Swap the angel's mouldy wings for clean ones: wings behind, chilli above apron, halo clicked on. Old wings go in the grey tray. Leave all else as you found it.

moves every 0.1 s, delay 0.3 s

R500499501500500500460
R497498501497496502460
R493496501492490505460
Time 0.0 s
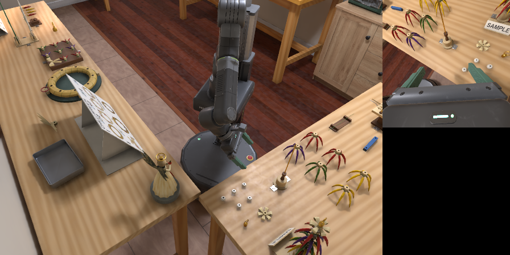C546 R555725430564575486467511406110e535613501

R488493500487484509500
R484491500484479512462
R482490499482476513500
R481491498482475513500
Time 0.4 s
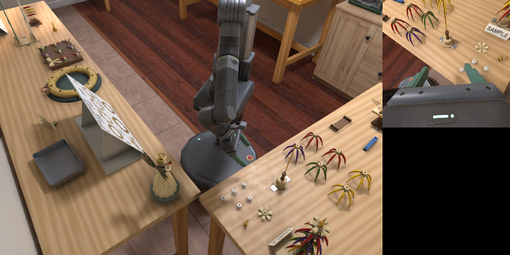C546 R553724429562577486476501403080e535612502

R481490498483474514500
R481489498484474514500
R481489497485474514500
R481489497485474515500
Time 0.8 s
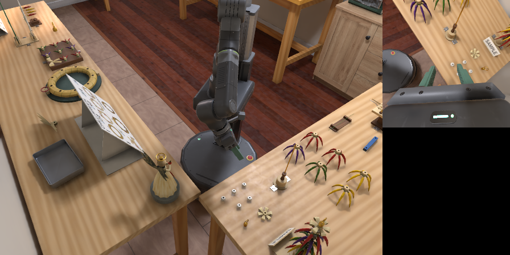C546 R545720428551584485515474405053e535610506

R481489497486473515500
R480489497487473515500
R480488496487473515500
R480487495488472515500
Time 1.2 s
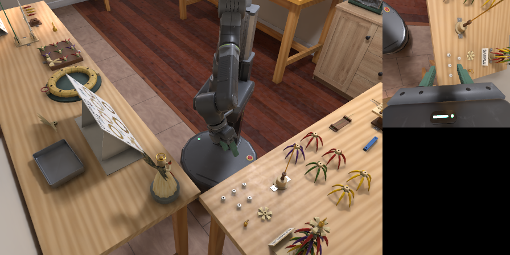C546 R536715426539591482557462427053e535608510

R479487495490472516500
R479487495490472517500
R479487496491472517500
R479486496492472517500
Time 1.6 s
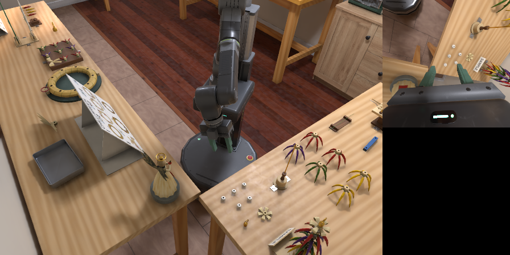C546 R527710424526594479588468466053e536606513

R479486495493472517500
R479486494494472517500
R478486494495472518500
R478486495496472519500
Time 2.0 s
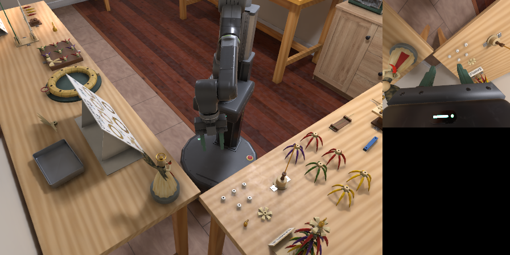C546 R518704421511596474599491510053e536605515

R478486495497473519500
R478486494498473519500
R478486494499472519500
R478486494500472520500
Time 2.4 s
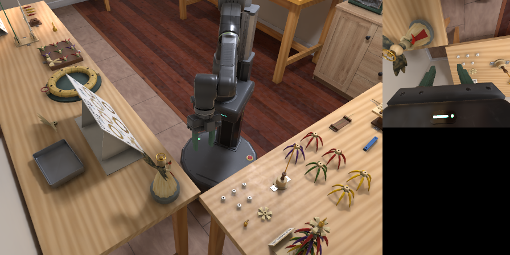C546 R509699418497595469584519551053e536605517

R478487495501473520500
R478487495502474520500
R478488494503474520500
R478489494504474521500
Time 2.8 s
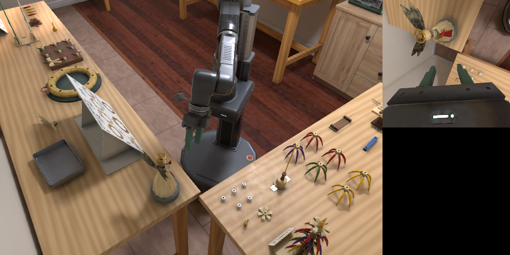C546 R499693415484592464547539579053e535604518

R477491495505474521500
R477491495506475521500
R477493495507475522500
R477496494508475522500
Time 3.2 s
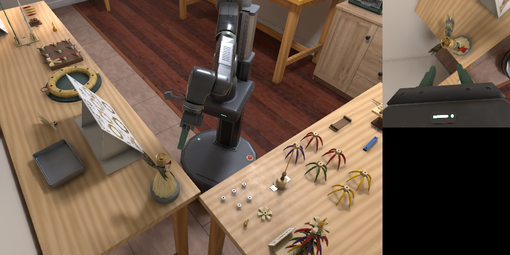C546 R489688412471587460499542591053e534605517

R476500495509476521500
R476505495510477521500
R480511496509481517500
R487516498506487511500
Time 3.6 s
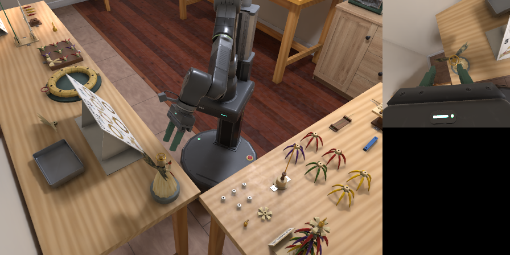C546 R479686409460580456453523585053e532605515

R493514500503493506500
R498505501501498503500
R500500502
hold
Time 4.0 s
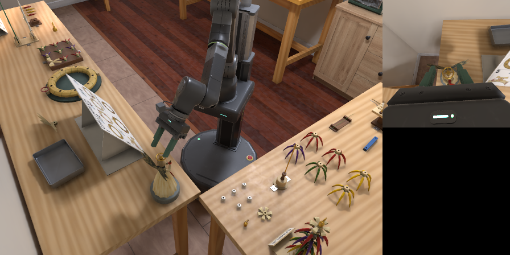C546 R471692407454576454431501572053e530608511

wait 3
R500499502
hold
hold
R500500501
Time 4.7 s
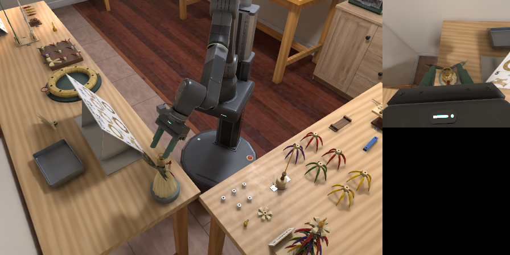C546 R471692407453576454430500572053e529608510

R500506501
R501512501
R501515501
R501515502
R501513502
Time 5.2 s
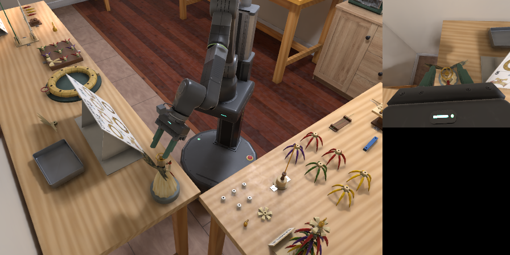C546 R471693408453576454430500572053e529608510

R500509501
R500505501
hold
hold
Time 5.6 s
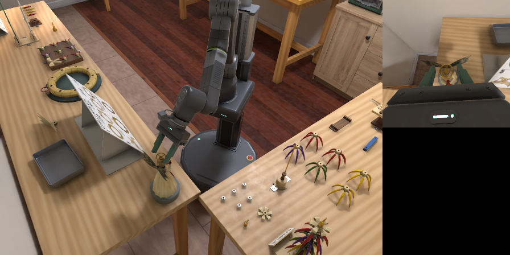C546 R471700408453576454430500572053e528610507

hold
R500499501499500500460
R500499501499500500460
R500499501500500500460
hold
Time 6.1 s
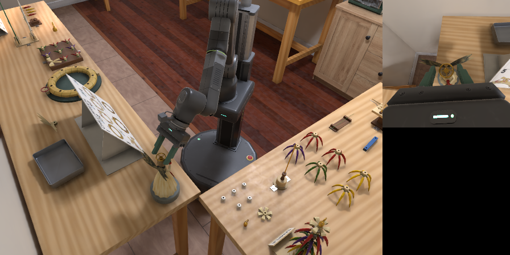C546 R471702408453576454430500572053e528610507

R500500501500500500461
hold
R500498501
R500495501
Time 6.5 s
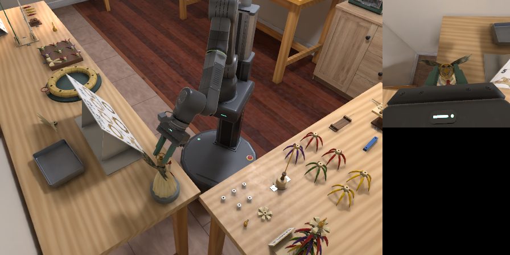C546 R471702408453575454430500572036e528610507

R500492501
R501488502
R501491502
hold
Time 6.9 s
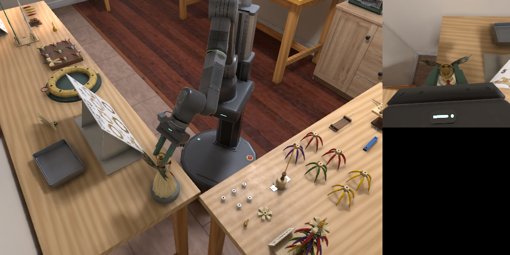C546 R471701407453575454430500572036e528610507

hold
hold
R500499501
hold
hold
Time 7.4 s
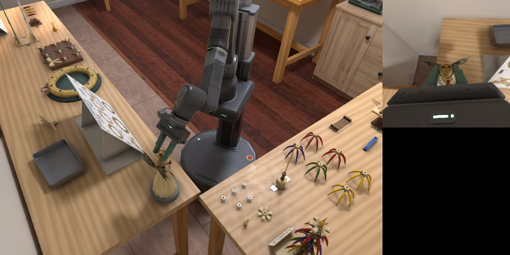C546 R471698408453575454430500572036e529609508

R500495501
R500491503
R500490510500502500500
R500492519500505501500
R498499532499509501500
R496508542499511501500
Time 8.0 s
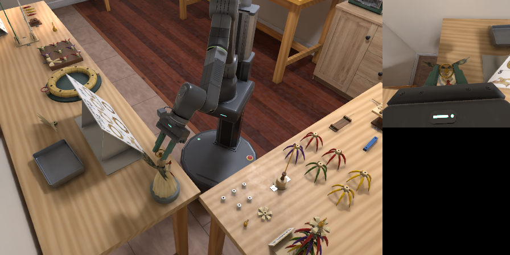C546 R471696408453575454430500572036e529609509

R494519543500511501500
R494529539500510500500
R493537532500509500500
R491541527500508500500
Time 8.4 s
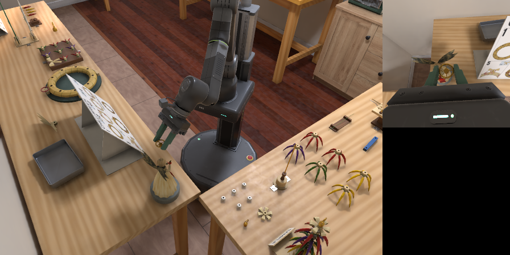C546 R470696421447574459439500580036e530605517

R492544521500506500500
R492546516500505500500
R493548512500504499500
R494548510500503499500
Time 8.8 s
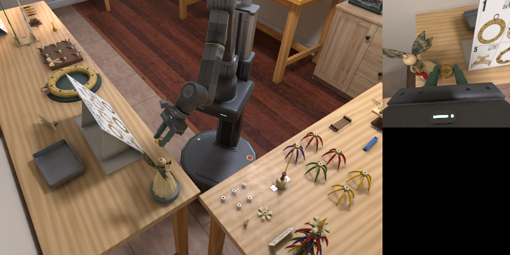C546 R466711435441574467451500587036e527606515

R495547509500502499500
R496545507
R498538506500500499500
R500529506
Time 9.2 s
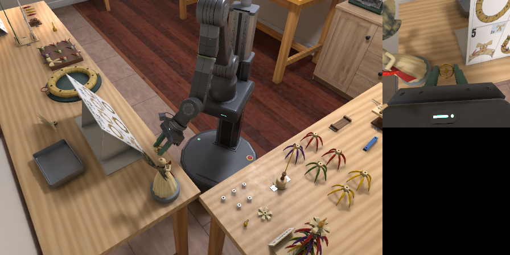C546 R463733441440575471457500590036e517614504

R501520504
R501514501
R501507500
hold
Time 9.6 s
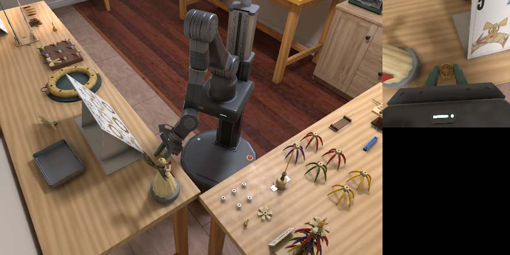C546 R462750443440575472457500590036e507623495

hold
R500499501500499499512
hold
R500499501500500500500
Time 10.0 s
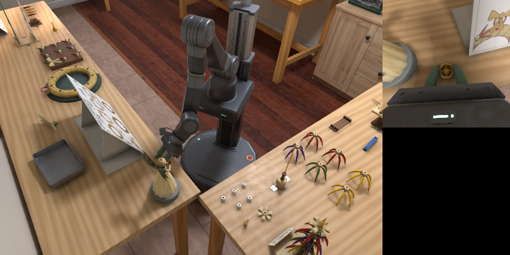C546 R462754443440575472457500590036e505625493

hold
hold
hold
R501494501
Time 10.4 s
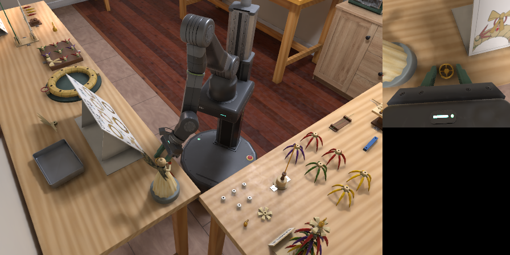C546 R462754443441576472457500590048e505625493

R501485501
R501475500499499501500
R502467500499497501500
R506461499499495501500
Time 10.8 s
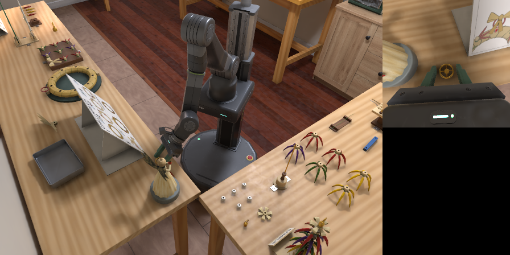C546 R462752443441576472457500590048e505625494

R514456496499494502500
R520455493499494502500
R523456490500494502500
R523458487500495501500
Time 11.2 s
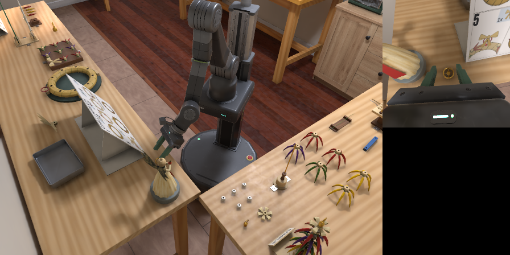C546 R464737443442574467452501588048e512616503

R522458483499495501500
R518459480500495500500
R514460475500495500500
R509464469500495500500
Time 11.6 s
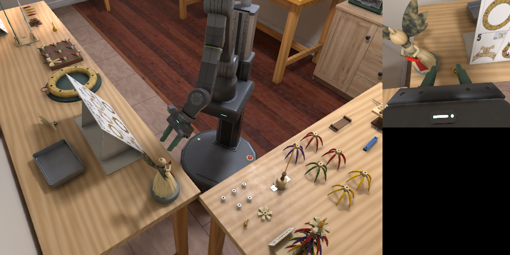C546 R474718437443573462444500583048e525607514

R501470464500496500500
R492480461501496499500
R483493461501496499500
R480504468501497500500
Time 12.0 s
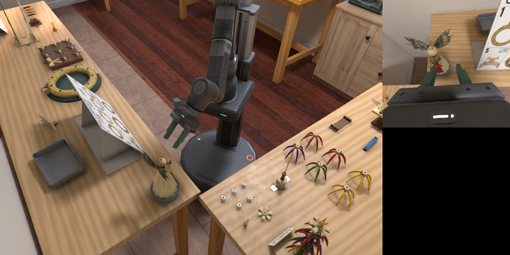C546 R479701425446573457438501579048e532604519

R484510480500498500500
R491509490
R496504498
hold
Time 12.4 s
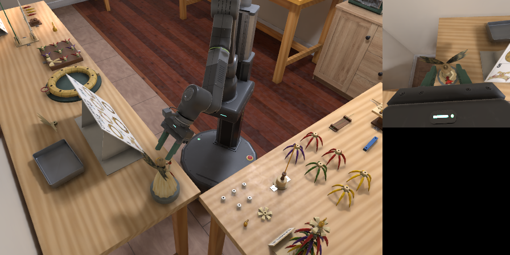C546 R472700409449574456434500576048e530608509

hold
hold
R500509500
R500518500501499500500
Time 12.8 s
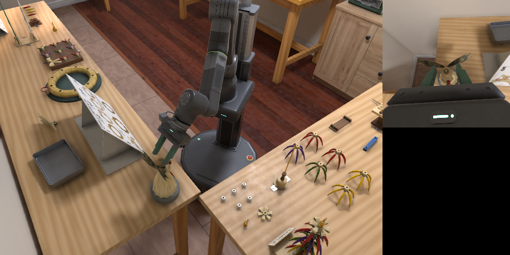C546 R471702408450574456434500575048e528610506

R500518501
R501511501
R501505502
hold
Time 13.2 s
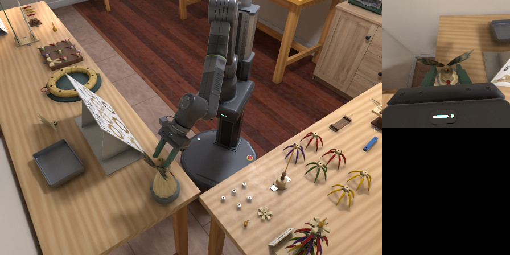C546 R471707407450574456433499575048e527612504

hold
hold
R500499501500500499460
R500499501500500500460
R500499501500500500460
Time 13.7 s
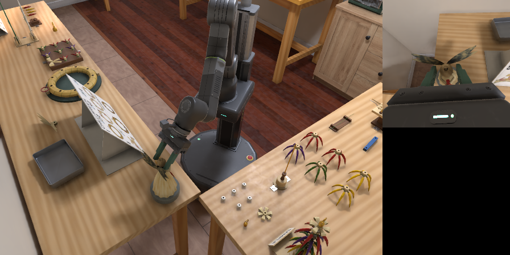C546 R471709408450574456433500575048e527613503

hold
R500499501499500500468
hold
R500493501
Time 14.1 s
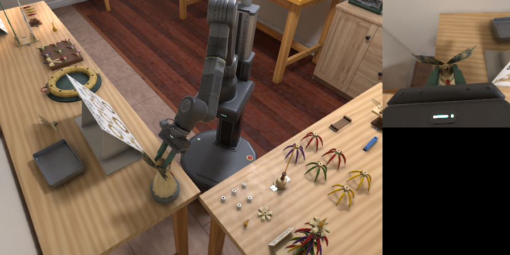C546 R471709408450575456433500575032e527613503

R500481501
R500471501
R500469501
R499473506500501500500
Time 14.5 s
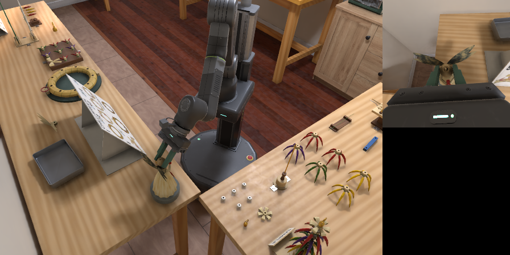C546 R471707408450574455433500575031e527612503

R497481514500502501500
R492491525500503501500
R487504537500504501500
R483516541499505501500
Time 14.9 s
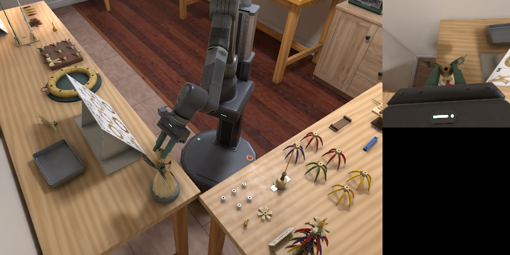C546 R470695409450574456434500575031e529609509

R481526537499505501500
R479534530500505500500
R477538523500504500500
R476541516500504500500
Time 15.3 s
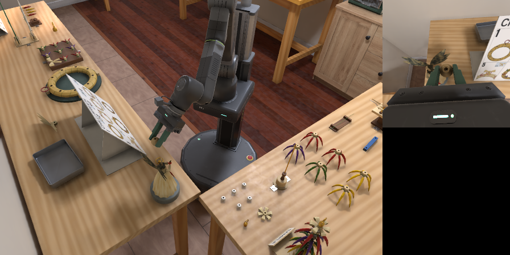C546 R464699424446573458439500579031e528605517

R476543510500503500500
R479545506500503500500
R484547503500503499500
R489548501500503499500
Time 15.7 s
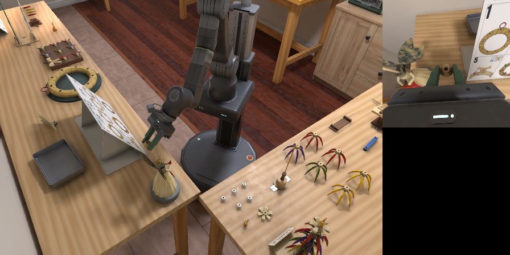C546 R454716433443573462444500583031e519609512

R493548501
R496542501500502499500
R499533501500502499500
R500525500
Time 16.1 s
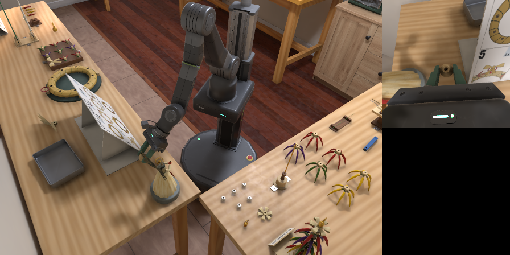C546 R447738434442574465448500585031e506619502

R501518501
R501510501
R501503501
hold
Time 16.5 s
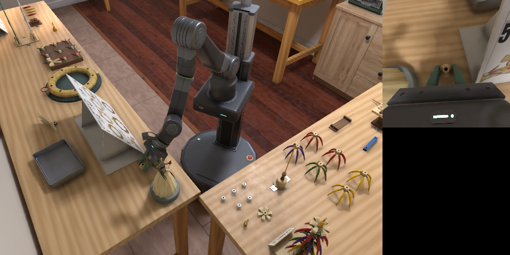C546 R446752434442574467450500586031e497628494

hold
R500499500500500500512
hold
hold
hold
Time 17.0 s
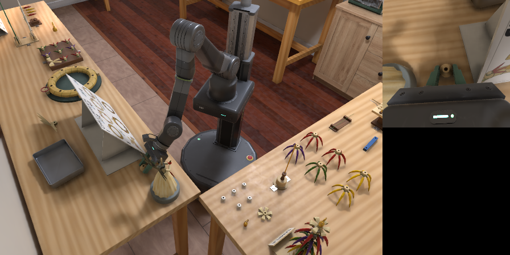C546 R446754434442574466450500586031e496630493

hold
hold
R501498501
R501490501
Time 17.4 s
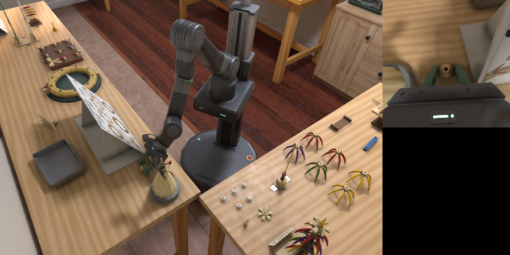C546 R446754434442574466450500586043e496630493

R502480501
R508474504
R516472508500499499500
R526468511501497499500
R534464513501496499500
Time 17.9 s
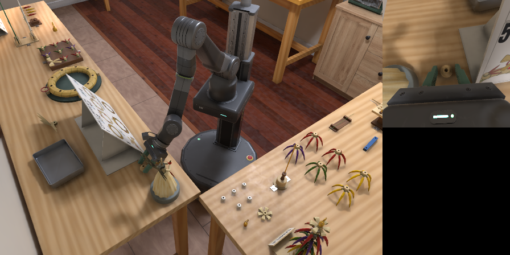C546 R446750434442574466450500586043e498627495

R539462511501496499500
R540463507501496499500
R541464501500496499500
R540464495500496500500
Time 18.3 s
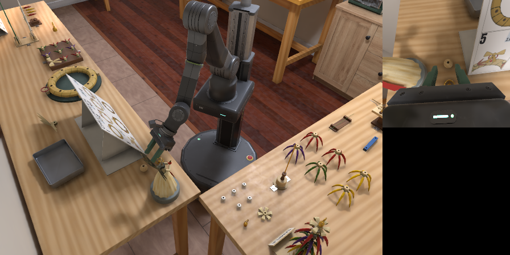C546 R457736438445576465446500584043e509616504

R535464485500496500500
R528464475501496500500
R515467465501495500500
R501472458500495500500
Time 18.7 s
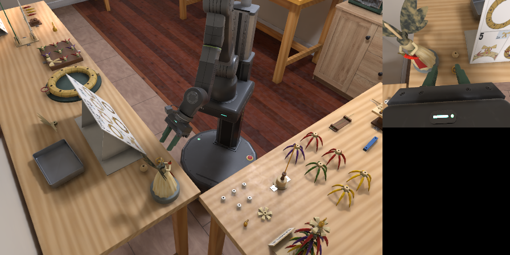C546 R474719439448576462441500581043e526606516

R486482456499495500500
R478491459499495500500
R479503471500496501500
R485511484500497501500
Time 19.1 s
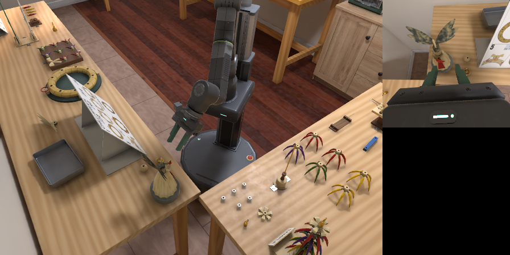C546 R481705424451576458435500576043e533605517

R493509494
hold
R500499502499500500500
hold
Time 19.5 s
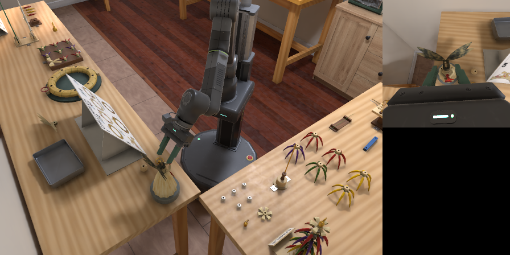C546 R474706410453576455431499572043e529610507

hold
R496507497
R493513494
R495514496
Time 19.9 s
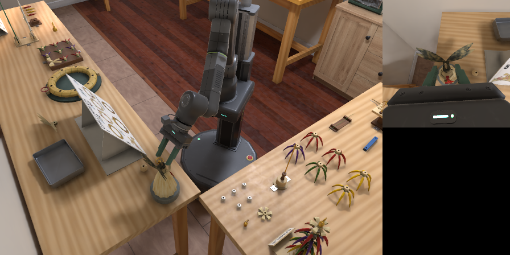C546 R473707410453576455430500572043e528610506

R499510500
R501505502
hold
hold
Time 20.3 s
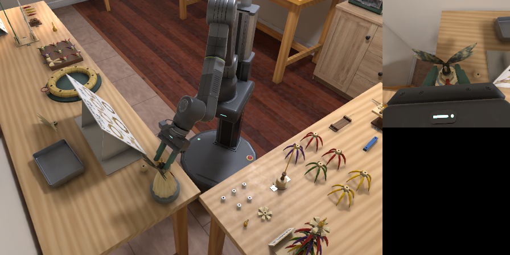C546 R471711408453576455430500572043e526613502

hold
R500499501500500500473
hold
hold
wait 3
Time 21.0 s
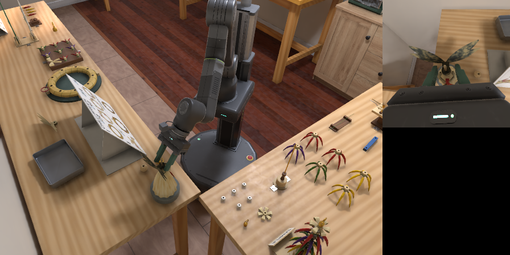C546 R471713408453576455430500572043e526613502

hold
hold
R501493501500500501494
R501484501
R500476501
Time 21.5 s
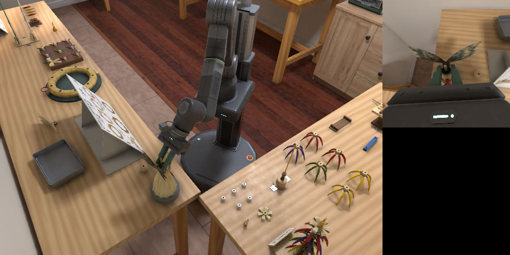C546 R471713408453576455430500572021e526613502

R500473501
R500474501
R500475501
R496479504500501500500
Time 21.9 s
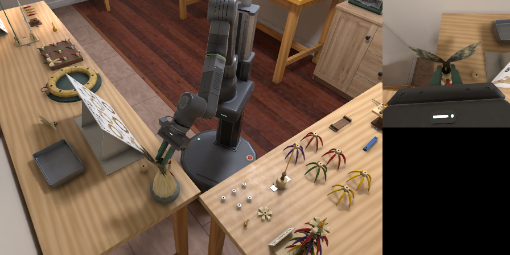C546 R471705408453575454430500572021e527611505

R490484510500503499500
R480487517500505499500
R471487525501506499500
R466486530501507499500
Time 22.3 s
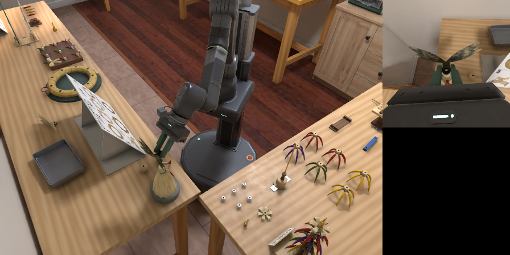C546 R470696409452576455431500573021e529609509

R463486533501508499500
R462488533501508499500
R462488533502508498500
R463487533502508498500
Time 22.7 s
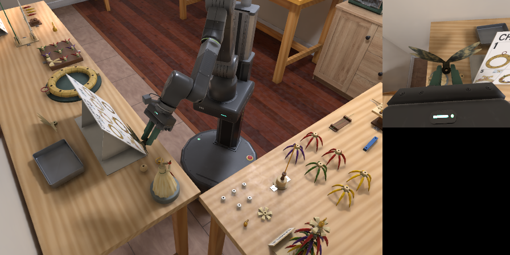C546 R457690420450577461438500579021e526606515

R463487533501509498500
R462486532501509499500
R462485532502508498500
R464485532501508498500
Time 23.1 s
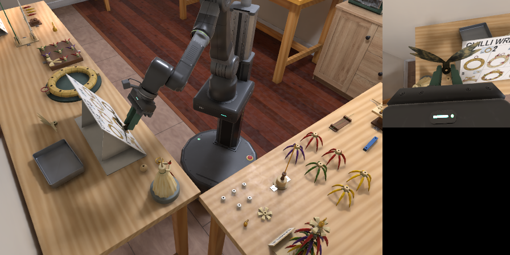C546 R440685434448579468448500586021e522605520

R465485531501509498500
R470487527501508498500
R478490520501506499500
R487494513
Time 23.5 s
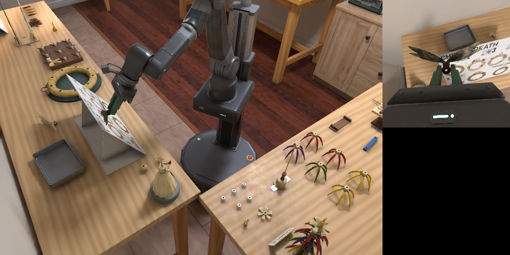C546 R423679447447582476460500591021e517605523

R495497506500501500500
hold
hold
hold
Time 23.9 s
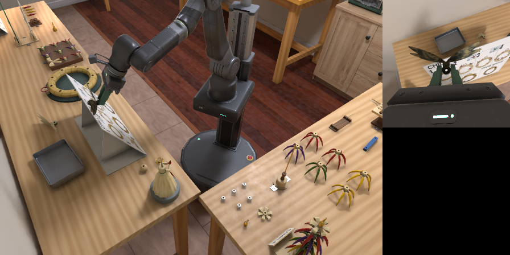C546 R414676455447583481466500594021e513606524

hold
hold
R502499500
R503499500
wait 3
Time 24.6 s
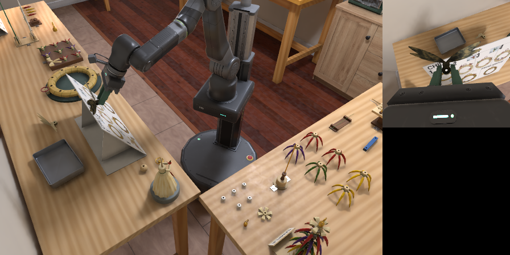C546 R414676455447583481467500594021e513606524

B502498500
B508491498
B517481496
B526472494
B533465492
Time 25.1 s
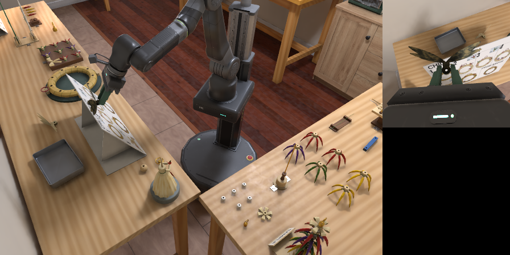C546 R414675454447583481466500594021e513606524

B538459491
R499500501 B541455490
B541454490
B540456490
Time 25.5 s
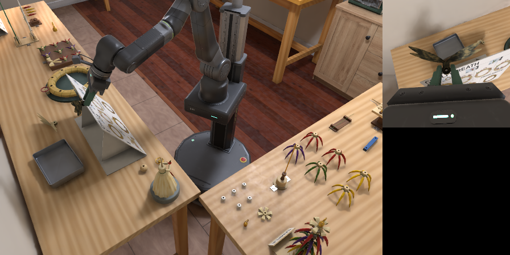C546 R398675453447583482468500595021e497606520

B537460491
B532465492
B526472494
B518481496
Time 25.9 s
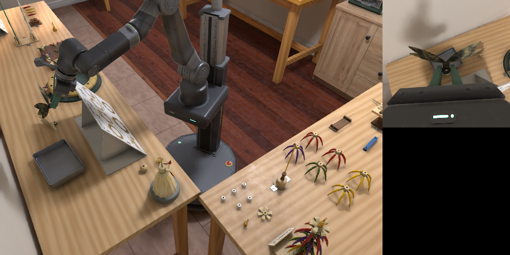C546 R368676450447583484471500596021e470606515

B509490498
hold
hold
hold
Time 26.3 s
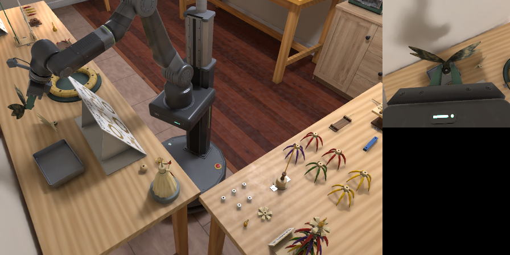C546 R348676449446583485473500596021e452605512

hold
hold
hold
hold
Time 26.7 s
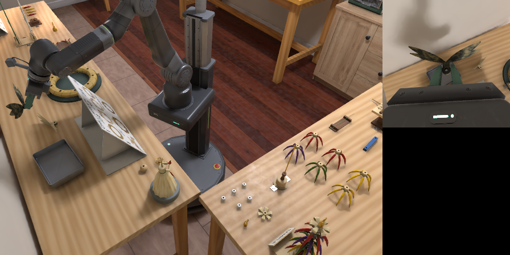C546 R348675449446583485473500596021e451605512

R504512500501500497500
R508526499502500494500
R510538498502500492500
R511546498502500490500
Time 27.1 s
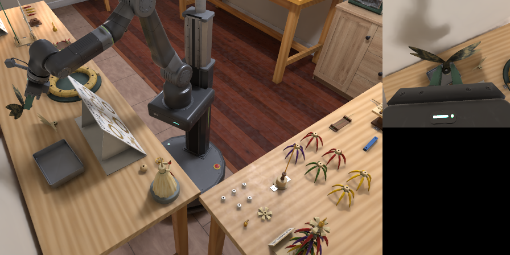C546 R348676449446583485473500596021e451606512

R510551496503499488500
R509551495503499488500
R508550494503499488500
R508550494504498488500
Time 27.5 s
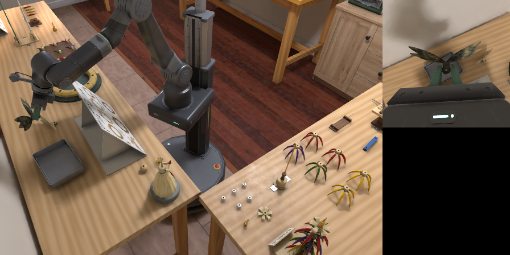C546 R352692448456589487473500596021e447609507

R510550495504497488500
R512550496503497489500
R514549498503497489500
R515546500504497489500
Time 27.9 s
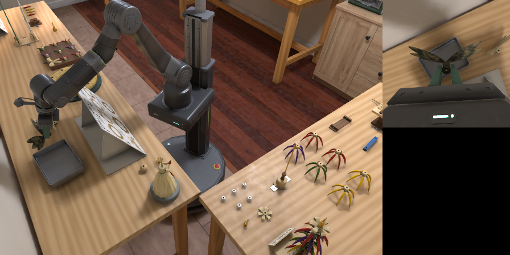C546 R355714445474596492471500596021e438616497

R512539501503498490500
R509531501502498492500
R505523502
R502517501
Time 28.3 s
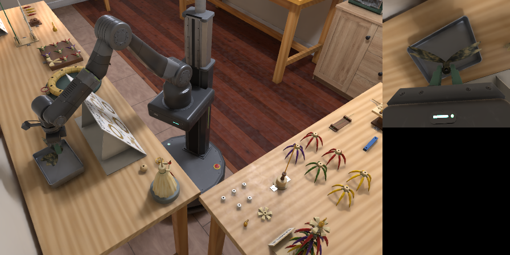C546 R360736444491600497467500594021e429626489

R501509501500500500500
hold
hold
hold
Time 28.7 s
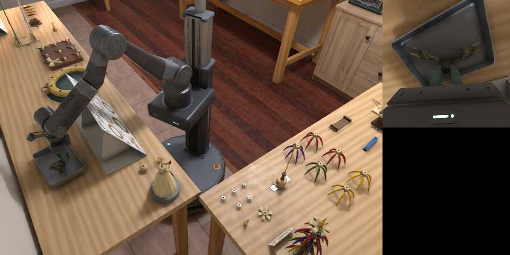C546 R362748444498600499465500594021e425632485

R501499500500500500523
hold
hold
hold
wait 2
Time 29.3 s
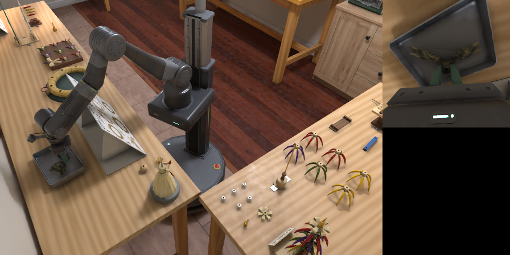C546 R362749444499600499465500594021e425633485

R501494501
R501485501
R502475503501499502500
R504468506503498506500
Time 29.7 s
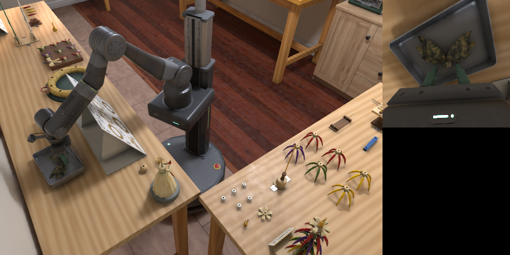C546 R362749444499600499465500594044e425633485

R498465513505497512500
R485466521505496519500
R472467526503496523500
R463467525501496523500
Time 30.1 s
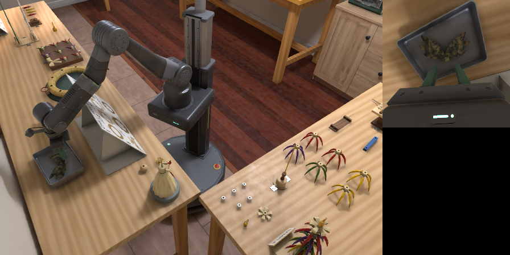C546 R363739445495600501464497593044e429627488

R458467523499496522500
R456467521497496521500
R457466521496495519500
R458465521496494518500
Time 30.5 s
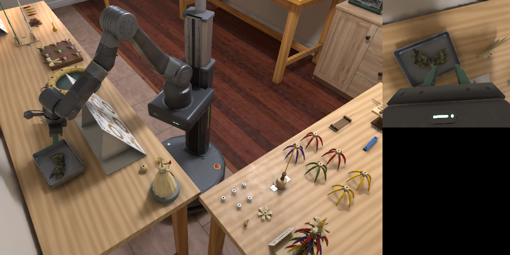C546 R352725455464593504462481590044e435618496

R460465521496493518500
R461464522496492518500
R462464524497491516500
R464464526497490515500
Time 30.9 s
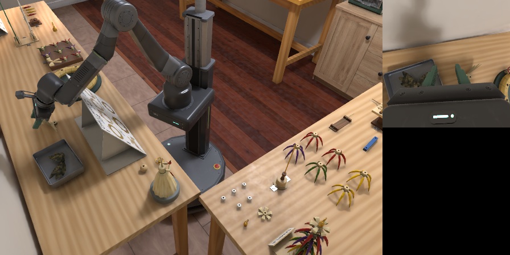C546 R332710464439579496461475589044e435614505

R467467529497488514500
R472473534498484511500
R480483535499484508500
R490495530500487503500
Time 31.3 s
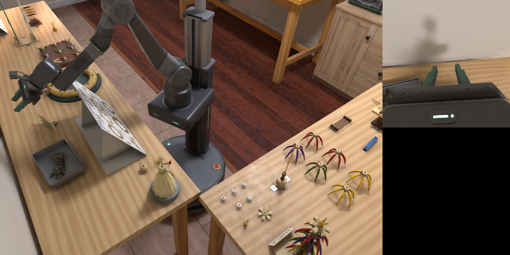C546 R315695474423561482456469585044e432612516

R498504524502488499500
R502509523502489497500
R508520526502488494500
R515533529503486490500
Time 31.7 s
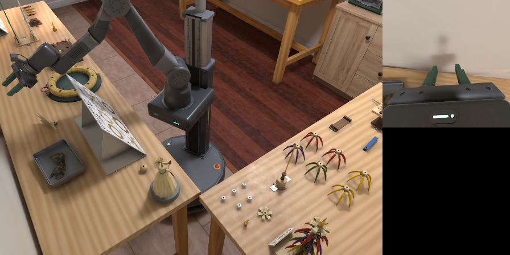C546 R306688488422552465443465574044e427612528

R522542528503486486500
R526545524502488484500
R529546517502490484500
R530548512501491484500
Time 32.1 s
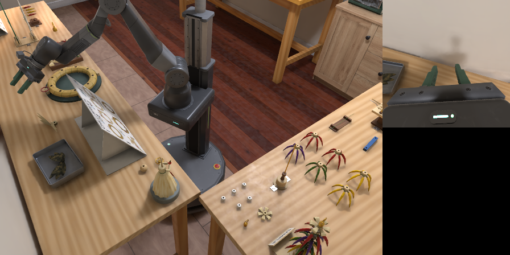C546 R309697500436561453427469560044e423614538

R529548506501492485500
R526547501501493487500
R518540497500495491500
R510530496500498495500
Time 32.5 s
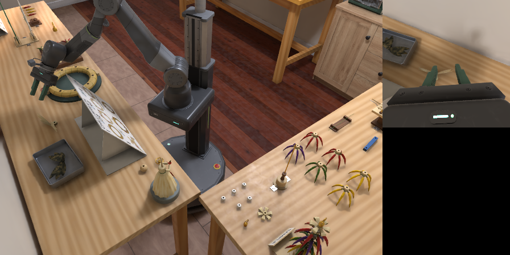C546 R320718508460575447413487547044e415619545

R505516497500499498500
R502505498
R501500500
hold
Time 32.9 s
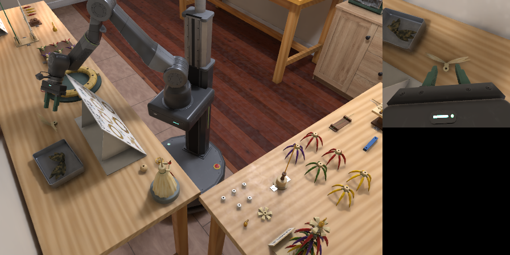C546 R328736508475579445408500540044e407625546

R501499500
R499510497500499500500
R498524494501498500500
R497532493501498500500
R497532493500498500500
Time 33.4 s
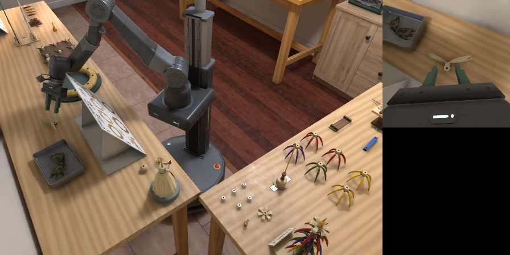C546 R329737507476580444408500540044e406626546

R499524495500498500500
R501514499
R502506500
hold
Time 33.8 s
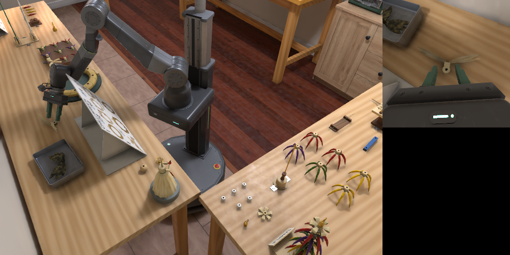C546 R327750504478580444407500537044e399634544

R501499500
hold
R501499501500500500472
hold
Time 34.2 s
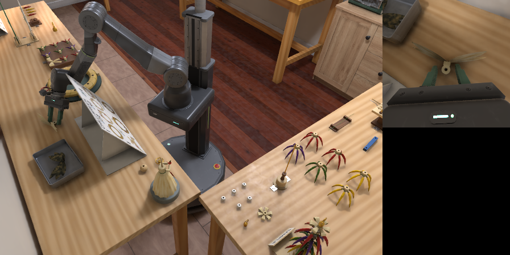C546 R327754504479580444407500536044e396637544

R501499500
hold
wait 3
R501494500
R501486500500500501493
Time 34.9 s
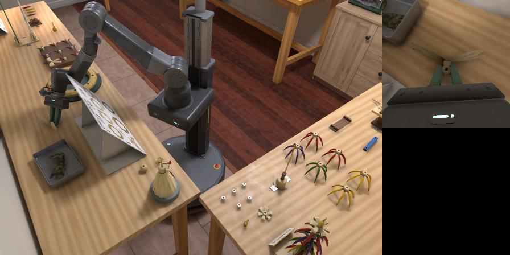C546 R327754504479580444407500536021e396637544

R500475500500501501504
R498466499500501501500
R495456497500502503500
R493449495500503505500
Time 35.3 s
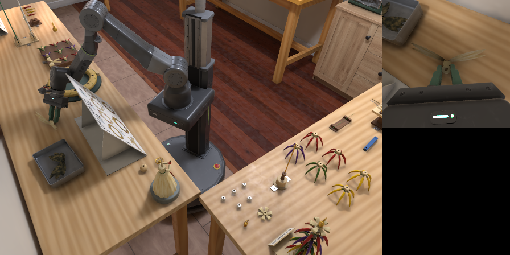C546 R327750504478580444407500536021e398635544

R492446491500504507500
R492446486499505508500
R494447481498506509500
R497449478498506509500
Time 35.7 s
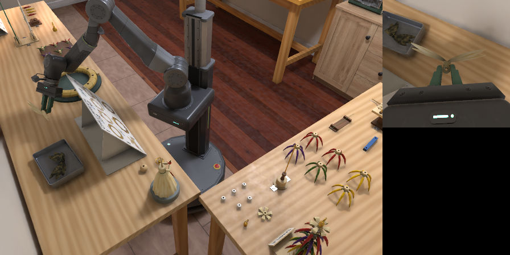C546 R324731502471579445408494540020e407625544

R500451473497506509500
R503453469496506509500
R507457465495506509500
R511460463494505508500
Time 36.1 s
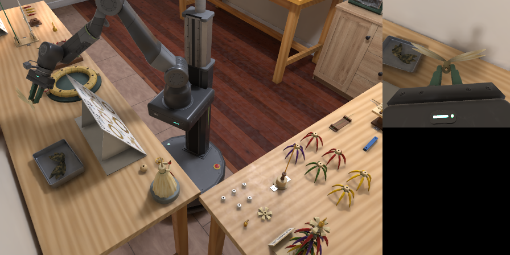C546 R322708494457573447414484548021e420616539

R515465461494505507500
R519468459494505506500
R524473458494505504500
R528477458495504503500
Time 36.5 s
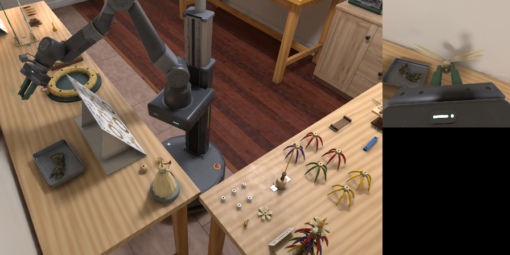C546 R325690478444562445421478557021e432609533

R531482458495504502500
R534486459495503501500
R537491461496503500500
R539494463496503500500
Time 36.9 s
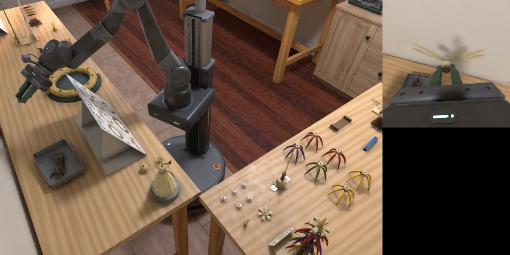C546 R336679459437554445426479564021e443605528

R536497468497502499500
R532501476498501498500
R529502480499500498500
R533503478499500498500
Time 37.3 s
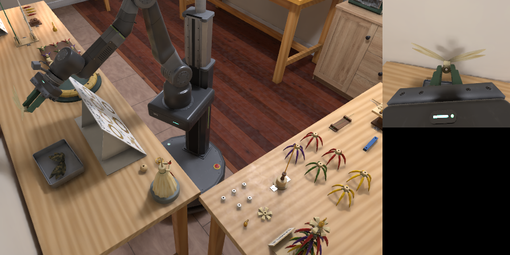C546 R352675442434551445429483569021e453602523

R541506474499501497500
R547507473500501496500
R549509475501500495500
R550511477501499495500
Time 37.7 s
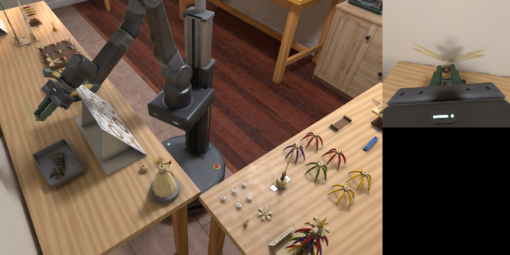C546 R366677432435553445430487570021e458601521

R550511479501499495500
R551511481502499494500
R552511483503499494500
R552511485503498495500
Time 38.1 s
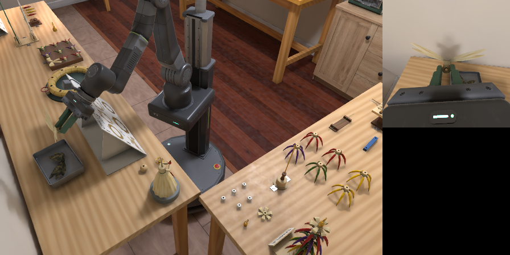C546 R387681421439558446429491570021e465601518

R553511486503497495500
R553511488503497495500
R554511490503497495500
R554511491504497494500
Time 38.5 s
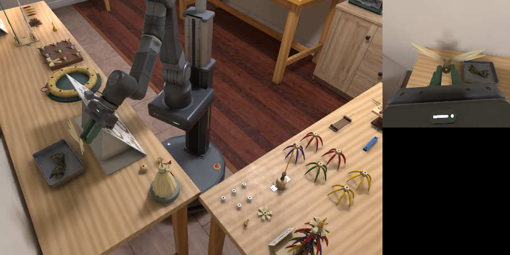C546 R410686414445565447427494568021e471600516

R554510493504497494500
R555509494504496495500
R555509496504496495500
R554509497503496495500
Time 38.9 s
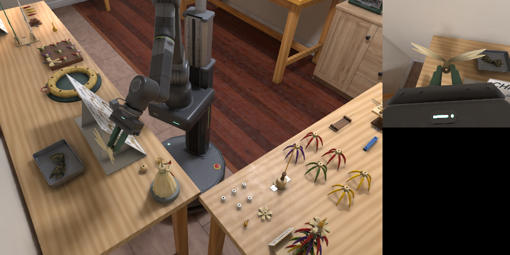C546 R434691409453571449424496565021e477600515

R553508498503495495500
R546507499503496495500
R534507500502497496500
R519505500501498498500
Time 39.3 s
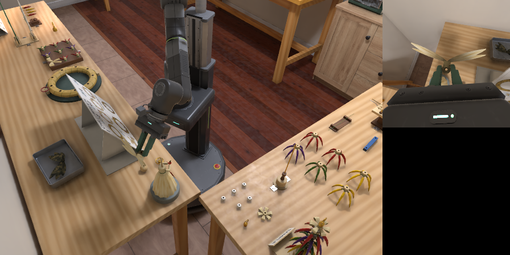C546 R458695408461577450420498560021e483601514

R507502500
hold
hold
hold
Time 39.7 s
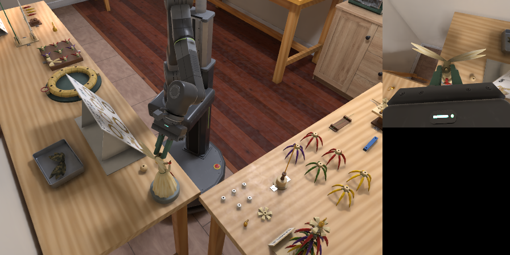C546 R471698407466580451417500556021e487601513

hold
hold
R498500502
hold
R498499501
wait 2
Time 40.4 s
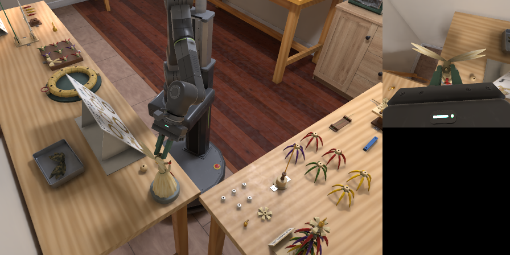C546 R471698407466580451417500556021e487601513

R501503502500502500500
R502506503499504500500
R502508503500503500500
R501510502
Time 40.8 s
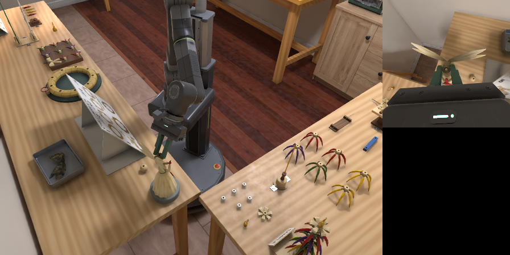C546 R471698407466580451417500556021e487601513

R500515501
R499519500
R499519500
R500518501
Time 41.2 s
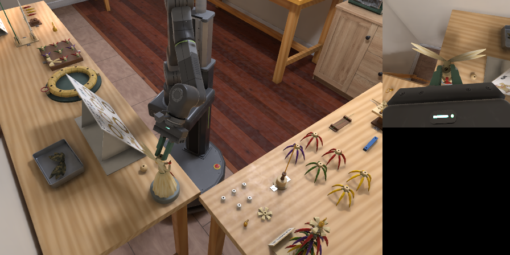C546 R472701408464580452420500560021e488602510

R500515501
R499511501
hold
R500501501
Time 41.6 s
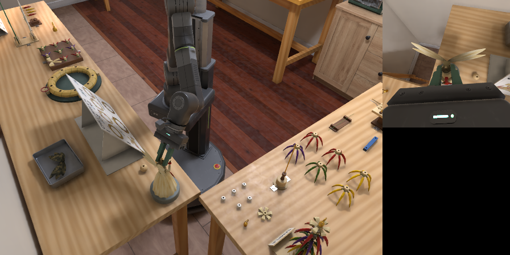C546 R472710408464580452420499560021e488604505

hold
hold
R499499501500500500527
hold
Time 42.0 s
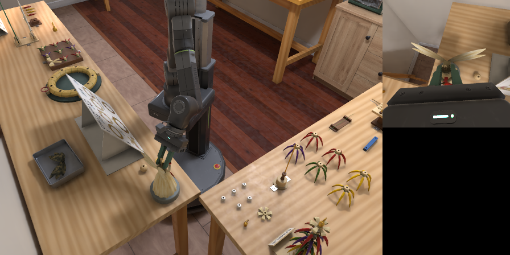C546 R472713408464580452420500560021e488605503

hold
hold
hold
hold
R500498501
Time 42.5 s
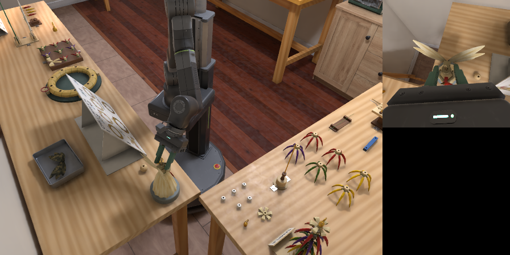C546 R472713408464580452420500560046e488605503

R503489505
R506479510
R510475520499502500500
R511478528499505500500
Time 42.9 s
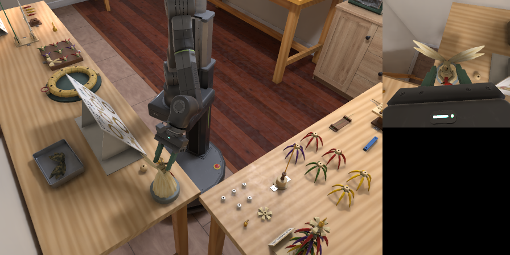C546 R472712408464580452420499560048e488604503

R507490539499506501500
R499504547499507501500
R487518544499507501500
R476530534499507501500
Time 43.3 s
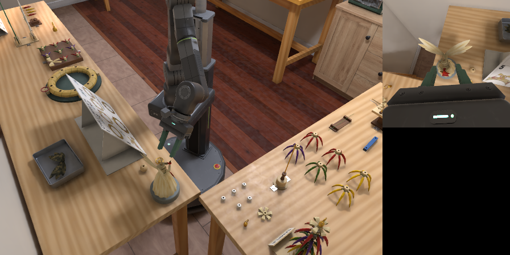C546 R476703418462579453422500563048e488601515

R469538522500508500500
R467542512500509500500
R467544505500509501500
R468544500499508501500
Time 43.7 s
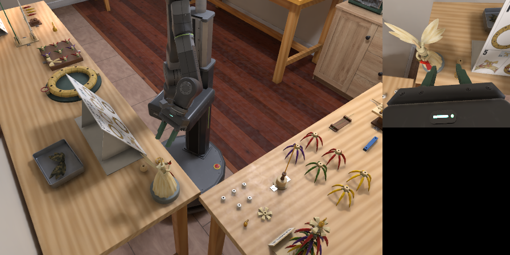C546 R469712435455578456430500571048e487599522

R469544497499508500500
R471542495499509500500
R478534494499507501500
R486524495500505501500
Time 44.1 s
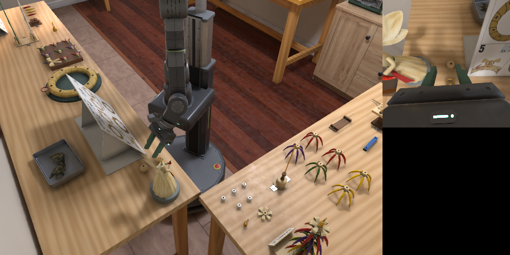C546 R455732436449577462440500580048e483605502

R493512498
hold
hold
hold
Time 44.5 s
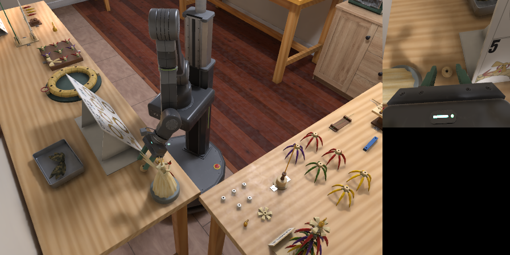C546 R446745434445577467448499585048e477614484

hold
hold
hold
R501499501
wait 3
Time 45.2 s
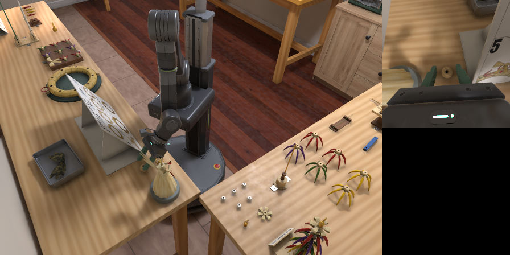C546 R446746434445577467448500585048e476615483

R499512501
R499523501
R499521500
R500512500499500499500
R500505501
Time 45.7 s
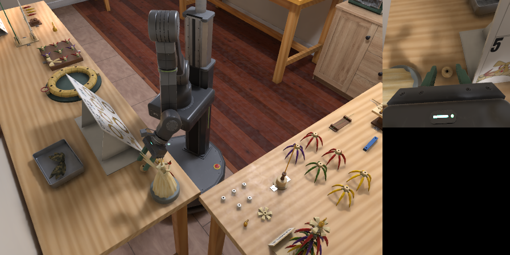C546 R446747434445577467448500585048e476616481

hold
hold
hold
R500500501500500500460
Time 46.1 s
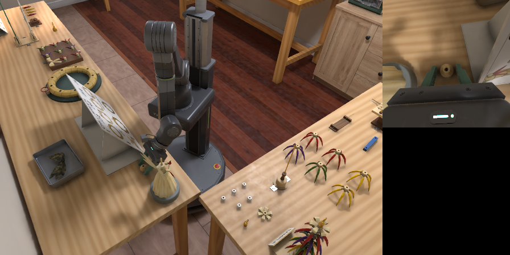C546 R446754433446577466448501585048e473621475

R500500501500500500460
R500499501500500500460
R500499501500500500460
R500499501500500500490
R500499501500500500490
R500496501500500500490
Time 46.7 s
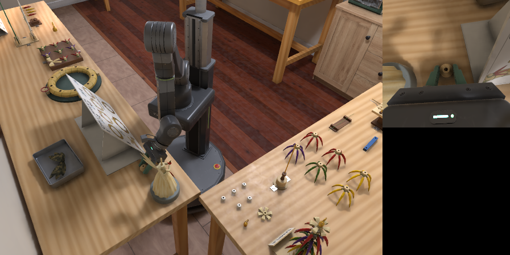C546 R446754433446577466448501585032e473621475

R500489501
R503482502499499501500
R509476504499498501500
R515468506499496501500
R519458507499495502500
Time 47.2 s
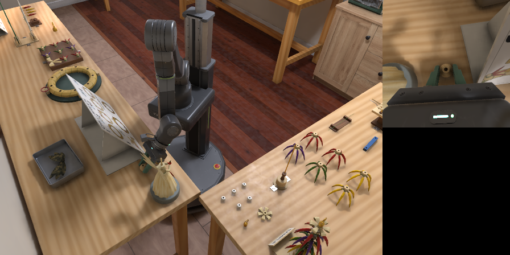C546 R446752433446577466448500585031e474620477

R519451506499494502500
R516447504499494501500
R512446501500495501500
R510446497500496501500
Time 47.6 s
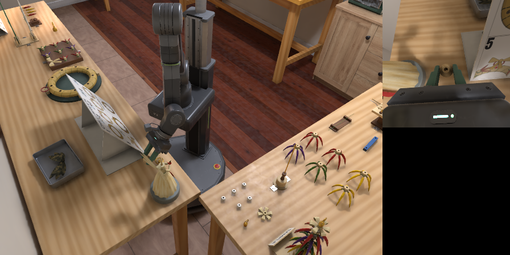C546 R452738435446575462443500582031e480610491

R509448491500496500500
R509450484500496500500
R510455476500497500500
R512462466501497500500
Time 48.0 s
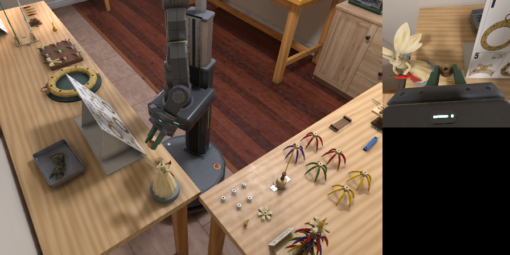C546 R458715436448574457437500577031e484600516

R515475459501497499500
R518491455501498499500
R516505461501499499500
R512515473
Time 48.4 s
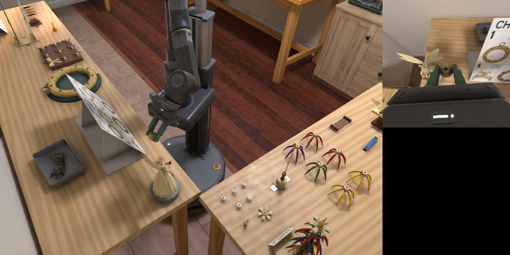C546 R463695425451575455432500574031e484598525

R507513487
R502506496
hold
hold
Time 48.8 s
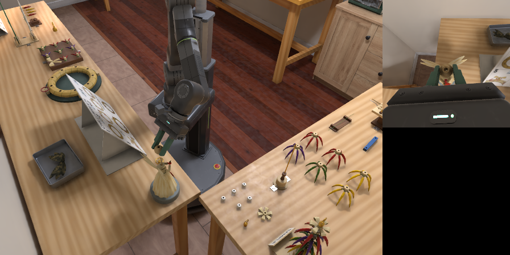C546 R470696409453576456431500573031e489602511

hold
hold
hold
hold
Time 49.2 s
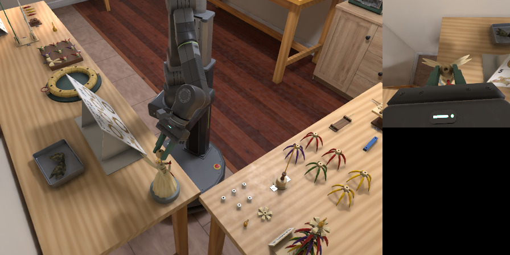C546 R471697408453576455431500572031e489603509

hold
R499502501501499499500
R499506501
R500509501
R500511501
R500517502
R499522502
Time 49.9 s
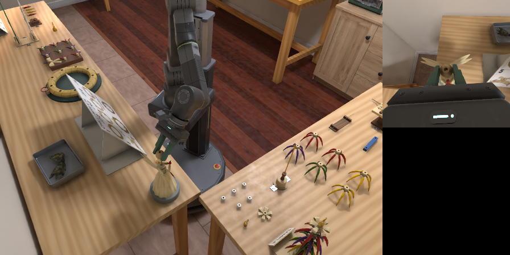C546 R471699408454577456430500572031e489603509

R499519501
R499513501
R500506501
hold
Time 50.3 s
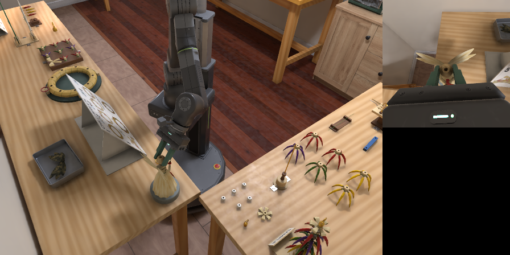C546 R471707408454577456430500572031e490604504

hold
hold
R499499501500500500522
hold
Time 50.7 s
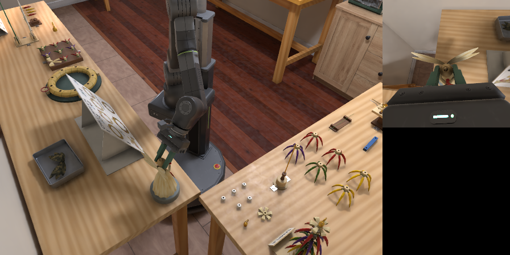C546 R471710408454577456430500572031e490605502

hold
hold
hold
hold
R502494503
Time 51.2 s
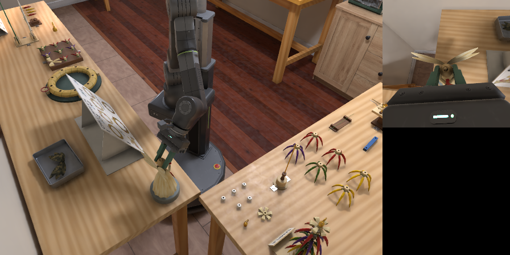C546 R471710408454577456430500572032e490605502

R505484507
R510480513499499501500
R516484519499497501500
R518495526499496501500
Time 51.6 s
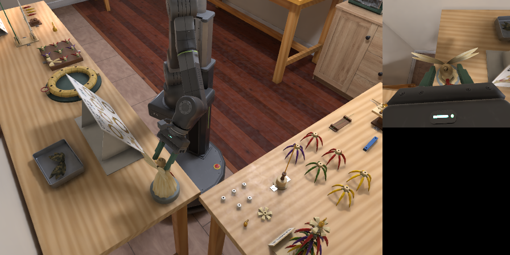C546 R471709408454577456430500572053e490605503

R517508535499496501500
R511520539499496501500
R500529537
R489536531499499500500
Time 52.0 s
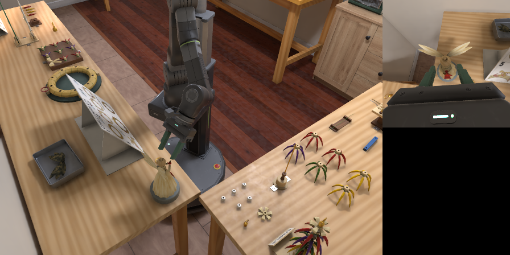C546 R477703416455576453428500569053e490601513

R481539525500500500500
R477540521501502499500
R474541518501503498500
R474542517502504498500
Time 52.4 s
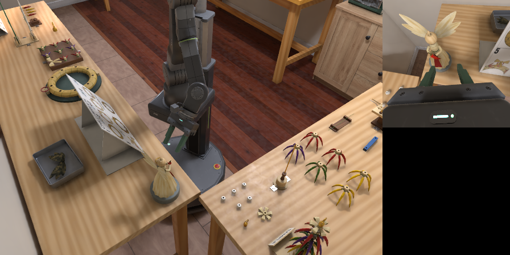C546 R478715431456574450425500566053e490601515

R476542515502506498500
R483537511502506498500
R490529507501505498500
R496518504501503499500
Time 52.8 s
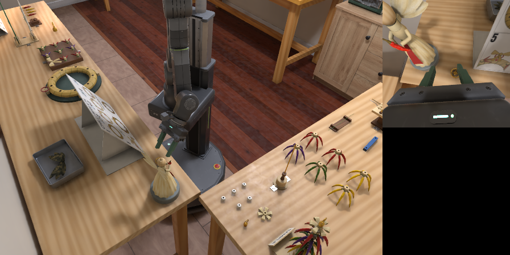C546 R467733439455576453428500570053e486605501

R499507502
R500501501
hold
hold
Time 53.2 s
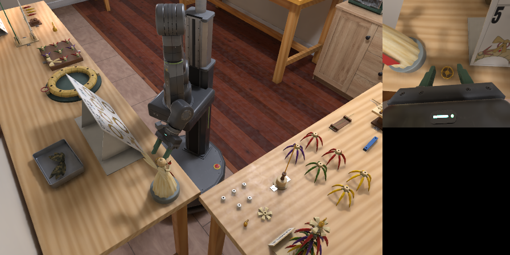C546 R462746443453578459434500575053e482612487

R500508501499500500500
R500517502
R500517501
R500511501
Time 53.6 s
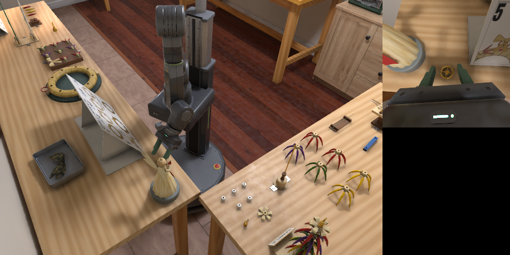C546 R462747443453578458434500575053e482613486

R500505501
R500501501
hold
hold
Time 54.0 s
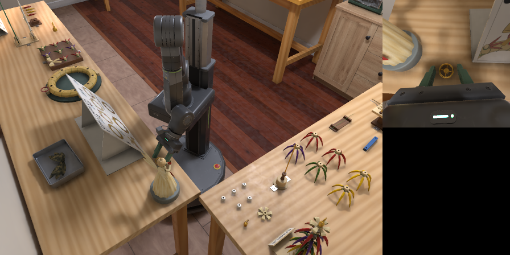C546 R462754443453578458434500575053e480618478

R500500501500500500460
R500500501500500500460
R500499501500500500460
hold
R499499501500500500460
R499500500500500500490
R500496500500500500490
R500490501500500500490
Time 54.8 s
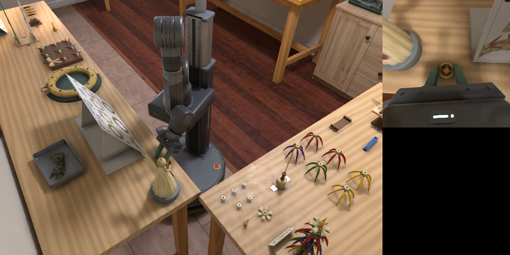C546 R462754443453578458434500575036e480618478

R499481499499500501500
R498473495498500501500
R498464491498500502500
R498457488498500503500
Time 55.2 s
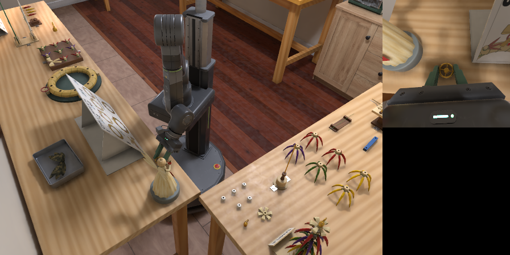C546 R462752443453578458434500575036e481617480

R499453486498500503500
R500452487498500502500
R501451487
R502451488499500501500
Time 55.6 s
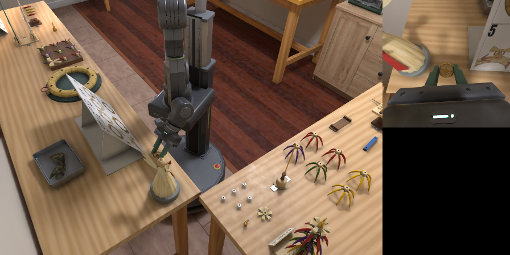C546 R462737439451575456433500575036e484608495

R504453487
R506454484500499500500
R508458479501499500500
R509463473502499499500
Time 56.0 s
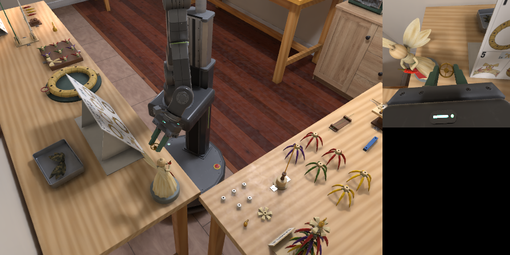C546 R462715433450574454433501574036e485601515

R511473467502499498500
R511487462502499498500
R510500465501499499500
R506509474501499499500
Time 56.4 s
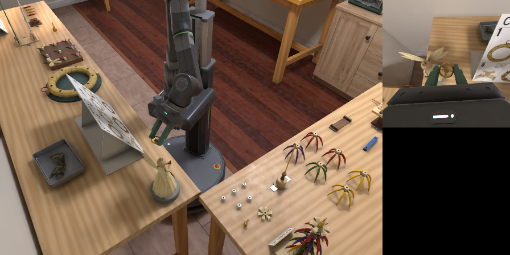C546 R466697424451575455432500573036e486599522

R503509486501499499500
R501504495500499499500
hold
hold
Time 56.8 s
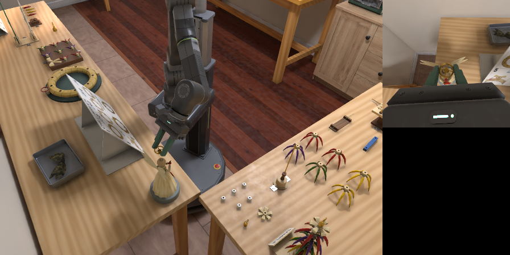C546 R470696409454577456431500573036e489602511

hold
R499503502
R500507502
R500509501
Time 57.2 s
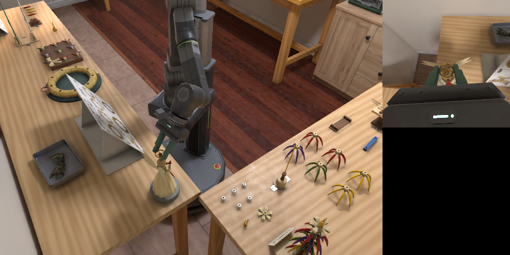C546 R471697408455578456431500572036e489602510

R500509501
R499508501
R499507501
R499505501
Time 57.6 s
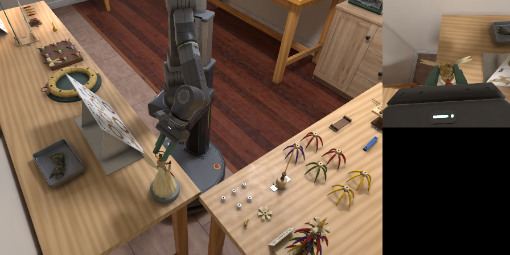C546 R471699408455578456431500572036e489603508

R499507501
R499507501
hold
hold
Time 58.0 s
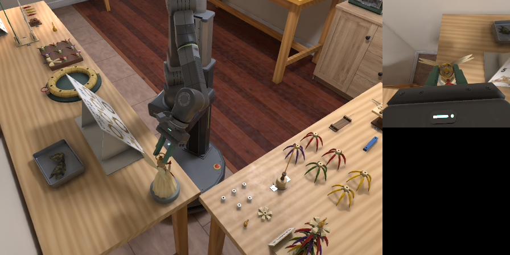C546 R471702408455577455431501572036e489603507

hold
R499500500500500500500
hold
hold
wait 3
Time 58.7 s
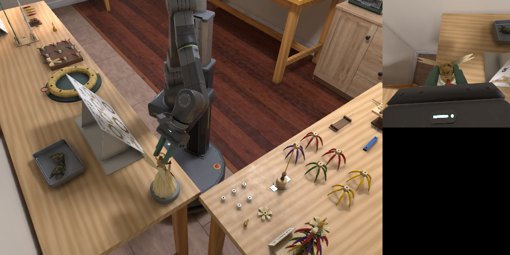C546 R471703408454577456431500572035e490603506

hold
hold
R499500501500500500511
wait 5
R500496501
R500488501500500499500
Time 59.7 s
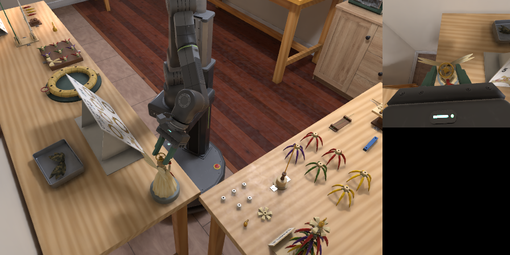C546 R471703408454577456431500572046e490603506

R499482501
R498487501
hold
hold
hold
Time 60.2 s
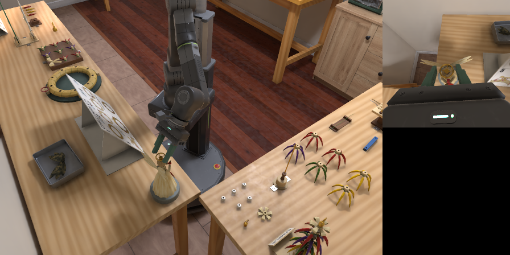C546 R471698408455578456431501572046e489603509

hold
R500499501501500500460
R500499501501500500460
R500500501500500500460
hold
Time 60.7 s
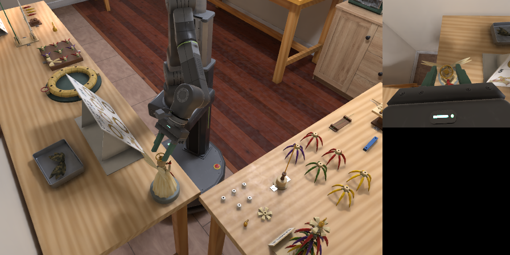C546 R471697408455578456431501572046e489602509

R499500501500500500460
R499499501500500500480
hold
hold
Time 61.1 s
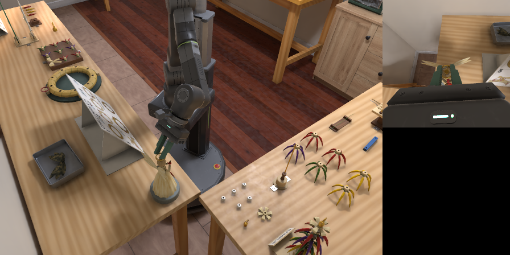C546 R471697408455578456430500572009e489602509

R500500501
R500504501
R500507501500501500500
R499509501
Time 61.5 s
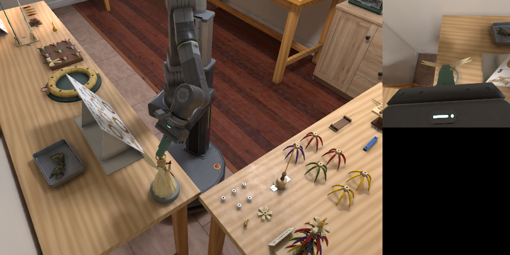C546 R471697407455578456430500572000e489602509

R499510501
R499514501
R499517501
hold
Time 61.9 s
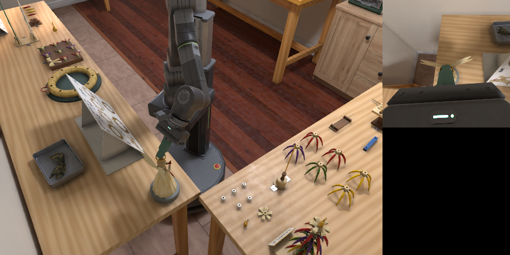C546 R471699408454577456431500572000e489603508

R499515500
R499508500503500499500
R499500500
R499493500
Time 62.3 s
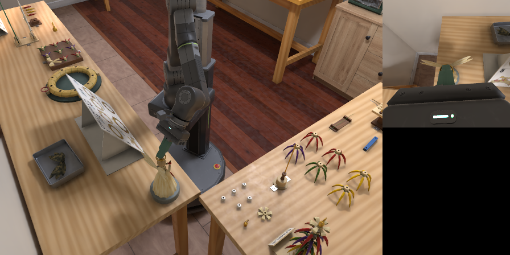C546 R471699408454576455431501572000e489603508

R499487501
R499490502
R500496501
hold
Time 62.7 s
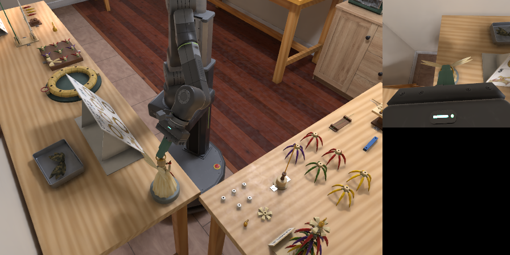C546 R471697407454578457431499572000e489603508

hold
R506495508500500500540
R514490515500500500540
R522485522500500500540
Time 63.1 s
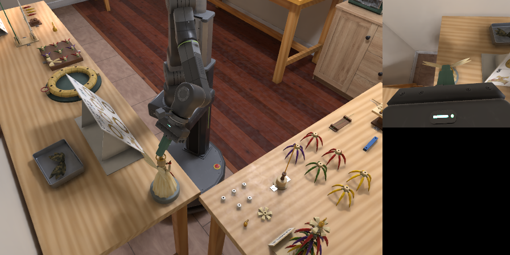C546 R471696407454578457431500572000e489602510

R527482527500500500540
R528481528500500500540
R526483526500500500537
R521487521
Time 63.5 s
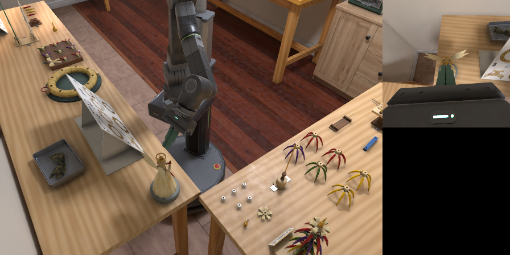C546 R478691414454578457431499572012e489601516

R514490515
R507495508
hold
hold
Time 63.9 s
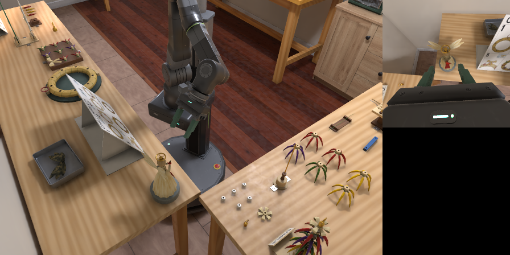C546 R489684425454577457431499572059e489598526

hold
hold
hold
hold
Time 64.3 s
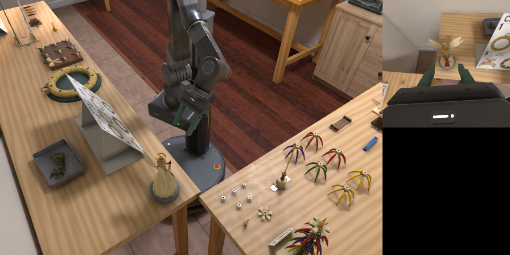C546 R490684426454578457431499572059e488598528

R499500500
hold
hold
hold
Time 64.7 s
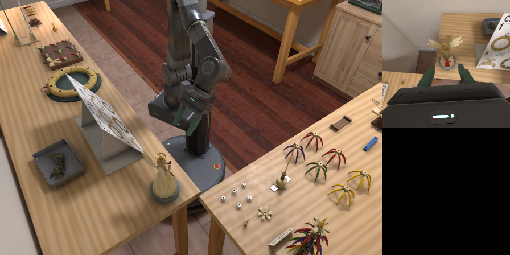C546 R490684426454578457431499572059e488598528

hold
hold
hold
hold
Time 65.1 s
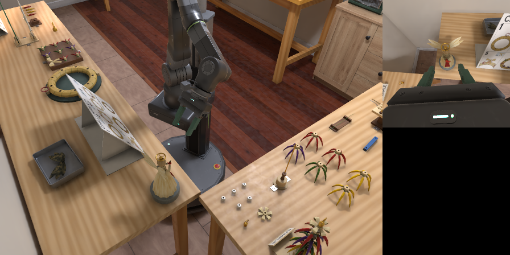C546 R490684426454578457431499572059e488598528

done
